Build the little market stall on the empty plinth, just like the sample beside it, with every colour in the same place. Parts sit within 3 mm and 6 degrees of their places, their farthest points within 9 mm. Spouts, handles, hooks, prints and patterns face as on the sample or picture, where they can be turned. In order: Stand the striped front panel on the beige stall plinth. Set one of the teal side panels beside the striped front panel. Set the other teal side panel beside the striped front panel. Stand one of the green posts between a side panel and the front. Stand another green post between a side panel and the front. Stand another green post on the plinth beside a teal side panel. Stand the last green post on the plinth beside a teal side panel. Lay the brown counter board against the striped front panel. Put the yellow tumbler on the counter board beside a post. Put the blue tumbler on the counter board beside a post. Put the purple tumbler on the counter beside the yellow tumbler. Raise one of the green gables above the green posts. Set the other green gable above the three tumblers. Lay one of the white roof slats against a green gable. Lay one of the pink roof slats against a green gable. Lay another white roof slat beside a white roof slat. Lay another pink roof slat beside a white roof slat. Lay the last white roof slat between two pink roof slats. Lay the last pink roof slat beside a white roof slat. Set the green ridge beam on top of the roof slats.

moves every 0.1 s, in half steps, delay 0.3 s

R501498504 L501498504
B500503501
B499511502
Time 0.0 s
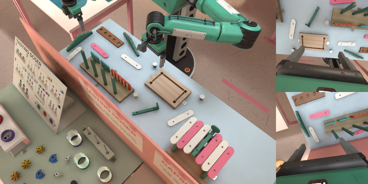C558 R420712487500600500564500423110e413672579 L519713427499600500436500577110e610671426

L502498500 B497522503
B496534505
B495543507
B494551508
B493556509
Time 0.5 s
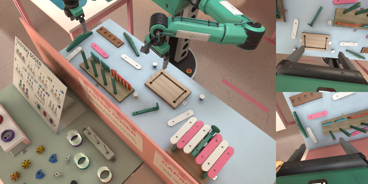C558 R425712482500600499565499424110e416672575 L524713423500600500435500576110e615671423

B493561510
B492563511
B492563511
B492562510
B493559510
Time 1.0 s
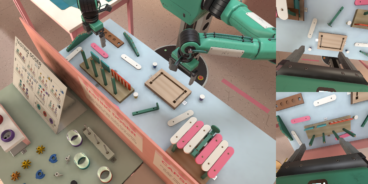C558 R452712456500600500567500426110e438672550 L552713400499600500433499574110e641671405

B494554509
B495546508
B496538506
B497528504
B498516503
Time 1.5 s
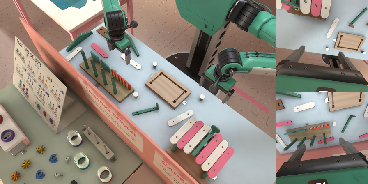C558 R481712430500600500570500429110e463672523 L583713378499600500430499571110e672671385

B499506502
hold
hold
hold
hold
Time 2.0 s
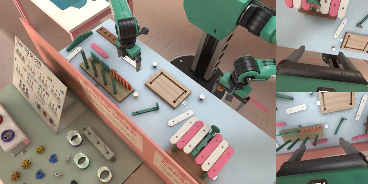C558 R490712422500600500571500430110e474672513 L593713371499600500429499571110e684671378

hold
hold
hold
R494506511500526500460
R491514516500552500460
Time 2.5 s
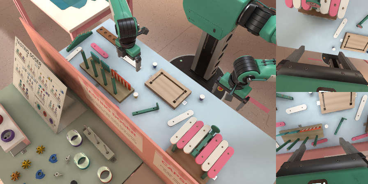C558 R490712421500600500571500430110e474672512 L593713371499600500429499571110e685671378

R485520521500568500460
R482522525500576500460
R484522525500578500460
R482522525500582500476
R484522525498582500500e490504522
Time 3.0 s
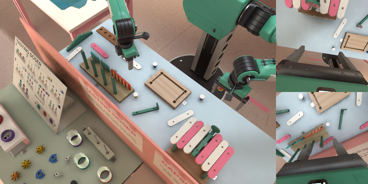C558 R487716425500600500537500407060e472673515 L593713371499600500429499571110e685671378

R484522525498580500500e491500520
R484524525500580500500
R482530525500576500500
R477552530500558500500 L500498502
R476576535500536500500
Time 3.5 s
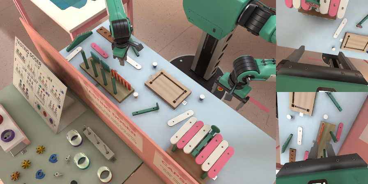C558 R483722431500600500461500408025e469674523 L593713371499600500429499571110e685671378

R482598525500516500500
R491610516
R495598509e496544499
R499572504e499528496
R503536504e501520492
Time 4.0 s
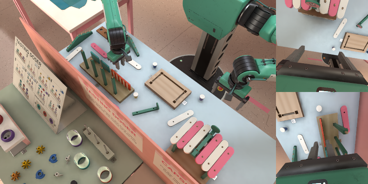C558 R477743437500600500429500429025e465682530 L593713371499600500429499571110e685671378

Re501508494
R500498502
hold
R500502502
R496518501
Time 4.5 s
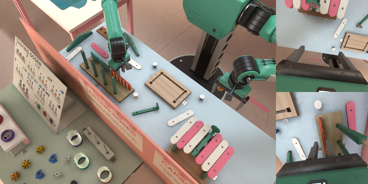C558 R477756438500600500429500429025e464689530 L593713371499600500429499571110e685671378

R494536501498502498500
R496544501
R496542503
R500534502
R500522502
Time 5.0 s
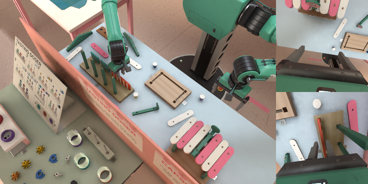C558 R476762438501600499429500430025e464691529 L593713371499600500429499571110e685671378

R500510502
hold
hold
R500496502500500500475
hold
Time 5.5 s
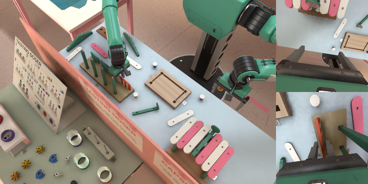C558 R476769437501600499429500430025e465695529 L593713371499600500429499571110e685671378

R500498502
hold
R501486504
R500464502
R518448501
R553450501
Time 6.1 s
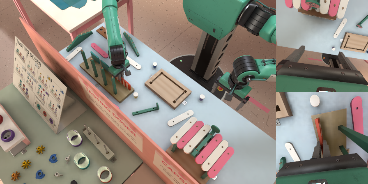C558 R476769437501600499429500430007e465695529 L593713371499600500429499571110e685671378

R583460500
R599476499
R607486498e514486461
R609494499
R608496500
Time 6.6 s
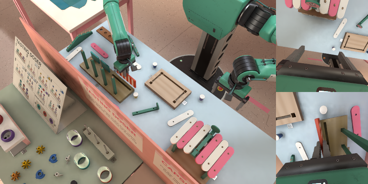C558 R486758437501600499429500430007e465690528 L593713371499600500429499571110e685671378

R608498500
R606498500
R609500499
R609502499
R606506500
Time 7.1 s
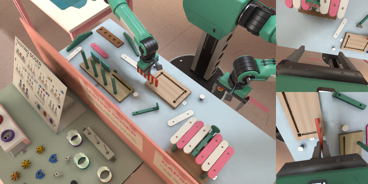C558 R516756437500600499429500430007e469688516 L593713371499600500429499571110e685672378

R593508500
R571510500
R545508502
R517502503
hold
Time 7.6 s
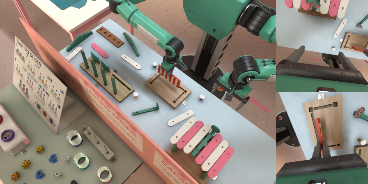C558 R545758436500600500429500430007e479689500 L593713371499600500429499571110e685671378

hold
hold
hold
hold
R501498504
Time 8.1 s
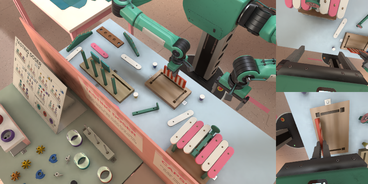C558 R551759436501600499429500430007e481690496 L593713371499600500429499571110e685671378

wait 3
R498504502
R499512504
R499514504e502502498
R501514504
R500514502
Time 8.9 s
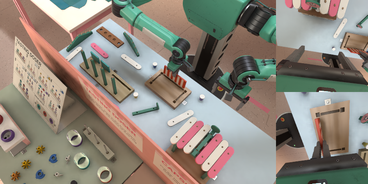C558 R551760436501600499429500430007e481690496 L593713371499600500429499571110e685671378

R500516502
R500516502
R501516504
R499516504
R498516502
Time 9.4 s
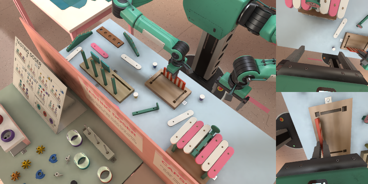C558 R551764436501600499429500430007e481692496 L593713371499600500429499571110e685671378

R500510502
hold
hold
R498504502
R499500504500500502511
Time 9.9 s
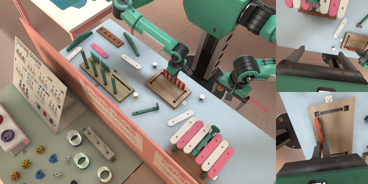C558 R551767436501600499429500430007e481693496 L593713371499600500429499571110e685671378

hold
R500498502
hold
R500492502
R500472502
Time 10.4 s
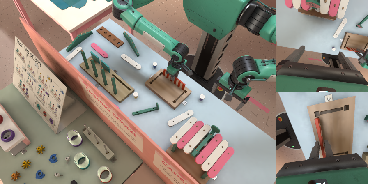C558 R551768436500600499429499430018e482693496 L593713371499600500429499571110e685671378

R493450505
R454448514
R411460526
R388474532
R384488534500500498506
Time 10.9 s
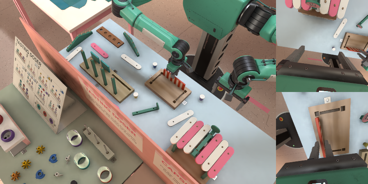C558 R549760437500600499429499430018e481690496 L593713371499600500429499571110e685671378

R382494535
R382498533
R382500533
R380500535500500502500e479498577
R384498534e485494567
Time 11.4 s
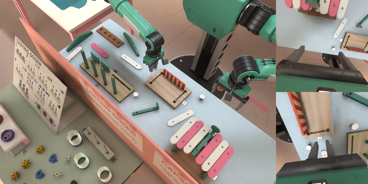C558 R518756445501600499429500430024e468687520 L593713371499600500429499571110e685671378

R384498532
R380498535
R382498535
R384500532
R386500532
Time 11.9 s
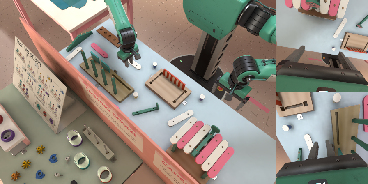C558 R485756453501600499429500430024e462687542 L593713371499600500429499571110e685672378

R405500527
R430498520e499500508
R464498512e500494500
R489498504e500498498
hold
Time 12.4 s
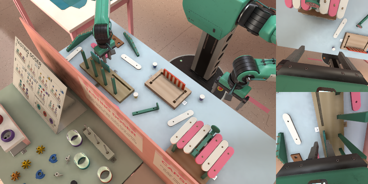C558 R455756461501600499429500430024e461690554 L593713371499600500429499571110e685672378

R502498502
hold
hold
hold
R502498500
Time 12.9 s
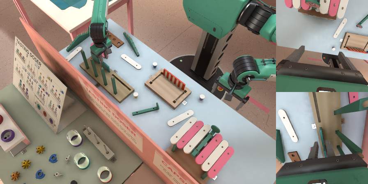C558 R452756462500600499429499430024e461689554 L593713371499600500429499571110e685671378

hold
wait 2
R500520502
R500540502
R501546504
R503542504
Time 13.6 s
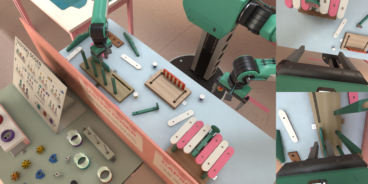C558 R452756461500600499429499430024e461689554 L593713371499600500429499571110e685671378

R502532502
R500522502500500500476
R500510502
hold
R502498502
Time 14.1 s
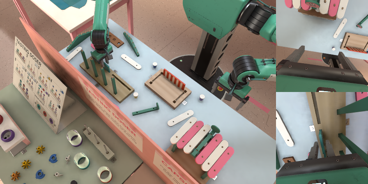C558 R452767461500600499429499430024e461694553 L593713371499600500429499571110e685671378

hold
hold
hold
hold
R500494502
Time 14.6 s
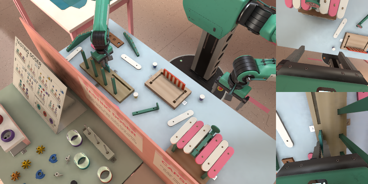C558 R452768461500600499429499430007e461695553 L593713371499600500429499571110e685671378

R500474502
R508454497500502500500
R543454480500518500500
R581466464500534500500
R603476452500542500500e505484444
R611484448502546500500e507482436
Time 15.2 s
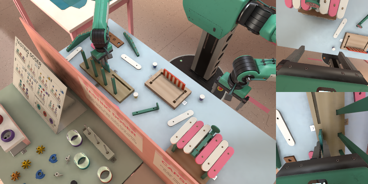C558 R453763461500600499428499430007e461693553 L593713371499600500429499571110e685671378

R615488448500548500500
R615492450500548500500
R615496450500550500500
R613496448500550498500
R613496448500548498500
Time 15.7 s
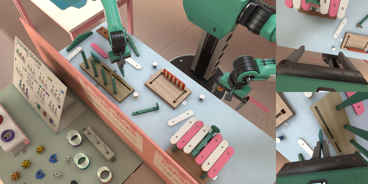C558 R480758448500600499407500463007e462688539 L593713371499600500429499571110e685670378

R613494450500548500500e535494411
R615496450498550500500
R613496450498548500500
R611498450500548498500
R613500448500550498500
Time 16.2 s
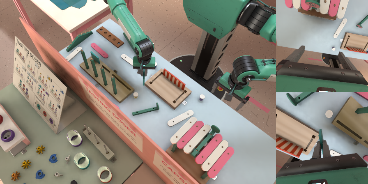C558 R512757434500600500400500509007e470688516 L593713371499600500429500571110e685671378

R611504450500548500500
R609506451498546500500
R589508460498538500500
R568510472500530500500
R536508488500518500500
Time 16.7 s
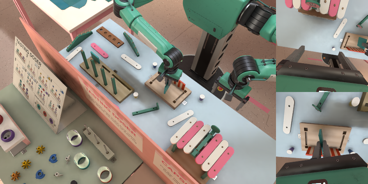C558 R543757419500600500415500553007e486689491 L593713371499600500429499571110e685671378

R510502498
R498498502498500498500
hold
hold
hold
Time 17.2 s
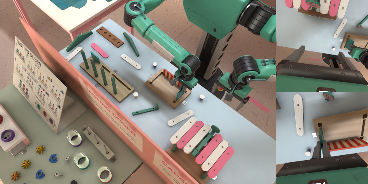C558 R559760412500600500430500571007e497691480 L593713371499600500429499571110e685670378

hold
hold
R499498504
hold
hold
hold
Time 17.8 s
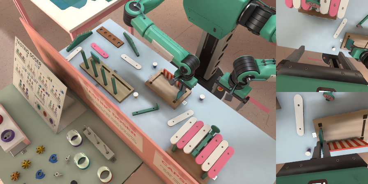C558 R559760412500600500430501571007e496691481 L593713371499600500429499571110e685671378

R500508502
R498518502
R498520502
R498518502
R500516502
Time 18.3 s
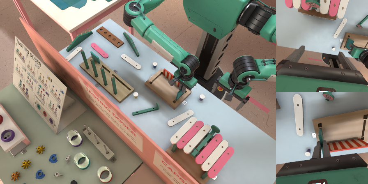C558 R558761413500600500430501571007e496691481 L593713371499600500429499571110e685671378

R501518504
R501516504
R501514504
R501514504
hold
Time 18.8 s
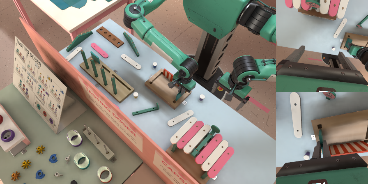C558 R558766412500600499430501571007e496694480 L593713371499600500429499571110e685671378

hold
R501520504
R501526504
hold
hold
R501514504
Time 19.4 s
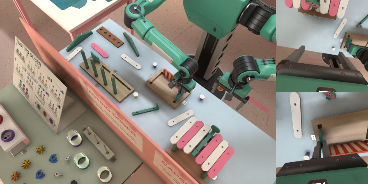C558 R558766412500600499430501571007e497695480 L593713371499600500429499571110e685671378

R501502504500500500511
R501500504
R501498504
hold
R500492502
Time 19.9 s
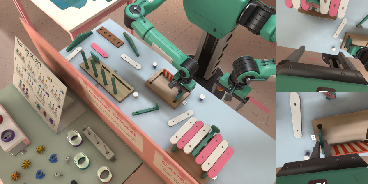C558 R558767412500600500430500571018e497695480 L593713371499600500429499571110e685671378

R500474502
R493454505500502500500
R459452523500514500500e470468527
R420462544500528500500e444470554
R400476558500536500500
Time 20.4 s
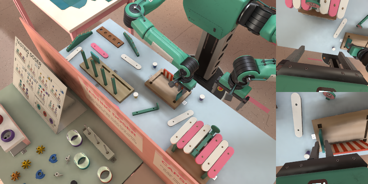C558 R558763412500600500430500571018e496694480 L593713371499600500429499571110e685671378

R395488561500540500506
R395498561502540500500
R396498559502538500500
R396498559500538500500
R394498559500538500500
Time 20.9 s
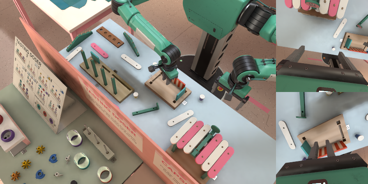C558 R535756425500600499454501589024e481687496 L593713371499600500429499571110e685671378

R394498559500538502500
R394500559500538502500e470494582
R395500561500540500500
R395498561500540500500
R395500561502538500500
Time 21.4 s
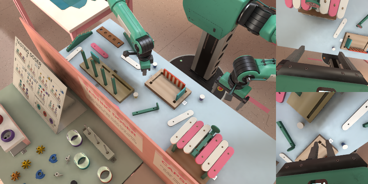C558 R505756440500600499489501599024e467687522 L593713371499600500429499571110e685671378

R394498559502538500500
R394498559500540502500
R396498559500538502500e495500566
R396498559500538500500e498500559
R396498559500538502500e500498549
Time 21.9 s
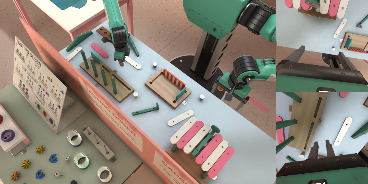C558 R476756456501600500527500596024e461687545 L593713371499600500429499571110e685670378

R396500559500538502500
R400498556500538500500
R417498549500532500500
R439498537500522502500
R469498520500512502500
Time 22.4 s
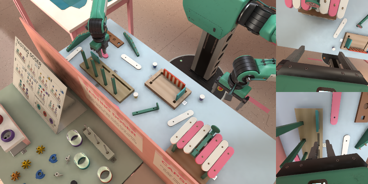C558 R446756472500600499560501580024e461687562 L593713371499600500429499571110e685671378

hold
hold
R502498500
hold
hold
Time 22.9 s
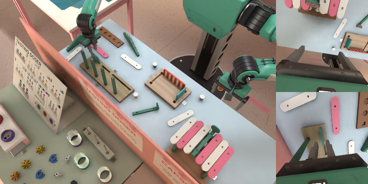C558 R435756478500600499571500570024e461688567 L593713371499600500429499571110e685671378

R502498500
hold
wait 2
R503520504
R501542506
R501548506
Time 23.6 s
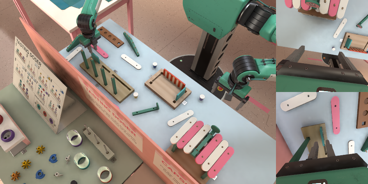C558 R435755478500600499571501570024e461688567 L593713371499600500429499571110e685671378

R501542504
R500532502
R502522502500500500476
R502510502
hold
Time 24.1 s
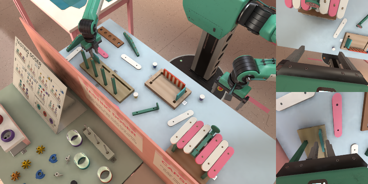C558 R435765478500600500571500570024e461692566 L593713371499600500429499571110e685671378

hold
R502496502
R502476502e499488496
R508454499498496500500e500478500
R540452485498480500500
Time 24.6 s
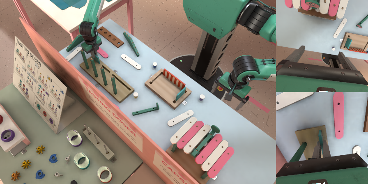C558 R435768478500600500571500570007e461693566 L593713371499600500429499571110e685671378

R578464470500462500500
R601474460500450500500
R611484459500446500500
R613492458500446500500e498492456
R613494458500446500500e499494447
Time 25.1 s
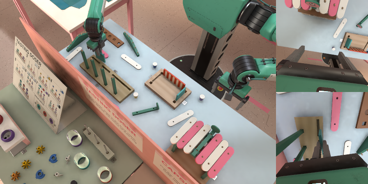C558 R447759474499600499555501583007e461689566 L593713371499600500429499571110e685670378

R613496458500446500500e500494443
R613498458500446498500
R613498458500444498500
R613498458500444500500
R613500458500446500500
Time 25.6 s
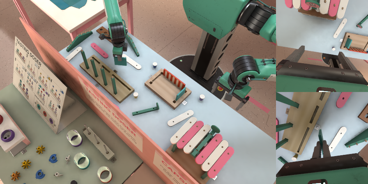C558 R478758462499600499506501600007e461687554 L593713371499600500429500571110e685671378

R611500459500446500500
R611500461500446498500e524498406
R609502461500448498500
R590508468500456500500
R565512479500468500500
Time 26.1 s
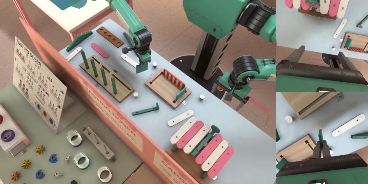C558 R509758450499600500454500589007e464687533 L593713371499600500429499571110e685671378

R533506490498484498500
R508500499
hold
R498498502500500500500
R500498502
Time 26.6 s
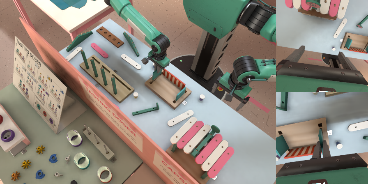C558 R527760444500600499430500571007e470688515 L593713371499600500429499571110e685670378

R500500502
R499508504
R499518504
R501518504
R500518502
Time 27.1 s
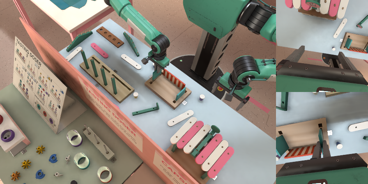C558 R527760444500600499429500571007e470688515 L593713371499600500429499571110e685670378

R500518502
R500516502
R500516502
R501516504
hold
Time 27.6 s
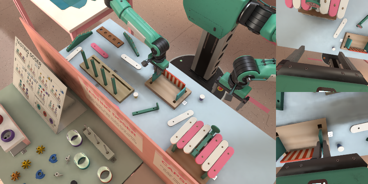C558 R527766444500600499430500571007e470691515 L593713371499600500429499571110e685670378

R501508504
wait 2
R501504504
R501500504500500500511
hold
R500498502
hold
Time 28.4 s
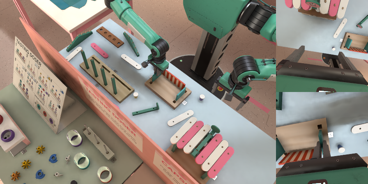C558 R527767444500600499430500571007e470692515 L593713371499600500429499571110e685670378

R500494502
R500474502
R492452501
R459448497
R422454493e486474537
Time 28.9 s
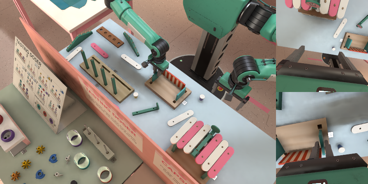C558 R527767444500600499430500571018e470692514 L593713371499600500429499571110e685670378

R403454490e486474539
R399452491500500500513e490478534
R401452491
R403454488
R401454489
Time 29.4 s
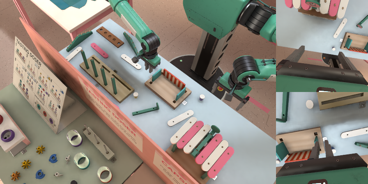C558 R513754442500600499430500571018e467685522 L593713371499600500429499571110e685670378

R399454491
R399454491
R401454489
R399458489
R401464491
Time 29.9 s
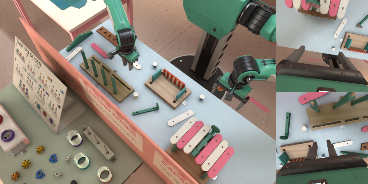C558 R485741438500600500429500571031e465681529 L593713371499600500429499571110e685671378

R417480492
R438494494500502502500
R469500497
R492500501
hold
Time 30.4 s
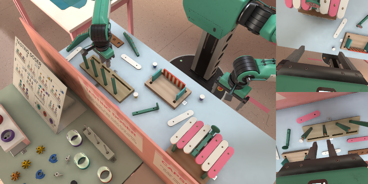C558 R458732434500600499430501571031e466679528 L593713371499600500429499571110e685671378

hold
hold
hold
hold
hold
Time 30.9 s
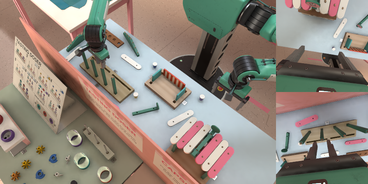C558 R454732434499600500430500572031e466679527 L593713371499600500429499571110e685671378

hold
R501524504
R499548504498498498500
R499558504
R500550502500500500500
R503540504e501516494
R502526502500500500469e501510496
R500512502e501508496
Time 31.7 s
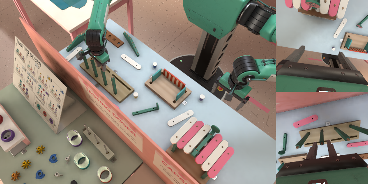C558 R453740434500600499429501571031e465683527 L593713371499600500429499571110e685671378

Re503502493
hold
R500494502
R500474502
R509454503
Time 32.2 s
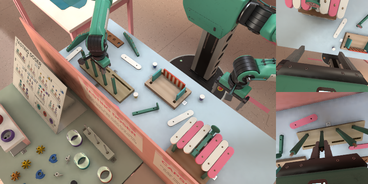C558 R454747434500600499430501571014e465685527 L593713371499600500429499571110e685671378

R544450498
R586460491
R609470487
R615474486
R622478487
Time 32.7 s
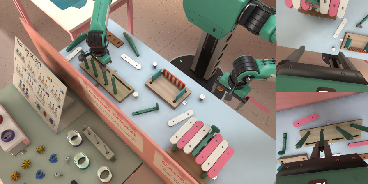C558 R458740434500600499430501571014e466682527 L593713371499600500429499571110e685671378

R622478487
R620478487
R622478487
R622480487e528476449
R620480487e533476444
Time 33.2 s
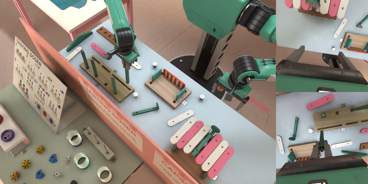C558 R490733430499600499430500571014e469677521 L593713371499600500429499571110e685671378

R620480487
R620480487
R622478487
R622478487
R620482487
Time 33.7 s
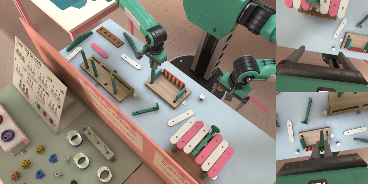C558 R523728426499600500430500571014e477671507 L593713371499600500429499571110e685671378

R616484488
R598492491
R572498494
R538500497
hold
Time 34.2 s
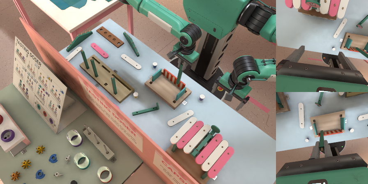C558 R557723422500600500430500571014e492666489 L593713371499600500429499571110e685671378

hold
hold
R501520504
R501542504
R500556502
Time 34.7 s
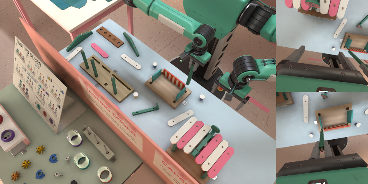C558 R566723421500600500430500571014e498665484 L593713371499600500429499571110e685670378

R498558502
R498552502
R499540504
R501528504
R503520506
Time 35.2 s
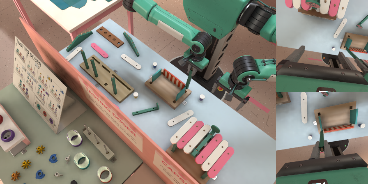C558 R566735421500600500430500571014e498671483 L593713371499600500429499571110e685671378

R505516505
R503516504
R501522504
R500528502500500500500
R500532502
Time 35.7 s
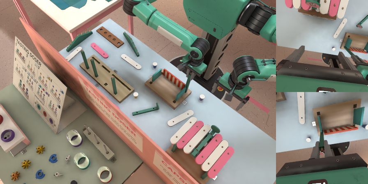C558 R567743421500600500430500571014e497675482 L593713371499600500429499571110e685671378

R498534502
R498524502
hold
hold
R498508502
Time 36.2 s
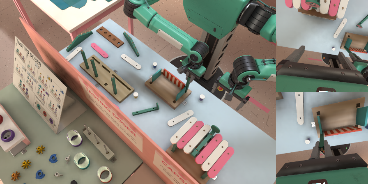C558 R567749421499600500429500571014e498678481 L593713371499600500429499571110e685671378

R498502502500500500511
R498500502
hold
hold
R501492504
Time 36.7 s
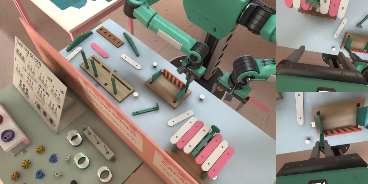C558 R567749421499600500429500571024e498678481 L593713371499600500429499571110e685671378

R500476502
R500458502
R500444502
R493440505
R458444515
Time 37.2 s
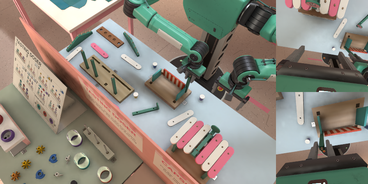C558 R567747421499600500429500571025e498677481 L593713371499600500429499571110e685671378

R422454528
R398470534
R389488538500500500506
R389496538
R388498536
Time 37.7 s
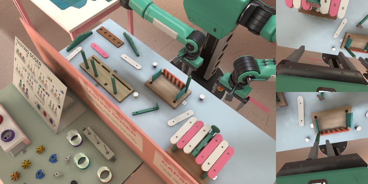C558 R558732423499600499429500571025e491670489 L593713371499600500429499571110e685671378

R389498538
R389498538e458502576
R389498538
R387496538
R389498538
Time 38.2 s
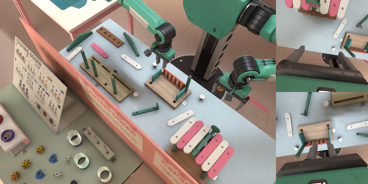C558 R527731433500600499429500571031e475672510 L593713371499600500429499571110e685671378

R390498535
R388498536
R389498538
R387498538
R389496538
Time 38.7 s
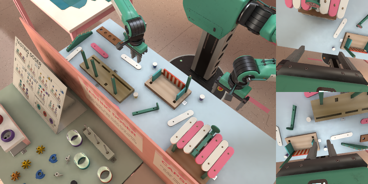C558 R495730442500600499429500571031e466674531 L593713371499600500429499571110e685671378

R387496538e494502538
R389498538
R393496537
R391498537
R388500536
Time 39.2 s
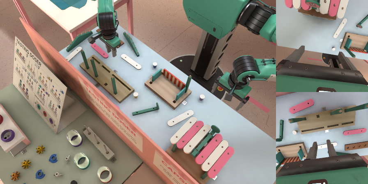C558 R464730452500600499429501571031e463676545 L593713371499600500429499571110e685671378

R392502535
R412506529
R437510521
R468506512
hold
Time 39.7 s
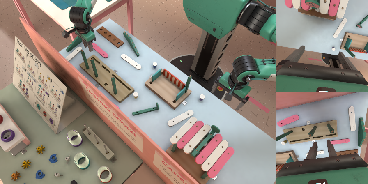C558 R433730461500600499429501571031e462679550 L593713371499600500429499571110e685671378

hold
hold
hold
hold
R502498500
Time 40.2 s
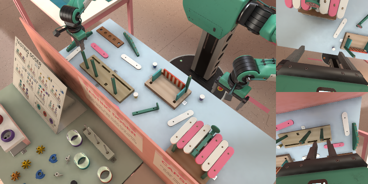C558 R424732464500600499429500571031e462680550 L593713371499600500429499571110e685671378

hold
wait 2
R502522502
R502548502
R501558504
R501552504500498500500
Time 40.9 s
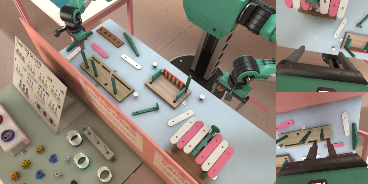C558 R424732463499600499429500571031e462680550 L593713371499600500429499571110e685671378

R502540502
R502526502500500500469
R502512502
hold
hold
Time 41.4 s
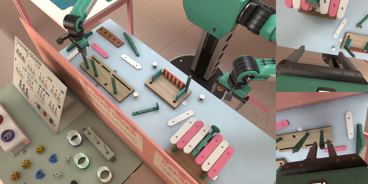C558 R424745463500600499429500570031e461686550 L593713371499600500429500571110e685671378

R500498502
R500478502e501488492
R509456503e501476496
R546452498
R584460492
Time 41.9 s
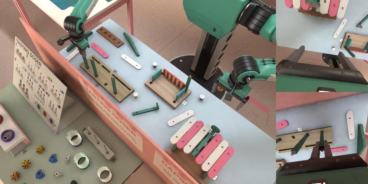C558 R424746463500600499429500570014e461687550 L593713371499600500429499571110e685671378

R606468490
R616474488
R622476487
R620478487
R622478489e504480485
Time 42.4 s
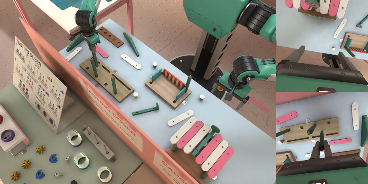C558 R443736461499600499429500570014e461681553 L593713371499600500429499571110e685670378

R622478489
R622478487
R622480487
R620480487
R620478489
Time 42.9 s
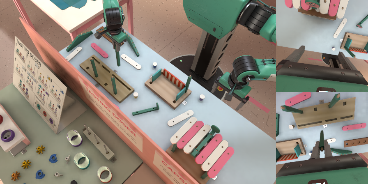C558 R476730458499600499429500570014e462676551 L593713371499600500429499571110e685671378

R622478489e514474443
R620480489e519470436
R620482487500502498500e523474431
R616484488
R598492491
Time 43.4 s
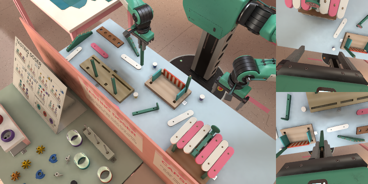C558 R509725455499600500429499571014e465670539 L593713371499600500429499571110e685671378

R572498496
R538500499
hold
hold
hold
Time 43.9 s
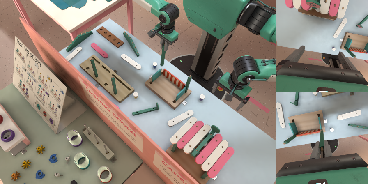C558 R535723452499600500430500571014e472664521 L593713371499600500429499571110e685671378

hold
hold
hold
R499500504
hold
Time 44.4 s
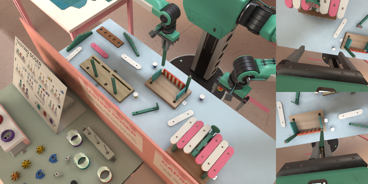C558 R536723452500600500430500571014e472664520 L593713371499600500429499571110e685671378

hold
hold
R500520502
R500542502
R498554502
R498558502
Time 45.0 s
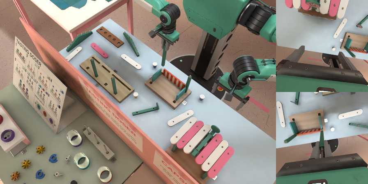C558 R535724452500600499430500571014e472664520 L593713371499600500429499571110e685671378

R498552502
R498540502
R500528502
R503520506
R503516506
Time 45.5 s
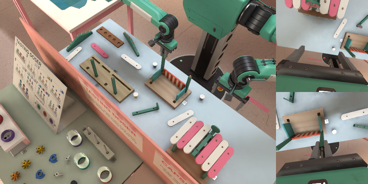C558 R535738452500600500430500571014e471672518 L593713371499600500429499571110e685671378

R503516506
R503522504e499506496
R501528504
R501534504
R501534504
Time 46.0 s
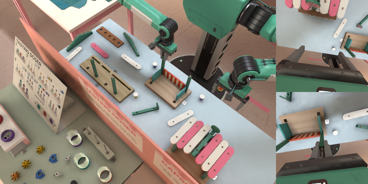C558 R535744452499600499430500571014e470676518 L593713371499600500429499571110e685671378

R501522504
R501520504
hold
hold
R499510504
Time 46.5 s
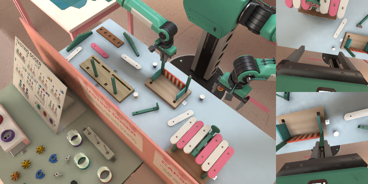C558 R535748452499600499430500571014e470677517 L593713371499600500429499571110e685670378

R501502504500500500511
R501500504
hold
hold
R501492504
R500476502
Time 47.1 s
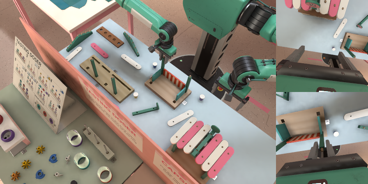C558 R535748452499600499430500571025e470677517 L593713371499600500429499571110e685671378

R500458502
R500448502
R492446499
R456454481
R414468462
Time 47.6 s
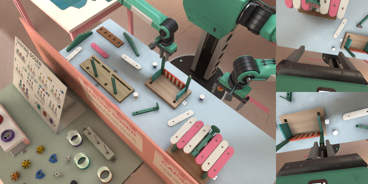C558 R536742452499600499430500571025e470675517 L593713371499600500429499571110e685670378

R394482451
R390490450500500500506e494504513
R390492450
R390492450
R390494450
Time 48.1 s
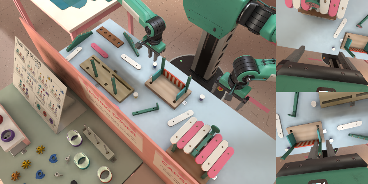C558 R517733443500600499430500571025e469672522 L593713371499600500429499571110e685670378

R388494448
R390496448
R392498452
R412504460
R434508471
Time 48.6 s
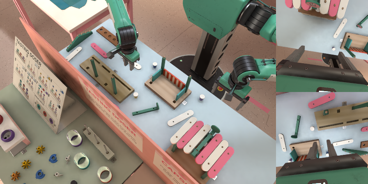C558 R486731428500600500430500571031e469674521 L593713371499600500429499571110e685671378

R465506486
R489502496
hold
hold
R500524502
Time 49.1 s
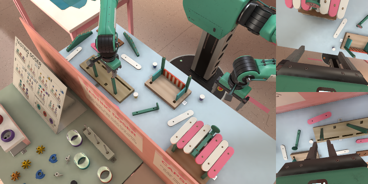C558 R468732419500600499430501571031e472678513 L593713371499600500429499571110e685671378

R500548502500498500500
R501558504
R501550504
R501538504
R500526502498500500469
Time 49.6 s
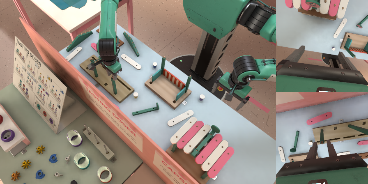C558 R468739419500600499429500570031e472680513 L593713371499600500429499571110e685671378

R500514502
hold
hold
R501496504
R501476504
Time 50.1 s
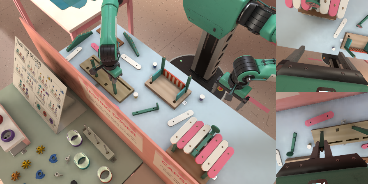C558 R468747419500600499429501571014e471685513 L593713371499600500429499571110e685671378

R506454501
R544452494e510470486
R583460486
R602464482
R610466481
R614470480
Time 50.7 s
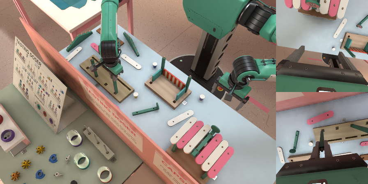C558 R472740418500600499429501570014e472681513 L593713371499600500429499571110e685671378

R614474480
R615476482
R615476482
R614476480
R614478480
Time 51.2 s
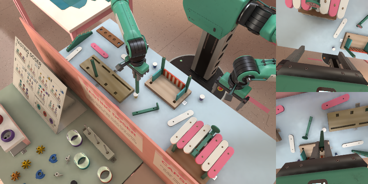C558 R503732413499600499429500570014e478675503 L593713371499600500429499571110e685671378

R615478482
R613478483
R593480486
R567486490500502500500
R536492496
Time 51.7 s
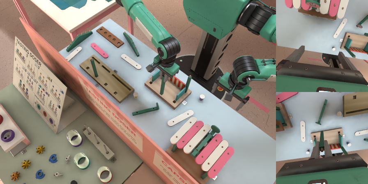C558 R535726407499600499429500570014e490670489 L593713371499600500429499571110e685670378

hold
hold
hold
R500520502
R500542500
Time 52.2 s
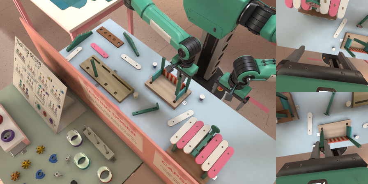C558 R550723404499600499430500571014e499668482 L593713371499600500429499571110e685670378

R498554500
R496558501
R498550502
R498540502
R501528504
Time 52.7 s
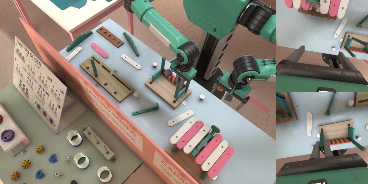C558 R550731404499600500430500571014e498672482 L593713371499600500429499571110e685670378

R503518506
R503516506
R503516506
R501520504
R499528504
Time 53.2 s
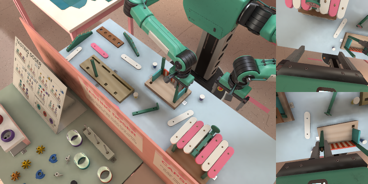C558 R550742404499600499430500571014e498678481 L593713371499600500429499571110e685670378

R498532502
R498532502
R498524502
hold
hold
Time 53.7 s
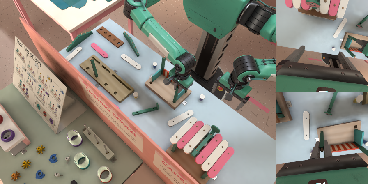C558 R550747404499600499430500571014e497681480 L593713371499600500429499571110e685670378

hold
R498508502
R499502504500498500511
R499500504
hold
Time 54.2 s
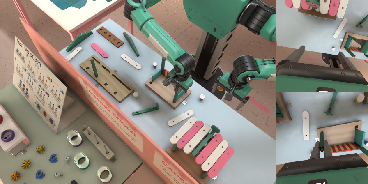C558 R550748404500600499430500571014e498681480 L593713371499600500429499571110e685670378

hold
R500492502
R500476502e506484497
R500458502
R500446502
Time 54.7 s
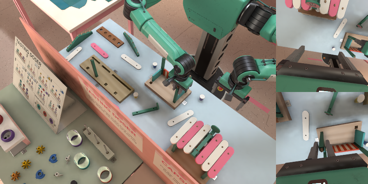C558 R550748404500600499429500571025e497681480 L593713371499600500429499571110e685670378

R493442505
R461446519
R425456535
R402472543
R396486544500500500506
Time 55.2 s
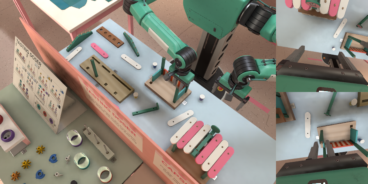C558 R548736405499600499429500570025e497675482 L593713371499600500429499571110e685670378

R394494547
R396498546
R394498547
R394496547
R394496547
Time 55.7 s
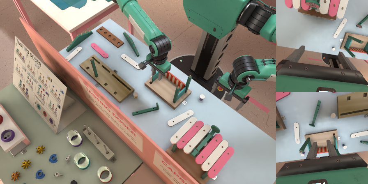C558 R521731416500600499429500571031e482672498 L593713371499600500429499571110e685670378

R394498545
R392498545
R396498546
R394496547e482502550
R394496547
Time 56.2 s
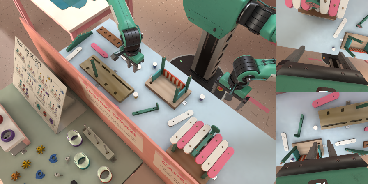C558 R491730427500600499429501570031e471674517 L593713371499600500429499571110e685670378

R396496546
R396498546
R396500544
R400502544
R417506539
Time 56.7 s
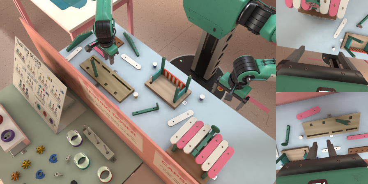C558 R461730439500600499429501570031e465676532 L593713371499600500429499571110e685671378

R442510528
R470506515
R491500506
hold
hold
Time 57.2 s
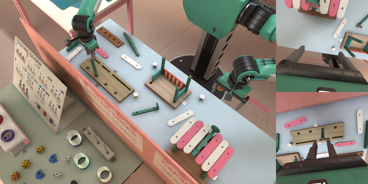C558 R439732449500600499429501570031e463679539 L593713371499600500429499571110e685671378

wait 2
R502522502
R504548501
R502556502
R500554502
R501540504e499516492
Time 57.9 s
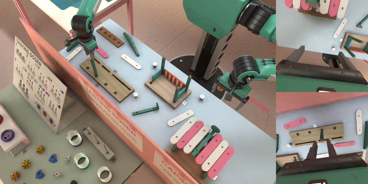C558 R439734449499600499429500570031e463680540 L593713371499600500429499571110e685671378

R503526504500500500469e500506490
R502510502
hold
hold
hold
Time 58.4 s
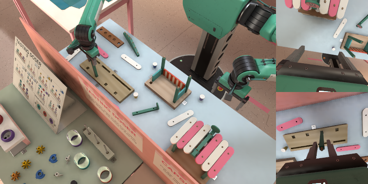C558 R439746449500600499429500571031e462684539 L593713371499600500429499571110e685671378

hold
hold
hold
R500494502
R500474502
R508456501
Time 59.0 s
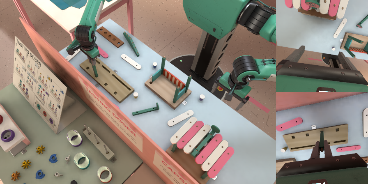C558 R439747448500600499429500570014e462685539 L593713371499600500429499571110e685671378

R544458494
R581470488
R603472484
R611474483
R615474482
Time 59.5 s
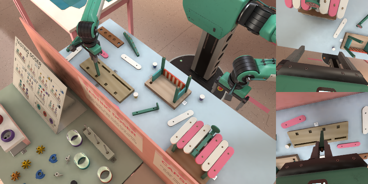C558 R445739448499600499429500571014e463681540 L593713371499600500429499571110e685671378

R613474483
R611474483
R613472483e513476459
R613472483e516474455
R613474483e518478452
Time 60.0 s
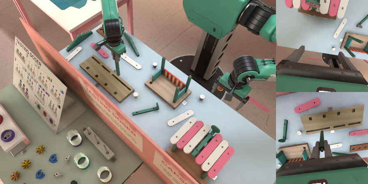C558 R476733443499600499429500570014e464677537 L593713371499600500429499571110e685671378

R611474483e521480448
R605474484e523480447
R589478489500502498500
R568482492
R534492498
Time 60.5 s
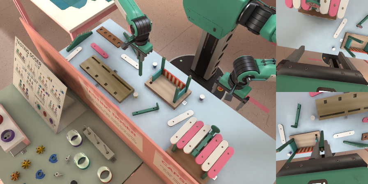C558 R507726438499600499429500570014e469670524 L593713371499600500429499571110e685670378

hold
R498498502
hold
R500502502
R498520502
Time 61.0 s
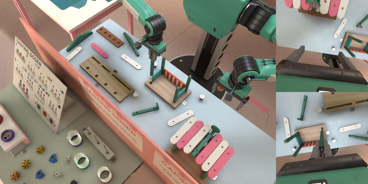C558 R519723436500600499430500571014e473667517 L593713371499600500429499571110e685670378

R498540500
R496554501
R496558503
R498552502
R500542502
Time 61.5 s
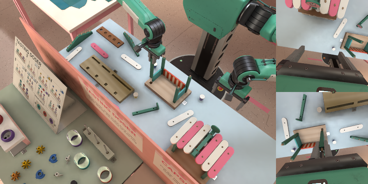C558 R519729435500600499430500571014e472669516 L593713371499600500429499571110e685670378

R501528504
R503518506
R503516506
R503516506
R501522504
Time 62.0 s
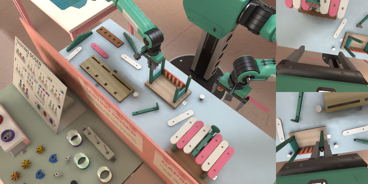C558 R518741435500600499430500571014e471676515 L593713371499600500429499571110e685670378

R501528504
R498534502
R498536502
R498526502
hold
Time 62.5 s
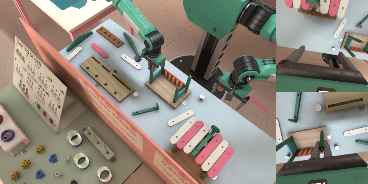C558 R519746436499600499430500571014e471679515 L593713371499600500429499571110e685670378

hold
hold
R498508502e502498498
R498502502500500500511
R501500504
R501500504
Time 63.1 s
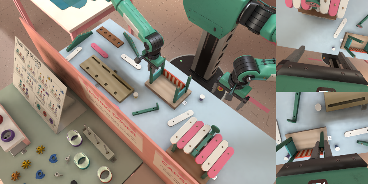C558 R519748435500600499430501571014e471680515 L593713371499600500429499571110e685670378

hold
R501492504
R500476502
R498458502
R498446502
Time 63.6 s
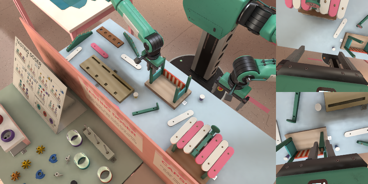C558 R519749436500600499430500571025e471679515 L593713371499600500429499571110e685671378

R497440507500496500500
R478444536500482500500
R455456571500468500500
R440486589500462500500
R437516594500458500540
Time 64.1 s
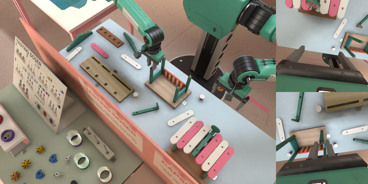C558 R518737436500600499429500570025e471674516 L593713371499600500429499571110e685670378

R437534596502456500540e474526606
R441540593502456500540e482526605
R439540594500456500524e488532608
R439540594500458500500e495530611
R439540594500458500500
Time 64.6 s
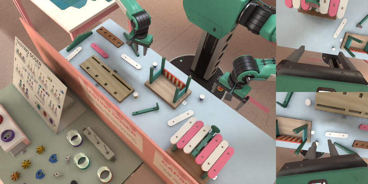C558 R503736458500600499408500540048e463676543 L593713371499600500429499571110e685671378

R439540594500456500500
R441540593500456502500
R441540593502458502500
R441538591502458500500
R439540592500456500500
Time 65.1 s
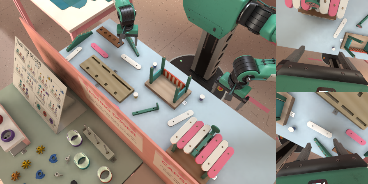C558 R485748484500600499400500499072e462685574 L593713371499600500429499571110e685671378

R439540592500456500500
R439540594500456500500
R441538593500456502500
R443538591500458502500
R454532573500466500500
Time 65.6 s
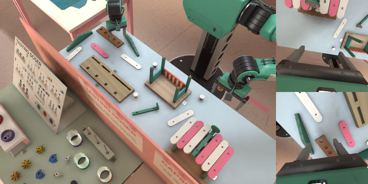C558 R468759509500600499409500459072e471692602 L593713371499600500429499571110e685671378

R464522553500474500500
R482510527500486502500
R497500509
hold
hold
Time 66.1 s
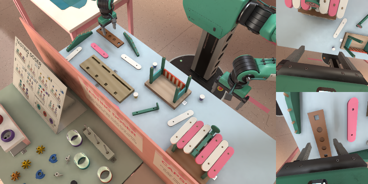C558 R454769530500600499428499430072e481694618 L593713371499600500429500571110e685670378

hold
hold
R502498500
R502498498
hold
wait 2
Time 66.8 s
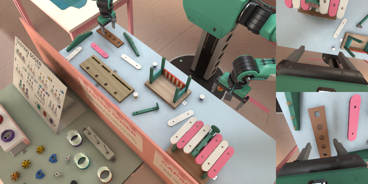C558 R453769531500600499429499429072e481694618 L593713371499600500429500571110e685670378

R502522502500500498500
R505544503
R503552504
R502546502e487500486
R502536502
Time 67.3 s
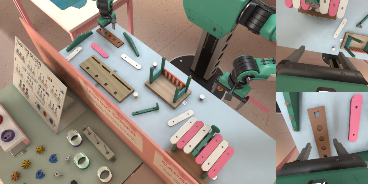C558 R453773531501600499429500429072e481694618 L593713371499600500429500571110e685670378

R500522500500500502460
R502512502500500500460
R502502500500500500460
R502498500500500500490
R502496500500500500490
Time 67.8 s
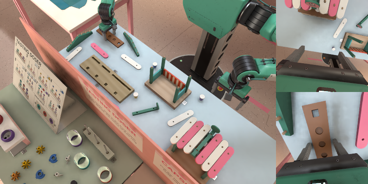C558 R453783531500600499429500429059e479695615 L593713371499600500429500571110e685670378

R502486500500500500490
R504470499
R512438490
R523408478
R536398463
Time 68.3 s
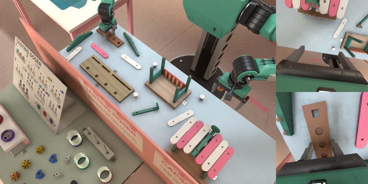C558 R453781531501600499429500429055e479695615 L593713371499600500429500571110e685670378

R551404453
R564422438e473482460 Le498500500
R575440426
R580446421
R584450421
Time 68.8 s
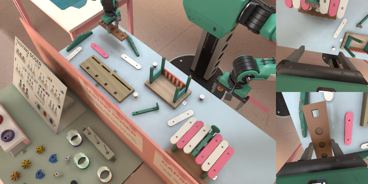C558 R463758522500600499429500429055e479693615 L593713371499600500429500571110e685670378

R584450421
R584450421e463466401
R582450421e468460396
R582452421e474464387
R582452421e482462383
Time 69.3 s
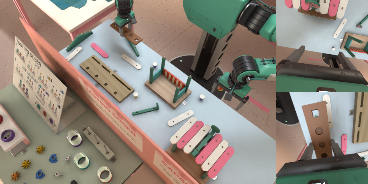C558 R485743500500600500429500429055e468687594 L593713371499600500429500571110e685670378

R582452421498500500500e491462380
R585458418e499462376
R585470418e509464375
R585490418
R587506418
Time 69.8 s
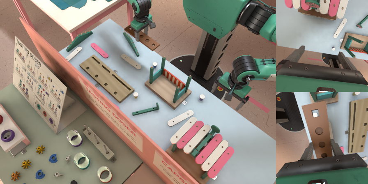C558 R508730478500600500429500429055e462675562 L593713371499600500429500571110e685670378

R587514416
R585516418e544496377
R588518420
R584520423
R570520433
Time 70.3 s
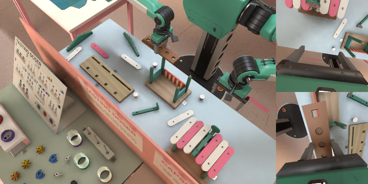C558 R532730454500600500429500429055e468670526 L593713371499600500429499571110e685670378

R550516451
R524508476
R505502495
hold
R499498504
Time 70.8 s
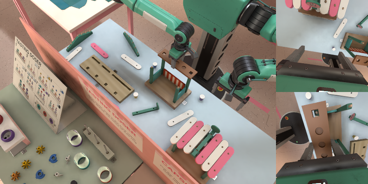C558 R552735437500600500429500429055e482671499 L593713371499600500429499571110e685670378

hold
hold
R499498504
R499498506
hold
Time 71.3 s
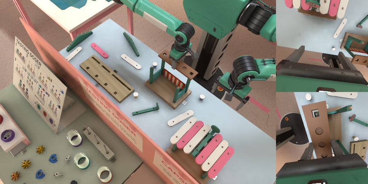C558 R551736436500600499429500429055e482671498 L593713371499600500429499571110e685670378

hold
hold
R498506502
R498512502
R498514502
R498516502
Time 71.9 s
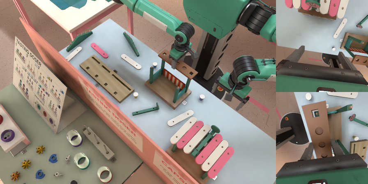C558 R551736437500600499429500429055e482671499 L593713371499600500429499571110e685670378

R500516502
R500514502
R500512502
R500508502
hold
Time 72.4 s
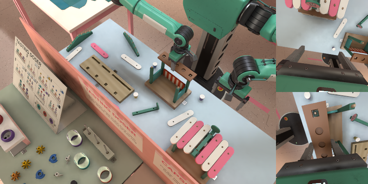C558 R551740437500600500429500429055e482674498 L593713371499600500429499571110e685670378

R499500504
hold
R500498502
R500500502
R500520502
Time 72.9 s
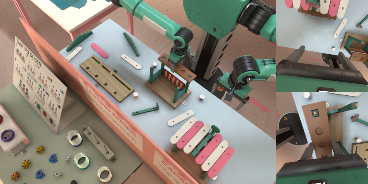C558 R551742437500600499429500429055e482675498 L593713371499600500429499571110e685670378

R501542504e501520494
R499552504e503526491
R500552502e499528494
R500544502
R500538502
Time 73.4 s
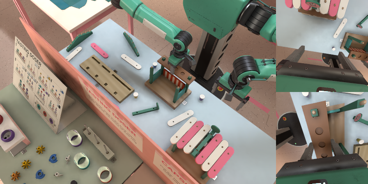C558 R551749437500600500429500429055e482677497 L593713371499600500429499571110e685670378

R499532504
R499526504
R501518504
R500512502
hold
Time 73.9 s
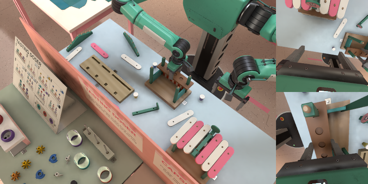C558 R551760436500600500429500429055e482684496 L593713371499600500429499571110e685670378

hold
hold
hold
R500500502500500500511
hold
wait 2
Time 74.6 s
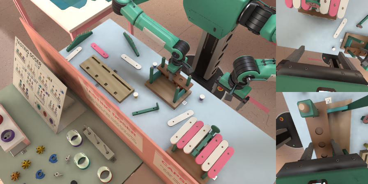C558 R551762436500600499429500429055e482686495 L593713371499600500429499571110e685670378

R501494504
R499480504
R495466497
R474460470500502500500
R450464444500504500500
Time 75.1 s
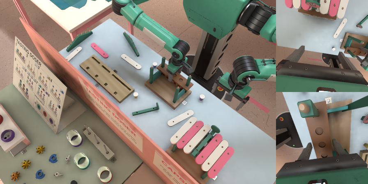C558 R551762437500600500429500429066e482686495 L593713371499600500429499571110e685670378

R432474433500504500500
R420488435500504500477
R414506446498504500500
R410520459498504500500
R404530472500504502500
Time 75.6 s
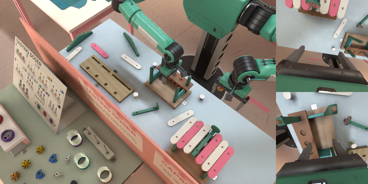C558 R539753423500600500428500431066e482682496 L593713371499600500429499571110e685670378

R400534483500504502500
R400534495498504500500
R404532507498504500500e480518528
R423524511498504502500
R443516512
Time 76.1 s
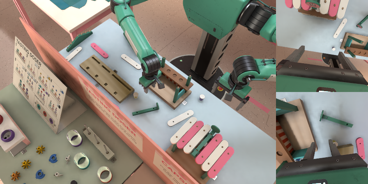C558 R513761414500600500425500434043e480688498 L593713371499600500429499571110e685670378

R471508509
hold
R500498502
hold
R500502502
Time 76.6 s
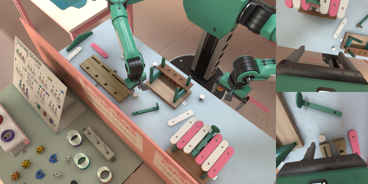C558 R497766415500600499423499436043e475691504 L593713371499600500429499571110e685670378

R500518502
R502538502
R502544502
R500542502
R498530502
R501522504500500500478
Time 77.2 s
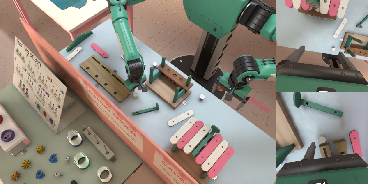C558 R497770415500600499423499436043e476694504 L593713371499600500429499571110e685670378

hold
R500502502
hold
hold
hold
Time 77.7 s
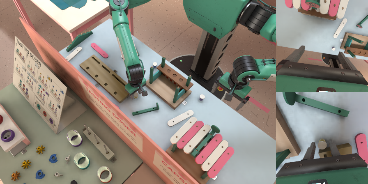C558 R497778415500600500423500436043e477698503 L593713371499600500429499571110e685670378

hold
hold
R500496502
R500486502500500500494
R503470504
R521438506
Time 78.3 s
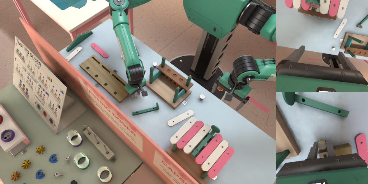C558 R497778415500600500423499436027e477698503 L593713371499600500429499571110e685670378

R542412511
R560398516500498498500
R574402518500496498500e506442497
R593430520500496500500
R610456524502496500500
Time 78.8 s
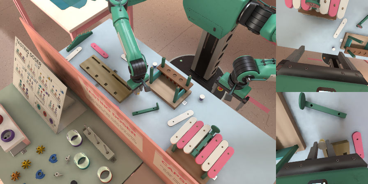C558 R502766416499600499423499436027e476691504 L593713371499600500429499571110e685670378

R618476526502496500500
R622488528500494500500
R622494528500494498500
R620498526500496498500
R597504524500496498500
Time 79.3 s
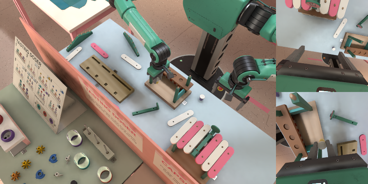C558 R529749422499600500426499433027e480680500 L593713371499600500429499571110e685670378

R572508518
R538506510
R513502506
R501500504500500500500
hold
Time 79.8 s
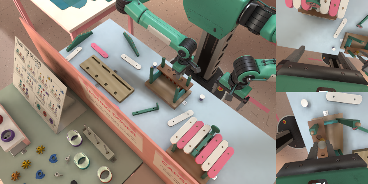C558 R557750428500600499429500430027e488679489 L593713371499600500429499571110e685670378

R498500502
R498508502
R499518504
R501520504
R500516502
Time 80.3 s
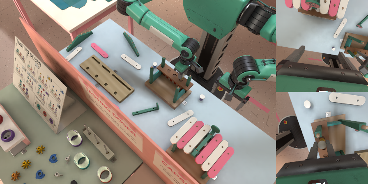C558 R559751429500600500429500430027e489680488 L593713371499600500429499571110e685670378

R500510502
R501508504
hold
hold
hold
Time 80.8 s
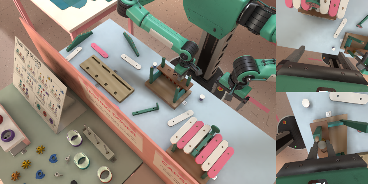C558 R559756429500600500429500430027e489682488 L593713371499600500429499571110e685670378

hold
R500500502500500500511
hold
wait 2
R501494504
R501478504
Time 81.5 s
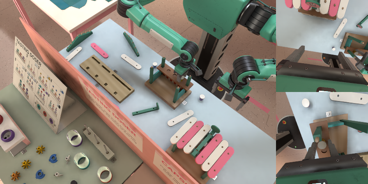C558 R559756429500600500429500430038e489683488 L593713371499600500429499571110e685670378

R495460507e495474509
R473446531
R451436559
R442430575
R440430577500498500506
R436432578500492500500
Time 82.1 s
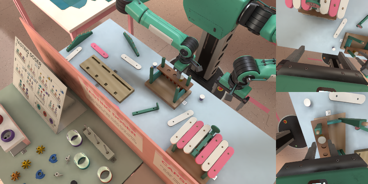C558 R556749431500600500429500430038e487678491 L593713371499600500429499571110e685670378

R437442580502482500500
R435478582502466500500e456500599
R439526580500454500500e459528592
R454570561500460500500e469552564
R468600540502472500500e478562536
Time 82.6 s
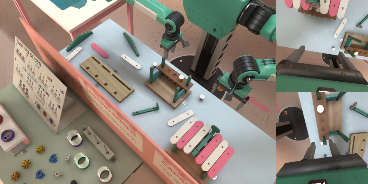C558 R539731452500600499434499425044e472669517 L593713371499600500429499571110e685670378

R482612525502482502500e485566517
R487610520500488502500e492562510
R491590516500492500500
R492568514500494500500
R495534509
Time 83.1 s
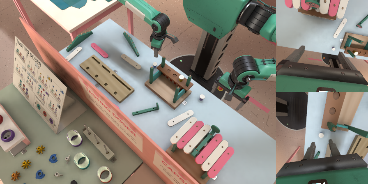C558 R528751466500600500461500408044e464682532 L593713371499600500429499571110e685670378

R499508504
R500498502498500500500
hold
hold
R500520502
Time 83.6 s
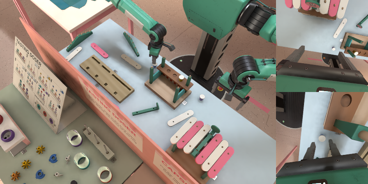C558 R526766468500600500465500406044e463691534 L593713371499600500429499571110e685671378

R500540502
R500546502
R500542502
R500534502
R500522502500500500478
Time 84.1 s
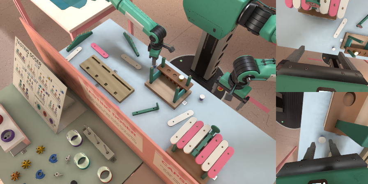C558 R526771468500600499465499406044e463694534 L593713371499600500429499571110e685671378

hold
hold
R500500502
R500498502 L501502506500504500460
R500488502500500500494 L500524522500520500460
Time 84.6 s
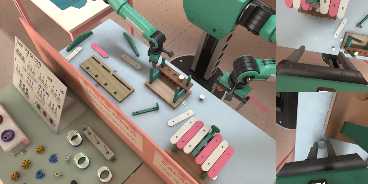C558 R526778468500600499465500406027e464699533 L593713371499600500429499571110e685671378

R502470502 L497548541500538500460
R507436505 L496570558500554500461
R513404506e500442502 L497582567500564500500
R530390509e505432493 L497588574500570500500e488520490
R553396513e510440478 L497588574500570500500e480514487
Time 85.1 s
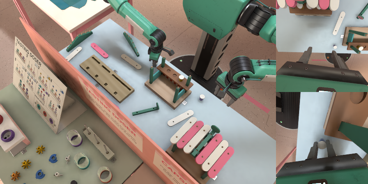C558 R526774468500600500465500406027e464697533 L593721377499600500445500584054e685673378

R582426514e519456446 L497588574500570500500e473516486
R603460509500502500500e530474416 L496590572500568500500e467522485
R595482475500514500500e539486400 L496590572500570502500e459522485
R564496438500528498500e543498407 L497584567502566502500
R513506410500542498500 L498568557502554500500
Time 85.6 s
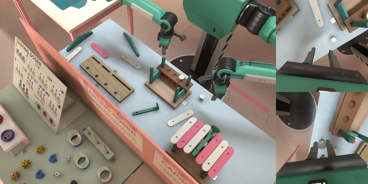C558 R541749471500600499465499406027e466682527 L591746397500600499509501600044e681679375

R467512400500550498500 L497550543500540500500
R449512415500542500500 L496524525500522500500
R455508439498528500500 L500504510
R474504468498514500500
R490502492
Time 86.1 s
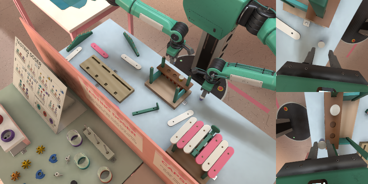C558 R548750451501600500436501423027e475681507 L590765411500600500557500582044e669685371

hold
hold
hold
hold
hold
hold
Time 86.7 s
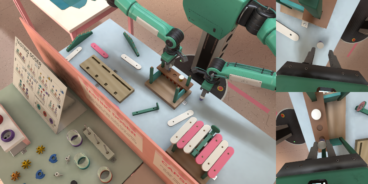C558 R543751444500600500429500429027e475682506 L590766411500600500558500582044e669685371

L499496504
hold
L500498502
hold
R501504504
R501516504
R500522502
R500520502
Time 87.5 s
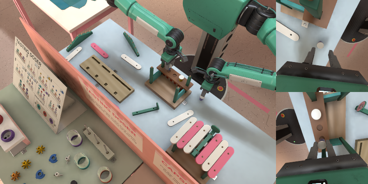C558 R543751444500600500429500429027e475682506 L590765411500600500558500582044e669685371

R500514502
R501510504
R501506504498500500500
hold
hold
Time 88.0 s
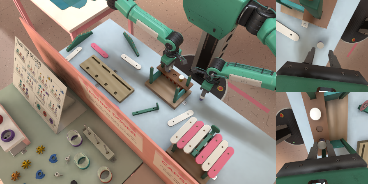C558 R543756444500600500429500429027e475685506 L590765411500600500558500582044e669685371

hold
L496520499
L493540495
L495546495
L498544500
L500534502
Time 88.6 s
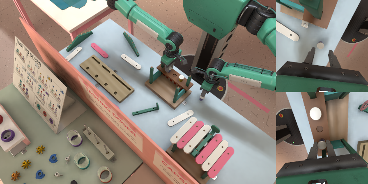C558 R543757444500600499429500429027e475686506 L590767411500600500558500582044e668686371

R500500502500500500511 L500522502498500500478
L501510504
hold
hold
R500494502
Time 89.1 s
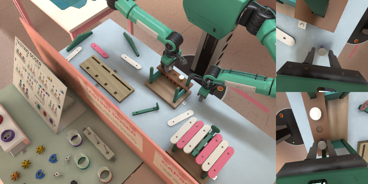C558 R543757444500600500429500429038e475686506 L589778410500600500558500582040e665691370

R500476502 L500498502500500502493
R498454502 L500496502500500502504
R493424507500506500500e498454514 L500488502e496488501
R484398511500512500500e495440527 L499472504
R467392522500522500500e487442545 L495442517500502498500
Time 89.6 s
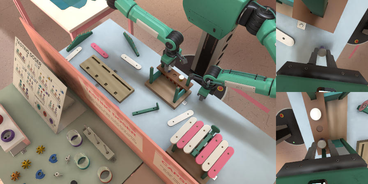C558 R543753444500600499429500429038e475685506 L589778410499600500557501582027e666691370

R447406534500536500493e479452565 L491416530
R421440546500554500500e470470586 L486402539500504500500
R404476555500566500500e465492601 L484398545500504500500
R399506560500570500500e467508603 L477402553500504498500
R397520560502570500500e471516602 L466408559500506498500
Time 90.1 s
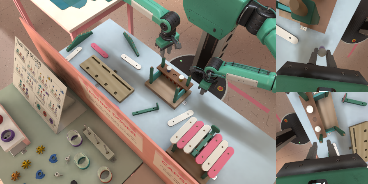C558 R534729449500600499415500447031e472671516 L588764414499600500559501581027e665685370

R397528560502570500500e479520599 L450420561500508500500
R399530560500570500500 L438436562500510500500
R399528560500570502500 L420462554502510500500
R400526558500568502500 L408494542502510500500
R402528557500564502500 L409532524500510502500e397512516
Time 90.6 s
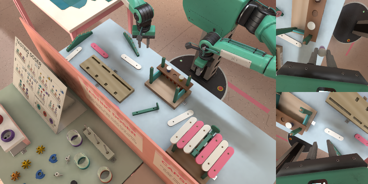C558 R505732465501600499401501512031e464672545 L578740429500600499563501577027e650670372

R402528557500554500500 L419558510500508502500e415528513
R402526557500530500500 L443560502500506502500e441538508
R402526557 L469552497e466532504
R402526557 L487532496
R404526555e510516547
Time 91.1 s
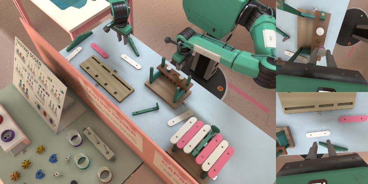C558 R477740481501600499424502565031e463679571 L554745437501600500570500571027e621669376

R404526555500500502500e510510537
R402526557
R400526558
R402526557
R402528557
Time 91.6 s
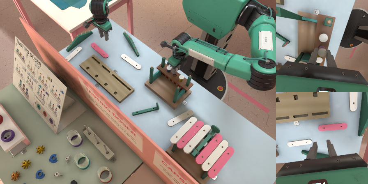C558 R449748496501600499425501566031e466684587 L551751437500600500571500571027e617673376

R404526555
R404526555e497506492
R406526555e493506485
R420520544e493508481
R443514532e493508481
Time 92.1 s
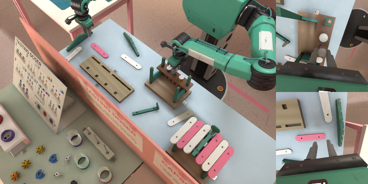C558 R421757512501600498425502566031e467689593 L551750436500600500571500571027e617673376

R472504517e493504485
R494498503e496500490
hold
hold
hold
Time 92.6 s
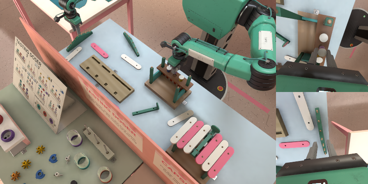C558 R404761521501600498425501566031e466690590 L551750436500600500571500571027e617673376

hold
R504496497 L504498499
R506496497
R506496497
L504500499
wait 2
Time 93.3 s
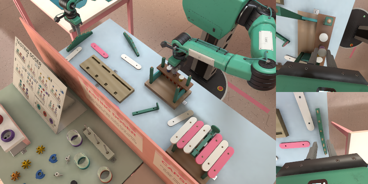C558 R404761521500600499425501566031e466690590 L551750436500600500571500571027e617673376

L504510497
L503522493
L501522496
L502518498
L504512501
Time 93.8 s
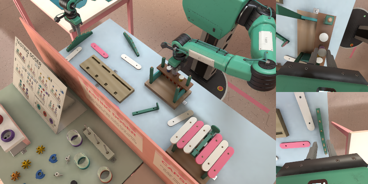C558 R404761521500600498425501566031e466690590 L551752436500600500571500571027e617673376

L504508501
hold
L502500500
hold
hold
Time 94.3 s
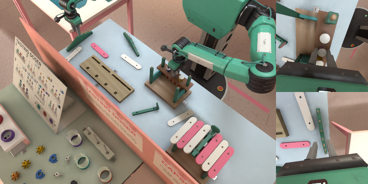C558 R404761521500600498425501566031e466690590 L551756435500600500571500571027e617676376

R500522500
R498548502502500500500
R500560502
R502556502
R502542502
R502526502498500502469 L502500500500500500511
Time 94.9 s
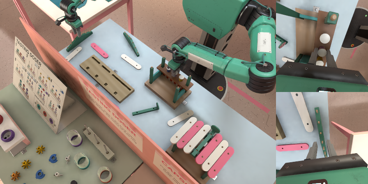C558 R404768521500600499425501566031e466692589 L551756435500600500571500571027e617676376

R502510500
R502500500500500500500
hold
L502496500
R502488500 L502478500
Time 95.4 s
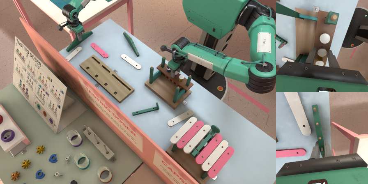C558 R404777521500600499425501566014e465695587 L551757435500600500571500571038e617676376

R506472499 L506456497
R525442490 L525438477
R547422480 L543428458e573464487
R575426465 L556424448e587464489
R593444453e506478513 L557426443500500500512
R599458448e503480504 L560442437
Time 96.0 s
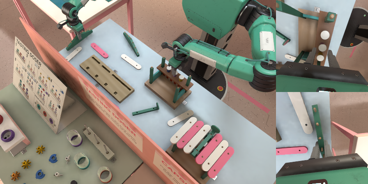C558 R406772520500600499425501566014e466694589 L553748433500600500571500571038e622672375

R602462444 L565466430
R602462442500498498500 L567510432
R599462440500492498500 L564546436
R599462438500480500500 L562566438e581546498
R599462438500466500500 L560572439e576540505
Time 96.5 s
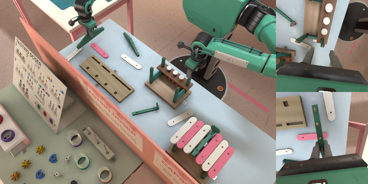C558 R430756508499600499425500566014e467688593 L569732417500600500571500571050e650667372

R597462437500460498500e487476446 L559570443
R594462435500460498500 L556566446
R596460433500460500500 L547556453
R594462431500460500500 L535540468
R590462432500462498500 L518520485
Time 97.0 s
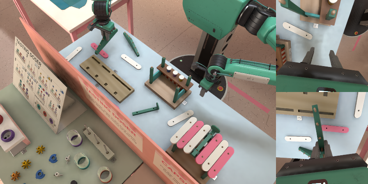C558 R457747491500600499412500547014e465684584 L586749400500600500571500571050e673679373

R589462430500462498500e495470410
R587462428500460500500
R589460426498460500500 L500498502
R586464424498460498500
R584464423500460498500
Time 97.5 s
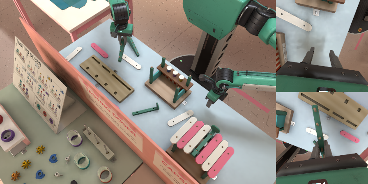C558 R482736472500600500401500511014e462677563 L594758392500600500571500571050e683685375

R582468423500462500500e524476392
R584474421500460500500e532478391
R583482417498460500500e536490392
R581492415498460498500e542502391
R577502416498460498500e547506396
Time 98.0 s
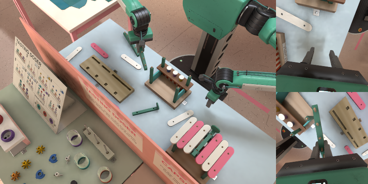C558 R506727451500600500404500472014e466670534 L594758392500600500571500571050e682685375

R575508416498460500500
R561510429498468500500
R544510450498476500500
R522506474
hold
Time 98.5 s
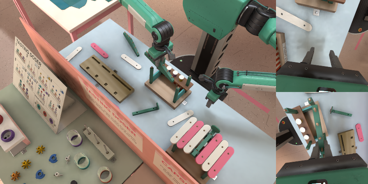C558 R529725427500600500422500437014e479669505 L594758392500600500571500571050e682685375

R499498504500500500500
hold
hold
hold
R499498504
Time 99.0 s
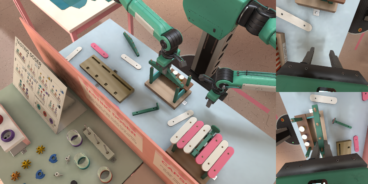C558 R535727419500600500429500429014e484671497 L594758392500600500571500571050e682685375

R495498507 L499498504
hold
hold
hold
R501506504
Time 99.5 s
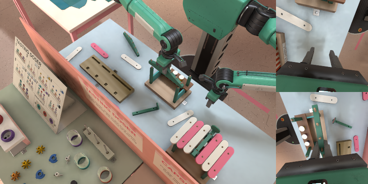C558 R535727420500600500429500429014e484671498 L594758392500600500570500571050e682685375

R501512504
R501514504
R501514504
R501516504
R501516504
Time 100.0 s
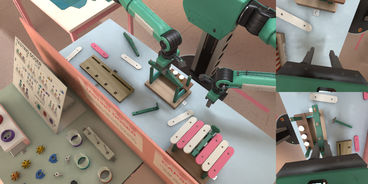C558 R534729420500600500429500429014e483672498 L594758392500600500571500571050e682685375

R500516502
R500516502
R501516504
R501516504
hold
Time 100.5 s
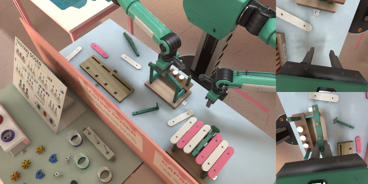C558 R535734420500600500429500429014e483674497 L594758392500600500571500571050e682685375

hold
R498518502
hold
R500516502
R501508504
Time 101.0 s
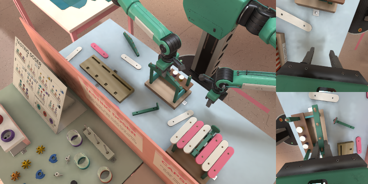C558 R535734420500600499429499429014e483675497 L594758392500600500571500571050e682685375

R501502504500500500511
R499500504
hold
hold
R503494504
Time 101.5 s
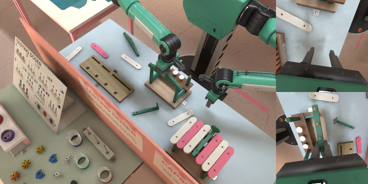C558 R535734420500600500429500429014e483675497 L594759392500600500571500571050e682685375

R500476502
R500456502
R500442502
R497442509
R480452546500504500500
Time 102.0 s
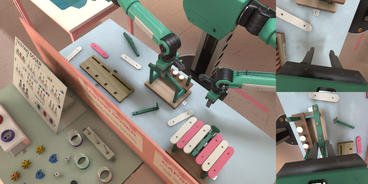C558 R535733420500600500429500429025e483674497 L594758392500600500571500571050e682685375

R460468584500508500500e454482577
R449496606500510498500e445494595
R450522608500510500506
R451540606502510500500
R453548604502510500500
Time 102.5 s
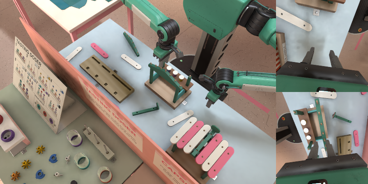C558 R530720429500600499427499432025e478667507 L594758392500600500571500571050e682685375

R455550601500510500500
R453552604500510500500e470532609
R453554602500510500500e480530607
R454552599502510500500
R455552601502510500500
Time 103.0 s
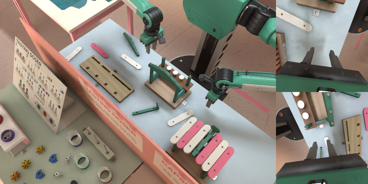C558 R516730457500600499421499439031e465673535 L594758392500600500571500571050e682685375

R455552601500510500500
R455552601500510500500 L500498502
R454552599500510500500e521530622
R454552597500510500500
R456550597502510500500
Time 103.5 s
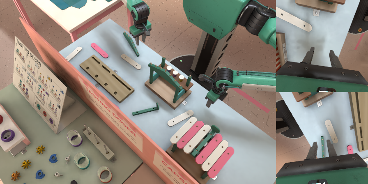C558 R503746485500600499415500447031e462683568 L593758392500600500571500571050e682685375

R464542583502508500500
R474530559500506502500
R485514531
R497502509
hold
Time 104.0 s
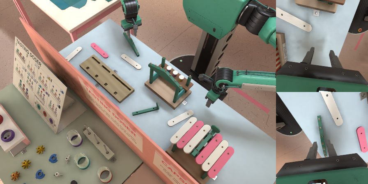C558 R491760510501600499411500455031e470691601 L593758392500600500571500571050e682685375

hold
hold
hold
hold
hold
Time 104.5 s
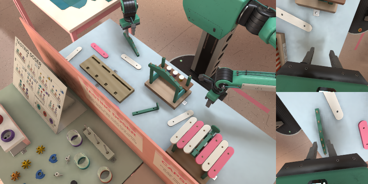C558 R489762514500600499410500456031e473692605 L593758392500600500571500571050e682685375

R502498500
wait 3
R502526502
R502552502
R502560502
R502556502
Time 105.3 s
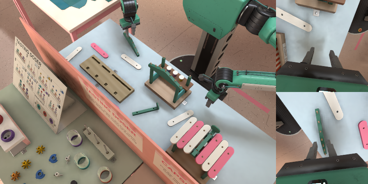C558 R489762514500600499410499456031e473692605 L593758392500600500571500571050e682685375

R502544502
R500528502500500500469e494502489
R500512502
hold
R502498502
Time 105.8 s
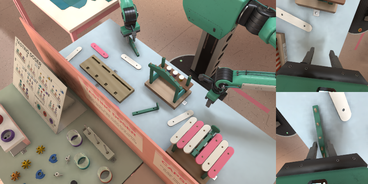C558 R489777514500600499410500456031e471696602 L593758392500600500571500571050e682685375

hold
R502488500
R504472497
R520450476500498500500
R537432453500494500500
R547422441500492500500
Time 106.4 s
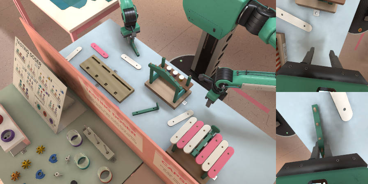C558 R489777514500600499410500456014e471696602 L593758392500600500571500571050e682685375

R550418439500492500500e472466418
R552416436500492500500e472458411
R552414436500492500500e478458406
R550416439500494498500e485456411
R550416439500492498500e492450408
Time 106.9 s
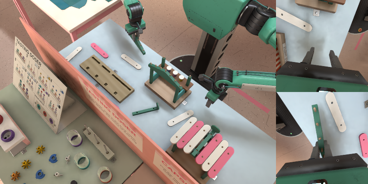C558 R498759502500600499412500452014e465690588 L593758392500600500571500571050e682685375

R552418436500492500500
R554418434500492500500
R555426432500492500500
R558438427498490500500e517454398
R565458420498490500500e522464391
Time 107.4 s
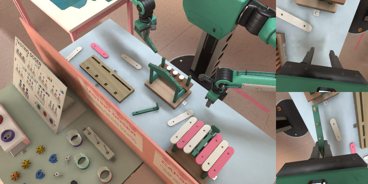C558 R513736484500600500416500445014e462677562 L593758392500600500571500571050e682685375

R569478417500490498500e531476383
R570498415500490498500e536490382
R570510413498488500500e541498385
R570516413498488500500e548506388
R567518417498490500500e550508400
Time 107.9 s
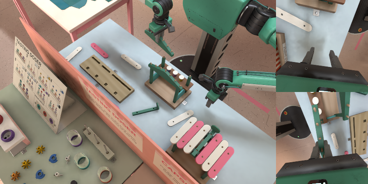C558 R530722463500600500422500438014e468665532 L594758392500600500571500571050e682685375

R554520434498492500500e543510421
R539516453498494500500
R519508479
R506502497
hold
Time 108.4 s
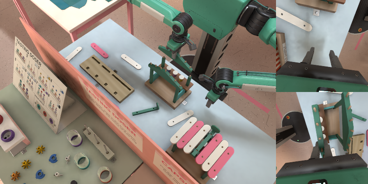C558 R549726439500600500428500430014e481666503 L594758392500600500571500571050e682685375

hold
hold
hold
R498500502
hold
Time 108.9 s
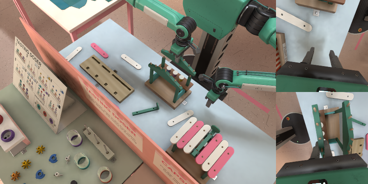C558 R551727436500600500429500429014e483666500 L593758392500600500571500571050e682685375

R499498504
hold
hold
hold
R500506502
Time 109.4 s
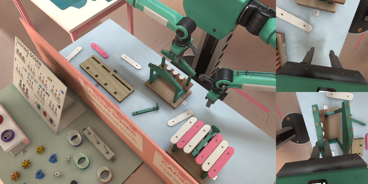C558 R551727436500600500429500429014e483666500 L594758392500600500571500571050e682685375

R501514504
R501518504
R499516504
R499516504
R500516502
R500516502
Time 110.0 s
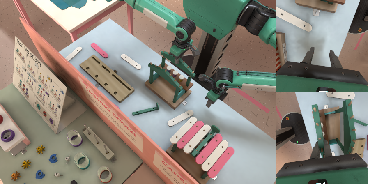C558 R551731436500600500429500429014e483668499 L594758392500600500571500571050e682685375

R501516504
R501518504
R500518502
R498516502
hold
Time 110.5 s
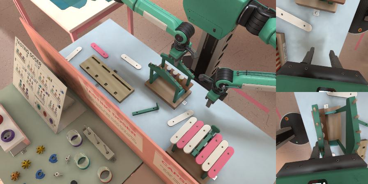C558 R551735437500600499429500429014e483671499 L594758392500600500571500571050e682685375

hold
hold
R500508502
R500502502500498500511
R501500504
R501498504500500500500
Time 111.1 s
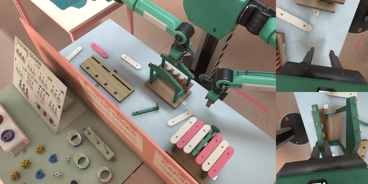C558 R551735437500600499429500429014e482671499 L594758392500600500571500571050e682685375

hold
R500492502
R498476502
R498456502
R501442504
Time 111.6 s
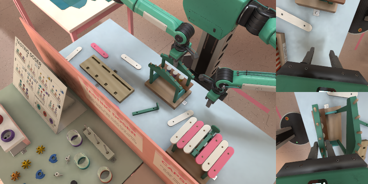C558 R551735437500600500429500429025e482671499 L594758392500600500571500571050e682685375

R495442507
R462458527
R428478551500498500500e454494575
R410496566
R408508567500498500525
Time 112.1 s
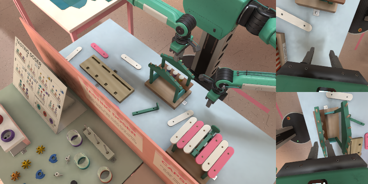C558 R550723437500600500430500429025e483666501 L594758392500600500571500571050e682685375

R415528561
R422550556
R428566553500498500500
R434574550e474542573
R435578548500498502500
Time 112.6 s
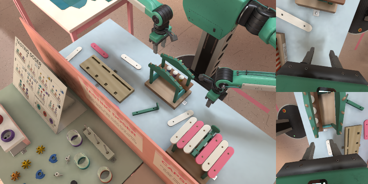C558 R526726454500600499431500428050e469669525 L593758392500600500571500571050e682685375

R435580548
R435580548
R435580548500498500500
R437578545
R441576545
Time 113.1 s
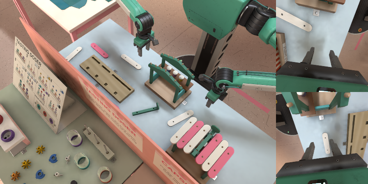C558 R507748466500600499432500427050e462681545 L594758392500600500571500571050e682685375

R450562537e500522547
R464544527
R482522515
hold
hold
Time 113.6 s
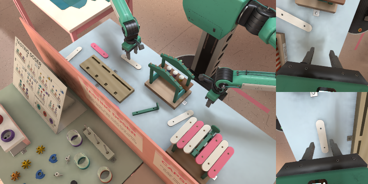C558 R491767477501600499432500426050e461692563 L593758392500600500571500571050e682685375

hold
R500498500
hold
R502510502
R502532502
R500548502
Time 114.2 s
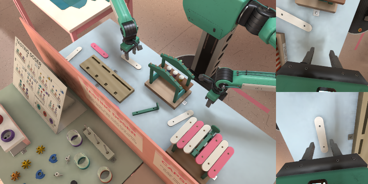C558 R489769478500600499432500426050e461693565 L593758392500600500571500571050e682685375

R500550502
R502542502
R502530502
R500516502500498500460
R500506502500498500460
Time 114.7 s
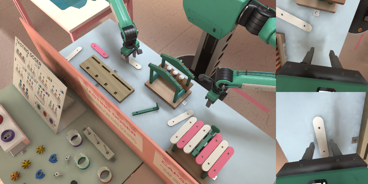C558 R489779478500600499432500426050e461697563 L593758392500600500571500571050e682685375

R502500502498500500465
hold
R500494502500500500500
R500482502
R509460492498490498500
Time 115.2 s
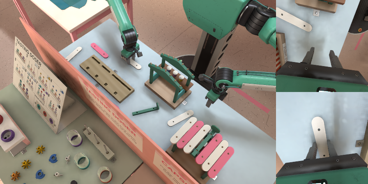C558 R489783478500600499433500426032e461699563 L593758392500600500571500571050e682685375

R525434477495470495500e498472488
R537414467491456493500e497462482
R543406464489450494500
R542402462489446494500
R542402462489446496500
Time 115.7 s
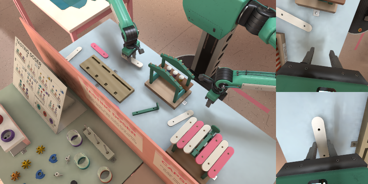C558 R492775476502600497441499419032e461696562 L593758392500600500571500571050e682685375

R544402460487448496500
R546402460485446496500e501464473
R546408460483442497500e504468467
R551414455479438497500e505476461
R555434452478434500500e506488452
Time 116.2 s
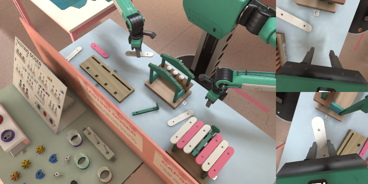C558 R504748465510599489488491401032e461686556 L593758392500600500571500571050e682684375

R556458450476432502500e504498453
R551480457476440502500
R543494464478450502500
R527500479486468502500
R511500492494486501500
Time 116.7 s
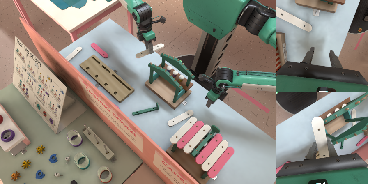C558 R518728452520596480546473415032e462680545 L593758392500600500571500571050e682685375

hold
hold
R502512502
R506522499
R506522499
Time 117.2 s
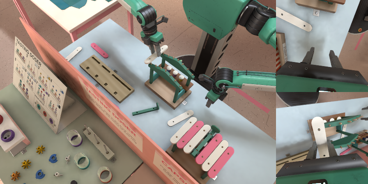C558 R524728447524594475566465434032e463683539 L593758392500600500571500571050e682685375

R506518499
R506516497
R506518497
hold
R500502502
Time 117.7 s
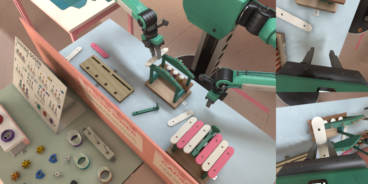C558 R525732446524594476566466433032e463685538 L593758392500600500571500571050e682685375

hold
hold
R500500502500500500510
R500500502500500500507
hold
hold
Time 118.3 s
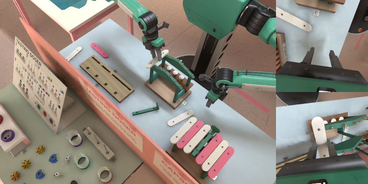C558 R526735445524594475566466434032e463686537 L594758392500600500571500571050e682685375

R499492504 L486488498498492500460
R495480509 L458470491494474501460
R487468517509514503500 L430452484490458502461
R475464529524536508500 L411440477489448504500
R470462536531552513500e510436490 L405434470489442504500e409458489
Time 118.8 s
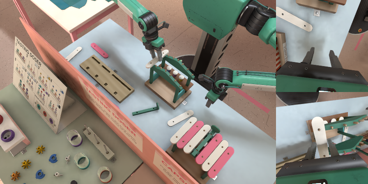C558 R526735445524594476566466433039e463686537 L592757392500600499569500573039e681684374

R468460536533558517500 L407430465489438506500e408454496
R469462534529554517540 L406440459487436508500e411462499
R477468528521544515540 L402458450486432511500e407474502
R485478519514530512540 L401488444484430513500e405488504
R493492509507512505537 L407528441484432515500e410506505
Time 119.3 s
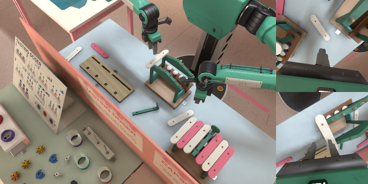C558 R519725452509599490540487409039e465673537 L569741384500599490525510596000e659674371

R499498504 L414554436487434517500
L419562433487436518500
R502498502 L425564430489446516500
L431564427490460512500e423542513
L434564424493478509500e424544517
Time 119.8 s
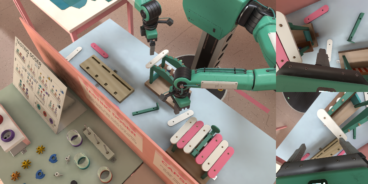C558 R515721456500600500518500402110e467667535 L543742368499597477460521589000e634673372

L436564422497492505500e423556522
L447558428e429556524
L459546440
L477530459
L493512483
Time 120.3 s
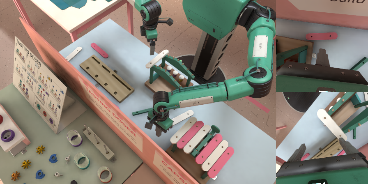C558 R515721456500600500519500402110e467667535 L523759346499596471432521570000e613685376

hold
hold
hold
hold
hold
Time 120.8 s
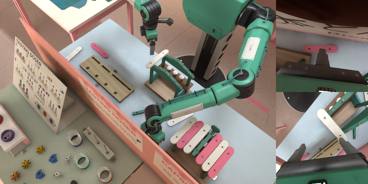C558 R515721456500600500519500402110e467667535 L516766337499595470432521570000e604692379

hold
hold
L504522497
L505546493500498500500
R502500500 L503554495
L502548500
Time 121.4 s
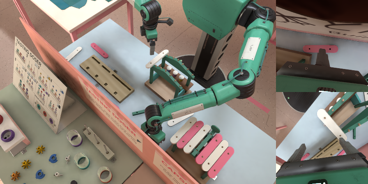C558 R515721456500600500519500402110e467667535 L517766337498595470432521570000e604692379

L502534502
L500522502
L500510502
L501502504
L490504512e480504512
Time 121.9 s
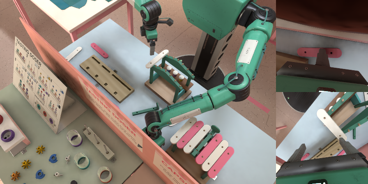C558 R515721456500600500519500402110e467667535 L517779336499595470431521570000e602700380

L477504522e471500519
L474502527e469508520
L473502529e467514520
L474504527e469512522
L476504526
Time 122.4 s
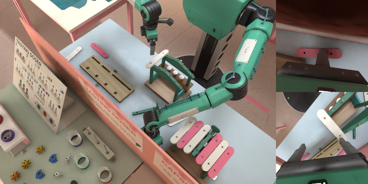C558 R516721456500600500519500402110e467667535 L514780338499595470431521570000e599700382

L487502517
L497500507
L502482502
L503464504500496502540
L503466520505476507540
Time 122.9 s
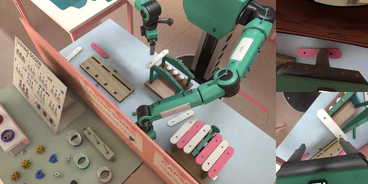C558 R515721456500600500519500402110e467666535 L507780344499595470431521569000e593701386

L506480537508452513540
L507488541511438516540e506492497
L508490537513432516540e504496497
L509490531513430516522e506498497
R502498502 L510490525513428514500
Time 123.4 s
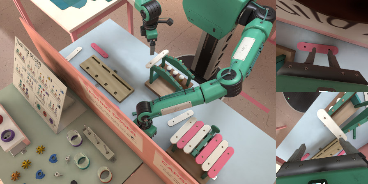C558 R515721456500600500519500402110e467666535 L508774348499596473418515556046e596698384

L513488514512428512500
L514492508514428510500
L513490496514428508500e500504500
L516488487512428508500e504500497
L517486479511428506500e504504499
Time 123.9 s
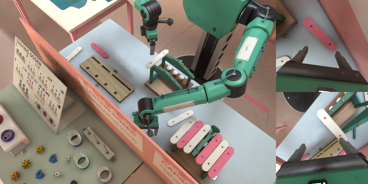C558 R516721456500600500519500402110e467666535 L510772355499599484400498493089e599696382

L518488473511430504500
L518494473511440502500
L512494476508454501500
L507494485504476499500
L504496497500494500500
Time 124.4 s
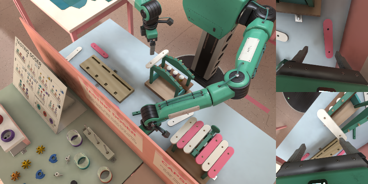C558 R516721456500600500519500402110e467666535 L514769351499600496428497431089e601696381

hold
hold
hold
hold
hold
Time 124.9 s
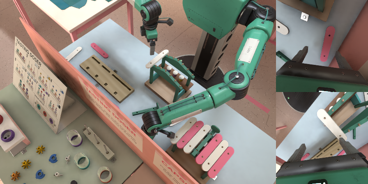C558 R516721456500600500519500402110e467666535 L515769347500600500444500417089e601698381

L503496504
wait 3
L498520500
L498542500
L500550502
L501546504
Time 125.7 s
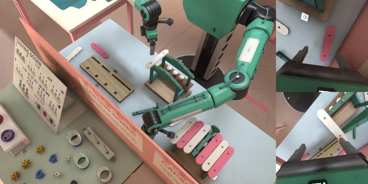C558 R516721456500600500519500402110e467666535 L515769347500600500444499417089e601697381

L501536504
L502524502500500500460
L502510502500500500460
L502502502500500500460
L502498502500500500460
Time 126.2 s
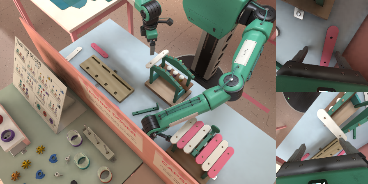C558 R515721456500600500519500402110e467666535 L515781347500600500444500417089e598705383

L502496502500500500460
hold
R496500503500504500460
R471510511500518500460 L503486504e494490501
R443522520500534500460 L503470506500502500500
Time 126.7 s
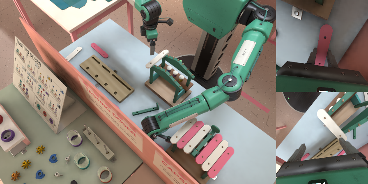C558 R516721456500600500519500402110e467666535 L515783347500600500444500417032e598706384

R418532528500548500471 L508440511500508502500
R402538533498556502500 L518416523503518504500
R399542536498560502500e489524565 L533408537505530505500
R399540536500560500500 L543410549505542507500
R398540534500558500500 L548414557505548507500e568456472
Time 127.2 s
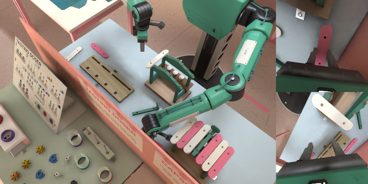C558 R504726460501600500495500400050e464670544 L515776348499600500442500419032e601701381

R396542534500560502500 L549416562507550507500e565460479
R396540534500560502500 L549418562506550509500e564464483
R396542534500560502500 L549416562506552511500
R400538533500558502500 L549414562506552511500
R396540534500560502500 L551416562504552511500
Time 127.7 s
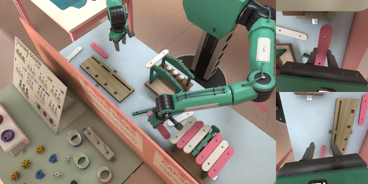C558 R475737469500600499441500419049e462677561 L526752362493600505415497447032e621687373

R398540534500560502500 L552422564502552512500
R398540534500560502500e499514504 L555430570502556514500e552484497
R398540532498560502500e497514496 L562452579501564518500e562494497
R398538532498560502500e498518488 L568476586499568520500e568508496
R396540532500560502500 L570498587498570523500
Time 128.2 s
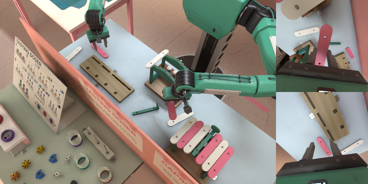C558 R445749478500600500406500466049e462684569 L539730379486598512401487493032e639681370

R398540532500558502500 L565512584498568523500
R400540532498558502500 L554520568499556518500
R404536529498558502500 L539518548498538514500
R419530524500548500500 L521512527499520508500
R442522516500534500500 L510504508
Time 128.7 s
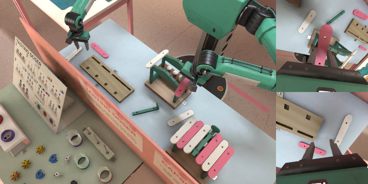C558 R415761487500600500403500524049e461689567 L557725402477595520421470553032e658683370

R469510507500518502500
L502498502
hold
hold
hold
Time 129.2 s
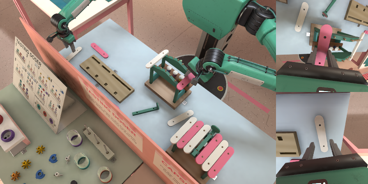C558 R396769493501600499419501559049e460695558 L562728409475594524433466566032e664686370

hold
R504498497
L502500500
R504496499
hold
hold
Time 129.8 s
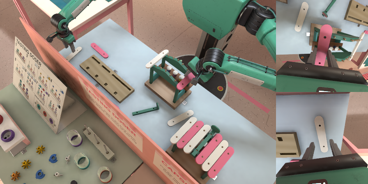C558 R396769492500600499419501559049e460695558 L562728409475594524433466566032e663686370

hold
L500508502500502500500
L499516504
L497518507498502502500
L497516507
L497518507500500500500e490500500
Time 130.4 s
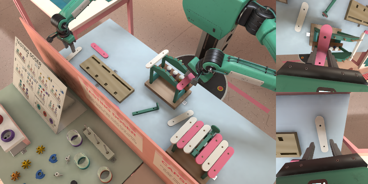C558 R396769492500600499419501559049e460695558 L561729409475594524434466567032e663687370

Re501498492 L497518507
L501510504
L502502502
hold
hold
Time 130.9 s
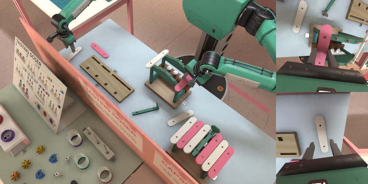C558 R396769492500600500419501559049e460695558 L560734410475594524434466567032e662687370

R498520500
R498544500
R500552500
R502546500
R502534500
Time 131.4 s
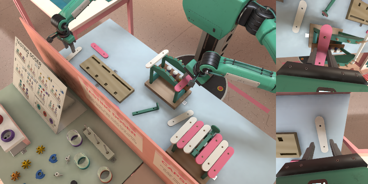C558 R396771492500600499419501559049e460695557 L560734410475594524434466567032e662687370

R502522502498502500460 L502500502500500500510
R502510502498502500460 L502500502500500500507
R500500502500500502460 L502500502
R502496502500500502468
R502494500500500500500 L502496500
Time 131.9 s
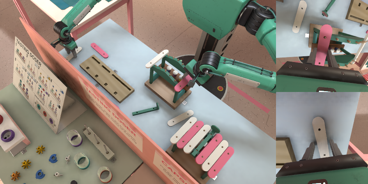C558 R395783492500600499419501559049e461701554 L560734410475594524434466567042e662687370

R502486502 L506486497
R508474499500496500500 L510474490498502498500
R536456488498478498500 L530458460484516489500
R568444472495460497500 L551452428468530479500
R589440464495448497500 L564484410463536474500
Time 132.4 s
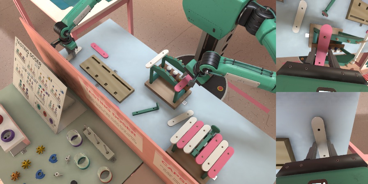C558 R395782492500600499420501559032e461701554 L560733410475594524434466567039e662687370

R597444461493442497500 L567530405467532473540
R602448456493440495500e501476518 L558568413480520481540
R602452458493440495500e502474512 L549590429493508493538
R604454458491438497500 L545598433498502498500
R604454458491438497500 L542594440
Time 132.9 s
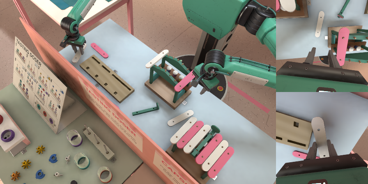C558 R413768485502600495403503525032e461693564 L573729391496600503450496586052e665683371

R604454458491438497500 L535576453e530520507
R604454458489438498500 L526558465
R602454458490438500500 L513530482
R602456458490438500500
R604454458488438500500
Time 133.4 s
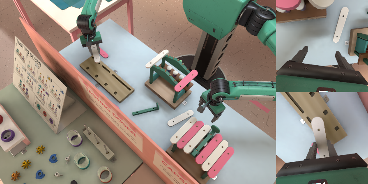C558 R442756473507599491406504466032e461688567 L585754374500600500452500588090e677692373

R604454458486438502500e499486470
R603454460486440502500e500482464
R603454460486440502500e500486455 L502498502
R601456460486440502500e502486451
R602454458485440505500
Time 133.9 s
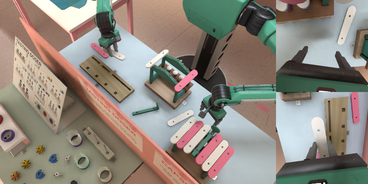C558 R470744462512598486441496419032e461684562 L586758371500600500452500588090e678693373

R602456458483440505500
R604460458483440505500
R605464460483440507500
R606464457483440507500e514484427
R606466457481438507500
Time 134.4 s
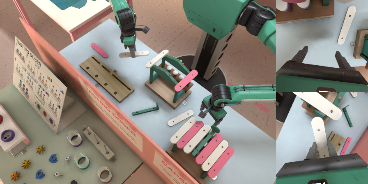C558 R499731450517597481496482402032e462680549 L586758371500600500452500588090e678693373

R601470460481442507500
R584482469485452507500
R565490477487464504500
R532496488492480501500
R510498498
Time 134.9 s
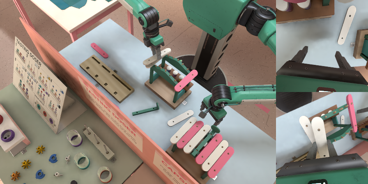C558 R528723438522595477552469420032e466677530 L587758371500600500452500588090e678693373

hold
R499498504
hold
hold
R499498504
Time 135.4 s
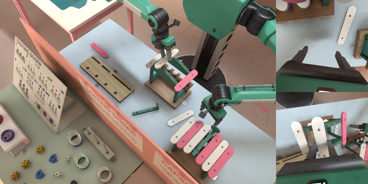C558 R537722435524594475566465433032e468677523 L586758371500600500452500588090e678693373

R497498507 L499496504
hold
hold
hold
R504512501
R506524499
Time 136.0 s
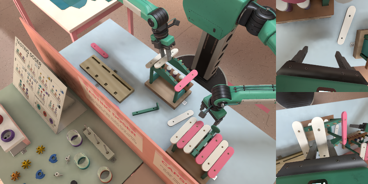C558 R536722435524594476566466433032e468677523 L586758371500600500452500588090e678693373

R506522497
R506518497
R506518497
R506518499e503506491
R502510500e501500496
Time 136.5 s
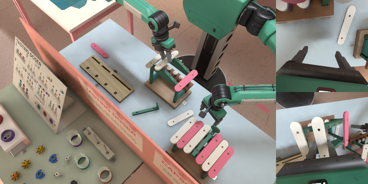C558 R537726434524594476566466433032e468679522 L586758371500600500452500588090e678693373

R500502502
hold
hold
R500500502500500500510
R500500502500500500507
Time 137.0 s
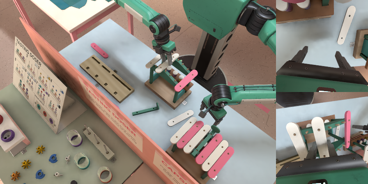C558 R538729434524594476565466433032e468680521 L586758371500600500452500588090e678693373

hold
hold
R499490506
R495478509
R472462501504510499500
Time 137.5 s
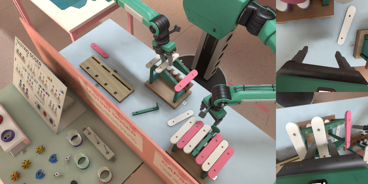C558 R538729433524594476566466433039e468680521 L586758371500600500452500588090e678693373

R439448486512528498500
R410458471516542499500
R392486464520550499500
R388522465520554499504e506498487
R393548468518552501500e505508483
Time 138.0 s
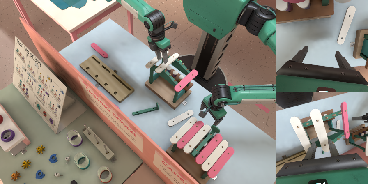C558 R529720431522595478555469422039e468676523 L586758371500600500452500588090e678693373

R400564471517550503500e504522479
R404576472515548504500e506528475
R408584471513546504500
R410582471511544504500
R412582473511544506500
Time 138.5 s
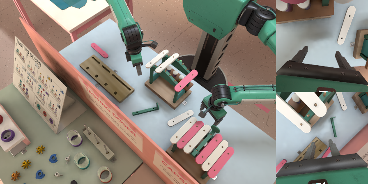C558 R499731421513598487511486402043e469677519 L586758371500600500452500588090e678693373

R412582473509544507500
R412582471509544507500
R410584471509546507500
R421574475508540509500
R436558481505532507500
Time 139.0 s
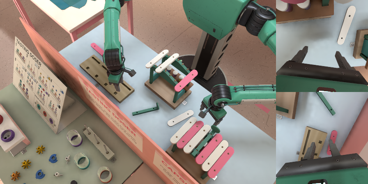C558 R474753412506600494469497405043e473687510 L586758371500600500452500588090e678693373

R459538489503520506500
R483516497501508504500
R496502503498502502500
hold
hold
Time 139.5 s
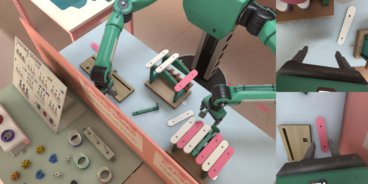C558 R457769406501600500442501418043e482698495 L586758371500600500452500588090e678693373

hold
R502500502
R502500502
R502498502
hold
hold
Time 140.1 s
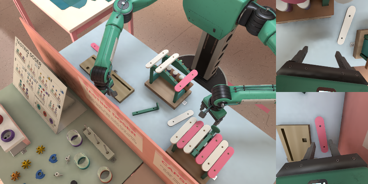C558 R457769406500600499442500419043e482698495 L586758371500600500452500588090e678693373

hold
R500520502
R498544502
R500552502
R500544502
R501534504
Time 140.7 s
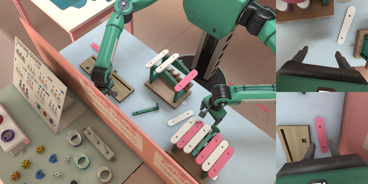C558 R457771406500600499442500419043e483699494 L586758371500600500452500588090e678693373

R501524504500502500460
R501510504500500500460
R501500504500500502460
R501498504498500502490
R501498504498500500490
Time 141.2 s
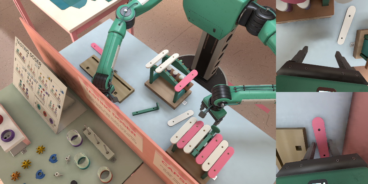C558 R457783405501600500441500419042e485706492 L586758371500600500452500588090e678693373

R501488504500500500490
R505470503
R521438504502492502500
R540410509502482502500
R557398512505474503500
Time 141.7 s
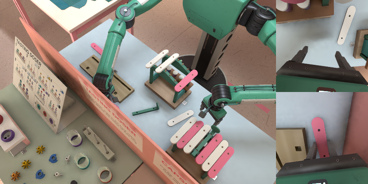C558 R457782405500600499441499419032e485706493 L586758371500600500452500588090e678693373

R569396514507470503500e492432510
R577396513509468503500e501430504
R575398513509468503500e506436501
R575400513509468503500
R576400515509468503500
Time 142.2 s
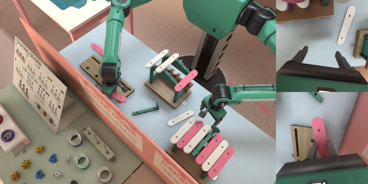C558 R469759407497600502457500410032e480690498 L586758371500600500452500588090e678693373

R578396515509466503500
R578398515509466503500
R582404514510466500500
R588410515512464500500
R598426517514460502500
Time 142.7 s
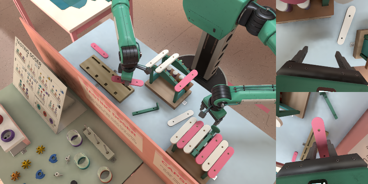C558 R490732411491599508487507401032e482672499 L586758371500600500452500588090e678693373

R607450518514456502500
R611484519516452499500e547470466
R615516521518452499500e552470463
R613536521518454499500e551492455
R609544522518454497500e546514451
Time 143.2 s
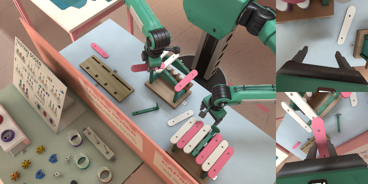C558 R516711415484598515524518405032e491660494 L586758371500600500452500588090e678693373

R591538519516462497500
R567528513512474498500
R536516510506486497500
R511504506
hold
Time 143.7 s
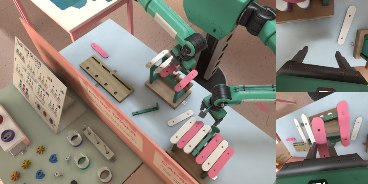C558 R545720420477594523561533428032e504658483 L586758371500600500452500588090e678693373

R498496502500500500500
hold
R500500502
R497510507
R493522509
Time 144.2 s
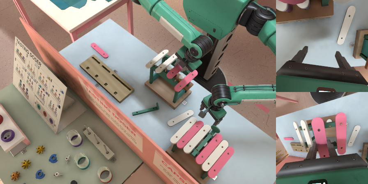C558 R550722421476594524566534433032e506659481 L586758371500600500452500588090e678693373

R493522509
R495518509
R497518509
R497518509
R497510505
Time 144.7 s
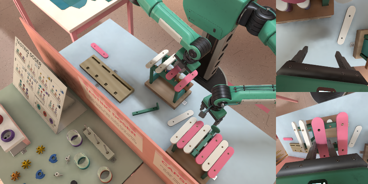C558 R549726422476594524566534433032e505661481 L586758371500600500452500588090e678693373

hold
hold
R500500502500500500510
R500500502500500500507
hold
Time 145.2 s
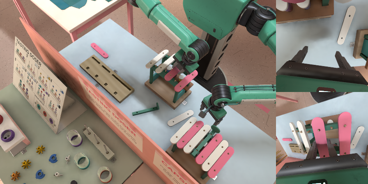C558 R548729423476594525566534433032e503663481 L586758371500600500452500588090e678693373

R499498504
R501496504 L497500505
R504484499 L474510513497500505500
R502468500498502500500 L447522521494500511500
R475448519494510501500 L424532529493500515500
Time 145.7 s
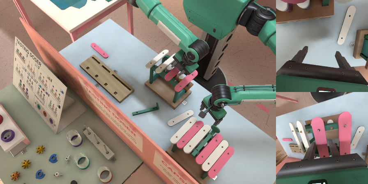C558 R548729423476594525566535433042e503663481 L586758371500600500452500588090e678693373

R444434542490522502500 L412536533491500518500
R421448560488530502500e437462580 L422530532490500514500
R411472570486534502510 L443522524494500511500
R409498571486536502500 L472510513
R410520568488538502500
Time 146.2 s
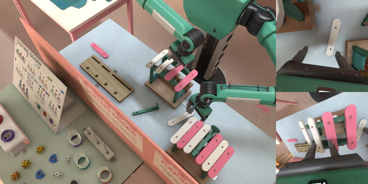C558 R540718428478595522557531424039e498657488 L568766377489599494452500588090e667697370

R410532568488538502500e435516594
R409538571488536500500e440520600
R410544568488536500500e448528596
R412550568490536500500e454534595
R416552565490534500500e461536592
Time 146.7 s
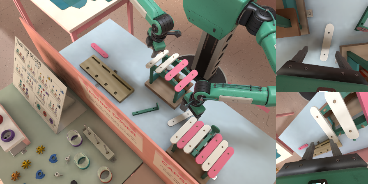C558 R515721447483597516526520406049e479655514 L563769379485599492452500588090e661699369

R416554563490534500500e467540593
R416552563492534499500e475538590
R416552565492534499500 L500498502
R416554565492536499500
R418554565492536499500
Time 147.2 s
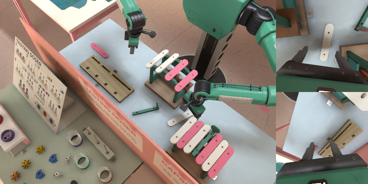C558 R490736464489599511493510401049e466664542 L563769379485599492452500588090e661699369

R418554563491534497500
R416552563491534497500e501538577
R416552565493534497500e505530566
R416554565493536497500e507532564
R416554563493536497500e507534554
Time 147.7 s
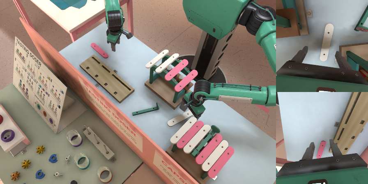C558 R467751482494600506460503408049e463676567 L563769379485599492452500588090e661699369

R419550561493534497500e510524545
R434542552495528497500 Le494498499
R452530539496520499500
R475514521498512500500
hold
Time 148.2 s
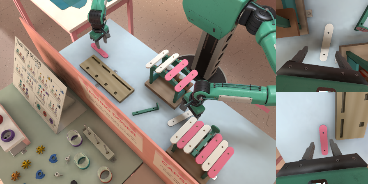C558 R443766498500600500432500426049e465684584 L563769379485599492452500588090e661699369

R502498500
hold
hold
hold
R502496500
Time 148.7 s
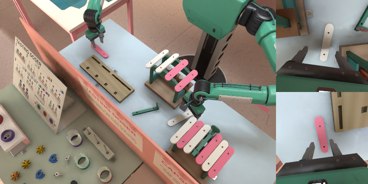C558 R438769502500600499427499431049e465687587 L563769379485599492452500588090e661698369

hold
R504496499
hold
R502498500
hold
L502510500
L502532498
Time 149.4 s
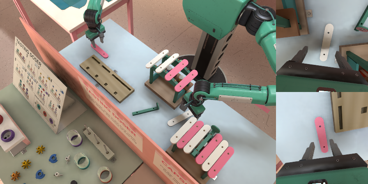C558 R438769502500600499427499431049e465686587 L563769379485599492452500588090e661698369

L501548496
L504550497
L502542502
L502530502
L502516502498500502460
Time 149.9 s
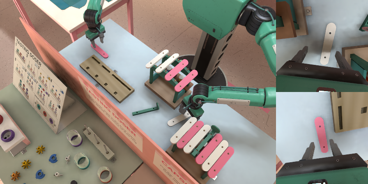C558 R438769502500600499427499431049e465687587 L563776378485599492452500588090e660701369

L502504500498500502460
L502500500500500500460
L502498500500500500460
L502498502500500500460
L502498502500500500490
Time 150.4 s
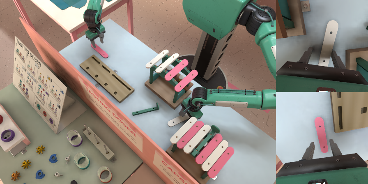C558 R438769502500600499427499431049e465686587 L563782379484598491452500588051e660704370

L502492502500500500490
L502482500500500500490
L500456502
L500426510e502466498
L500402514
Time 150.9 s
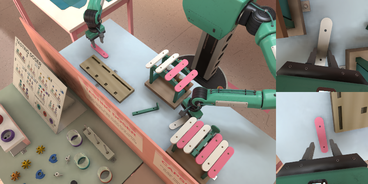C558 R438769502500600499427499431049e465686587 L563781379484598491452500588033e660704370

L499390516
L499388518
Re497500494 L499386520e496456501
L500390524500498500500e492452501
L499392531
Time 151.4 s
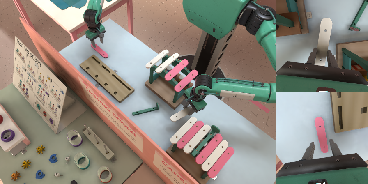C558 R438769502500600499427499431049e465686587 L563758382484598491452500588033e662696369

L498398545507494505500
L493408564516486511500
L492434585523478516500
L489466603528472522500e500494500
L489494599530472521500
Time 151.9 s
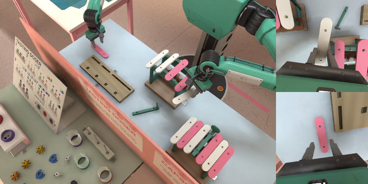C558 R438769502500600499427499431049e465687587 L562729392481598494449496586033e661684370

L492510581525478518500
L497514551518486511500
L500508522
hold
hold
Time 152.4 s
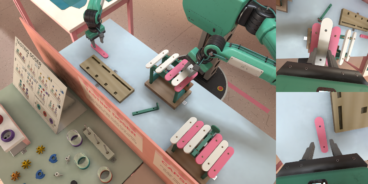C558 R438769502500600499427499431049e465687587 L559723415465593510435468568032e661683370

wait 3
L504500499
hold
hold
L502498500
hold
L502500502
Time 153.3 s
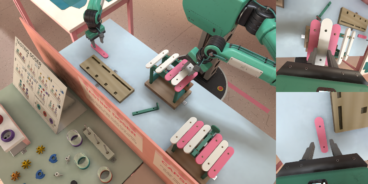C558 R438769502500600499427499431049e465687587 L559724416464592512434466567032e661684370

L503504504
L501510508
L501512508500498500500
L501512508
L499516508
L499518506
L501510504
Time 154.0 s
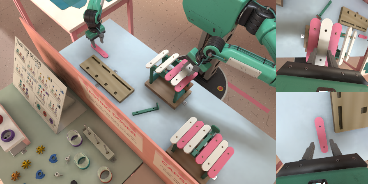C558 R438769502500600499427499431049e465687587 L558727418464592511433466566032e660685370

L502502502
hold
hold
R502520500
R500542500
R500552502
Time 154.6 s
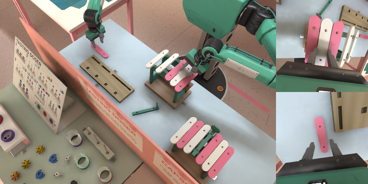C558 R438769502500600499427499431049e465687587 L558730419464592511434466566032e659687369

R502546502
R502534502
R502522502500498500460 L502498500498500502510
R502510500500498500460 L502498500498500502507
R502502500500500500460 L502498502500500500500
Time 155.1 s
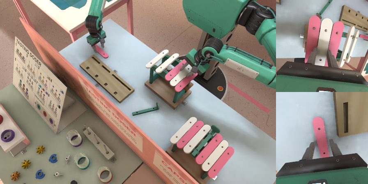C558 R438781502500600499427500431049e464690585 L558730419464592511433466566032e659687369

R502498500500500500490
R502496500500500500490 L502496500
R502488500500500500490 L508486499
R508474497498498500500e500488498 L515474493498504498500
R533460480496484499500e499484494 L531470470489526494500
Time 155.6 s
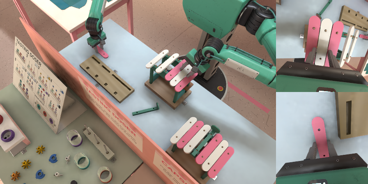C558 R438783502500600499428500431032e464692584 L558730419463592511434466566039e659686369

R564450459495470497500e499480492 L548472447478550490500
R582442445493462495500 L556482436475562486500
R587438442493458495500 L555488434475566486540
R587440442491456495500 L554492434477568484540e527496505
R585440443491458493500 L554494436480568481540e525492506
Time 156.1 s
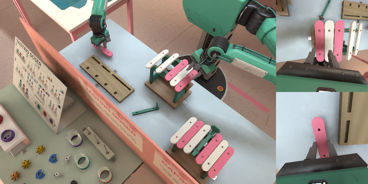C558 R447774496502600496439498420032e464688584 L566723411471595509451478585039e665684370

R587440442491458495500e493476461 L554492436484568480540
R587438442489458496500 L554492436487566482525
R587438442489458496500 L545494445489556484500
R588440444487458498500 L534496460494544487500
R586440445487458498500e497474448 L517496481497524492500
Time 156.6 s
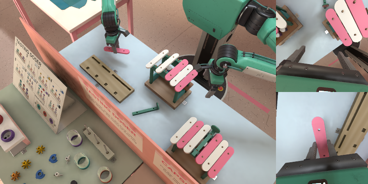C558 R471757480508599491476493403032e463683577 L580721393492600503511498599110e674683372

R586440445487458498500
R586440445488458500500 L502498502
R585440443486460500500
R587442442486460498500e506476430
R590444444486458500500e508476430
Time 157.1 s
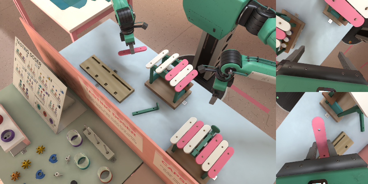C558 R496741464515598485517482403032e462676563 L586721385500600500537500593110e676683373

R591450442482456501500e511482425
R589460442482458501500e513488425 L500498502
R575478453486464502500e513494433
R557492464488474502500
R531496480492486501500
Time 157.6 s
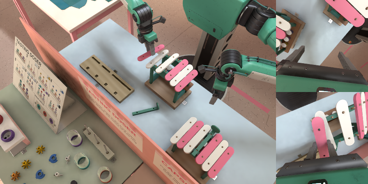C558 R520726448521595478554470421032e464670544 L587721385500600500537500593110e676683373

hold
hold
hold
hold
hold
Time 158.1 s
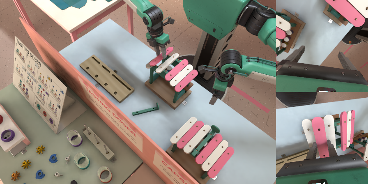C558 R531724441524594475566466434032e467669532 L587721385500600500537500593110e676683373

R499500504
L499498504
R499500504
hold
hold
hold
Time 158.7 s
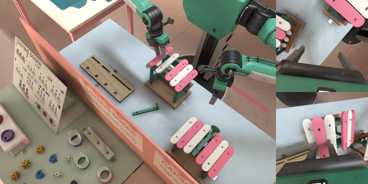C558 R530725441524594475566466433032e467669533 L586721385500600500537500593110e676683373

R504508499500498500500
R508520497
R508524497
R506520497
R504510499
hold
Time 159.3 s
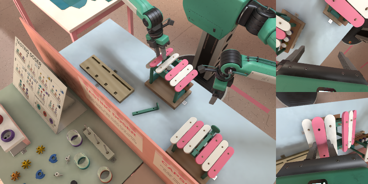C558 R531727441524594476567466434032e467671531 L586721385500600500537500593110e676683373

hold
hold
R499498504500498500510
R500498502500498500507
R500496502
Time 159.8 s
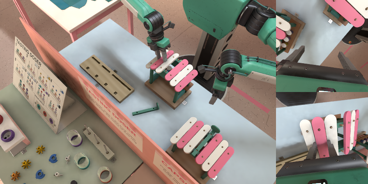C558 R532730440524594476567466434032e467672530 L586721385500600500537500593110e676683373

R497486507
R490472504502504500500
R475452472515526505500
R463442437531548513500e549430418
R457458416538560520500e569428393 L502498500
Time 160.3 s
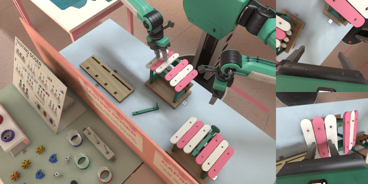C558 R531728440524594476567466434039e467672530 L586721385500600500537500593110e676683373

R452482409535564524491
R452518409523546518500
R457552414510520510500
R460578422
R465594427498502502500
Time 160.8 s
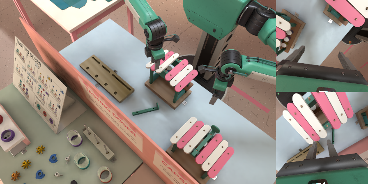C558 R520719420503600497531496405030e480657510 L587721385500600500537500593110e676683373

R470602432e530570438
R473608438e533574442
R478612455e526580453
R485616474e522578462
R492604489
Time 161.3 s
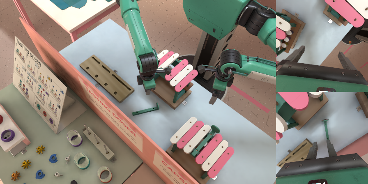C558 R511742398501600500525500403030e490671490 L586721385500600500537500593110e676683373

R497576496
R500544502
hold
hold
hold
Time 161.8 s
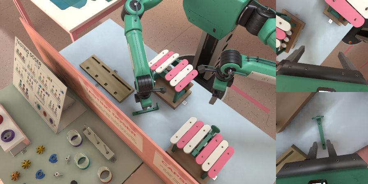C558 R508768392500600500525500403030e495689482 L586721385500600500537500593110e676683373

hold
hold
R498520502
R498540502
R498546502
R498540502500500500500
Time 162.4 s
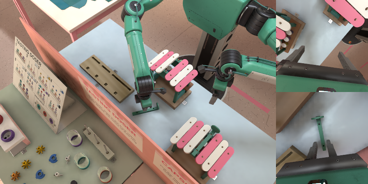C558 R508769392500600499525499403030e495690482 L586721385500600500537500593110e676683373

R501530504
R503522504500500500470
R500510502
hold
hold
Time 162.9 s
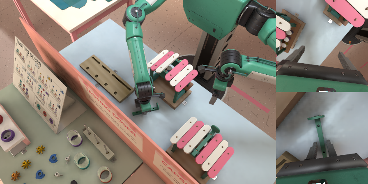C558 R508781392500600500525500403030e496697481 L586721385500600500537500593110e676683373

R501496504
R501486504
R498476500
R484472491
R475468482
R486442490
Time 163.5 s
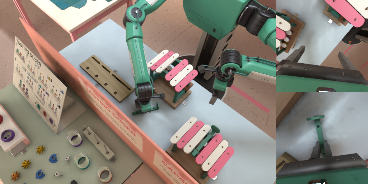C558 R508781392500600500525500403013e496697481 L586721385500600500537500593110e676683373

R503410504
R512390512
R515382516
R517384515e498434513
R517382517e502432512
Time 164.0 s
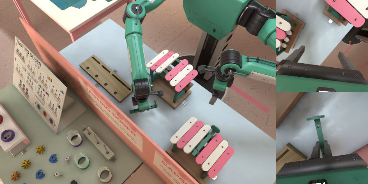C558 R505767389500600500525500403013e496690480 L586721385500600500537500593110e676683373

R520382519e504438511
R524386522e504444513
R534392531e503442518
R546406541e500444526
R566430555e495452529
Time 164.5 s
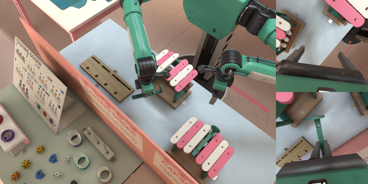C558 R510735393500600500525500403013e494671486 L586721385500600500537500593110e676683373

R581458567500494498500e489462532
R588482574500468498500
R588502574502440500500
R585514570502432500500
R572518565502438500500
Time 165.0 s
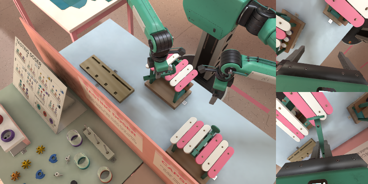C558 R525713406500600499527499404013e493655494 L586721385500600500537500593110e676683373

R532520553502464498500
R495522541500488498500e477508522
R484514523
R493502509
hold
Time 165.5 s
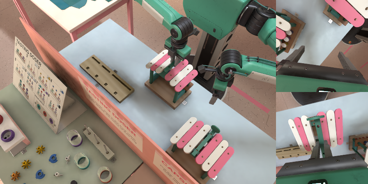C558 R544716424500600500570500429013e489655499 L587721385500600500537500593110e676683373

R502498502
R501500504
R499506504
R498512502
R498514500
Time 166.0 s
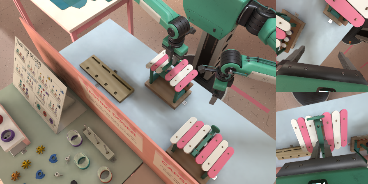C558 R542718426500600500571500429013e487655501 L587721385500600500537500593110e676683373

R500514502
R500514502
R500516502
R501518504
R501520504
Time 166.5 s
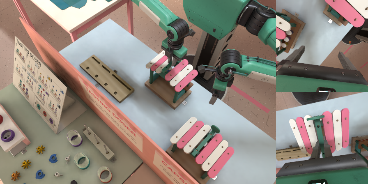C558 R541721426500600500571500429013e486657501 L586721385500600500537500593110e676683373

hold
R500502502
hold
hold
R496500503
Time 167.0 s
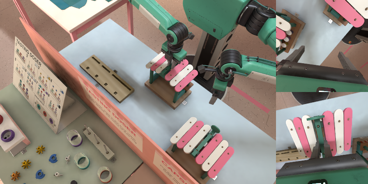C558 R542726426500600500571500429013e486660500 L586721385500600500537500593110e676683373

R495500505
hold
R499500504500498500510
R498500502500498500507
R500500502500500500500
hold
R501496504
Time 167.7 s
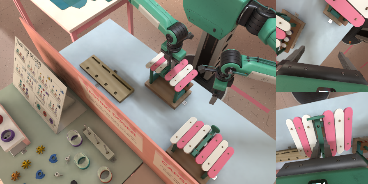C558 R541726427500600500571500429022e485660501 L586721385500600500537500593110e676683373

R501482504
R497468509500498500500
R487454541500488500500
R474446575500476500500e469476566
R466446595500470500500
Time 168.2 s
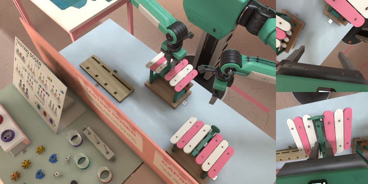C558 R541724427500600500571500430020e485659501 L586721385500600500537500593110e676683373

R465448601500466500540
R465462603500466500540
R465472605502464500540e462504598
R464480610502464500540e465510603
R463484606500466500540e469520603
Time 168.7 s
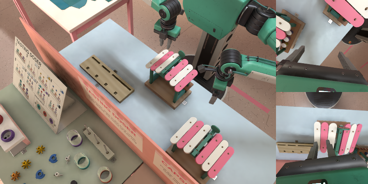C558 R533710448500600499586500450037e477654519 L586721385500600500537500593110e676683373

R469488591502470500523e477522587
R477492569502478500500e487516565
R488496537502488500500
hold
hold
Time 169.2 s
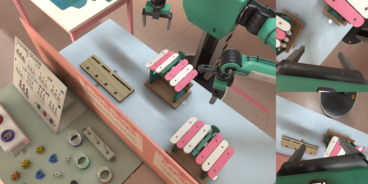C558 R524706475500600500598500478110e468658547 L586721386500600500537500593110e676683373

R502498502500500502500
hold
hold
hold
hold
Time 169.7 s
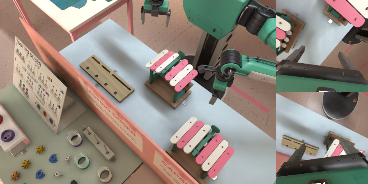C558 R523706477500600500598500482110e467658551 L586721385500600500537500593110e676683373

hold
hold
hold
hold
hold
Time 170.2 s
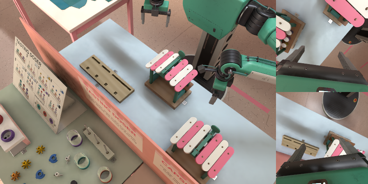C558 R523706477500600500598500482110e467658551 L586721385500600500537500593110e676683373

hold
hold
hold
hold
hold
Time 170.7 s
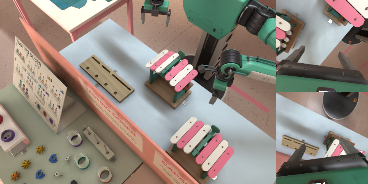C558 R523706477500600500598500482110e467658551 L586721385500600500537500593110e676683373

done
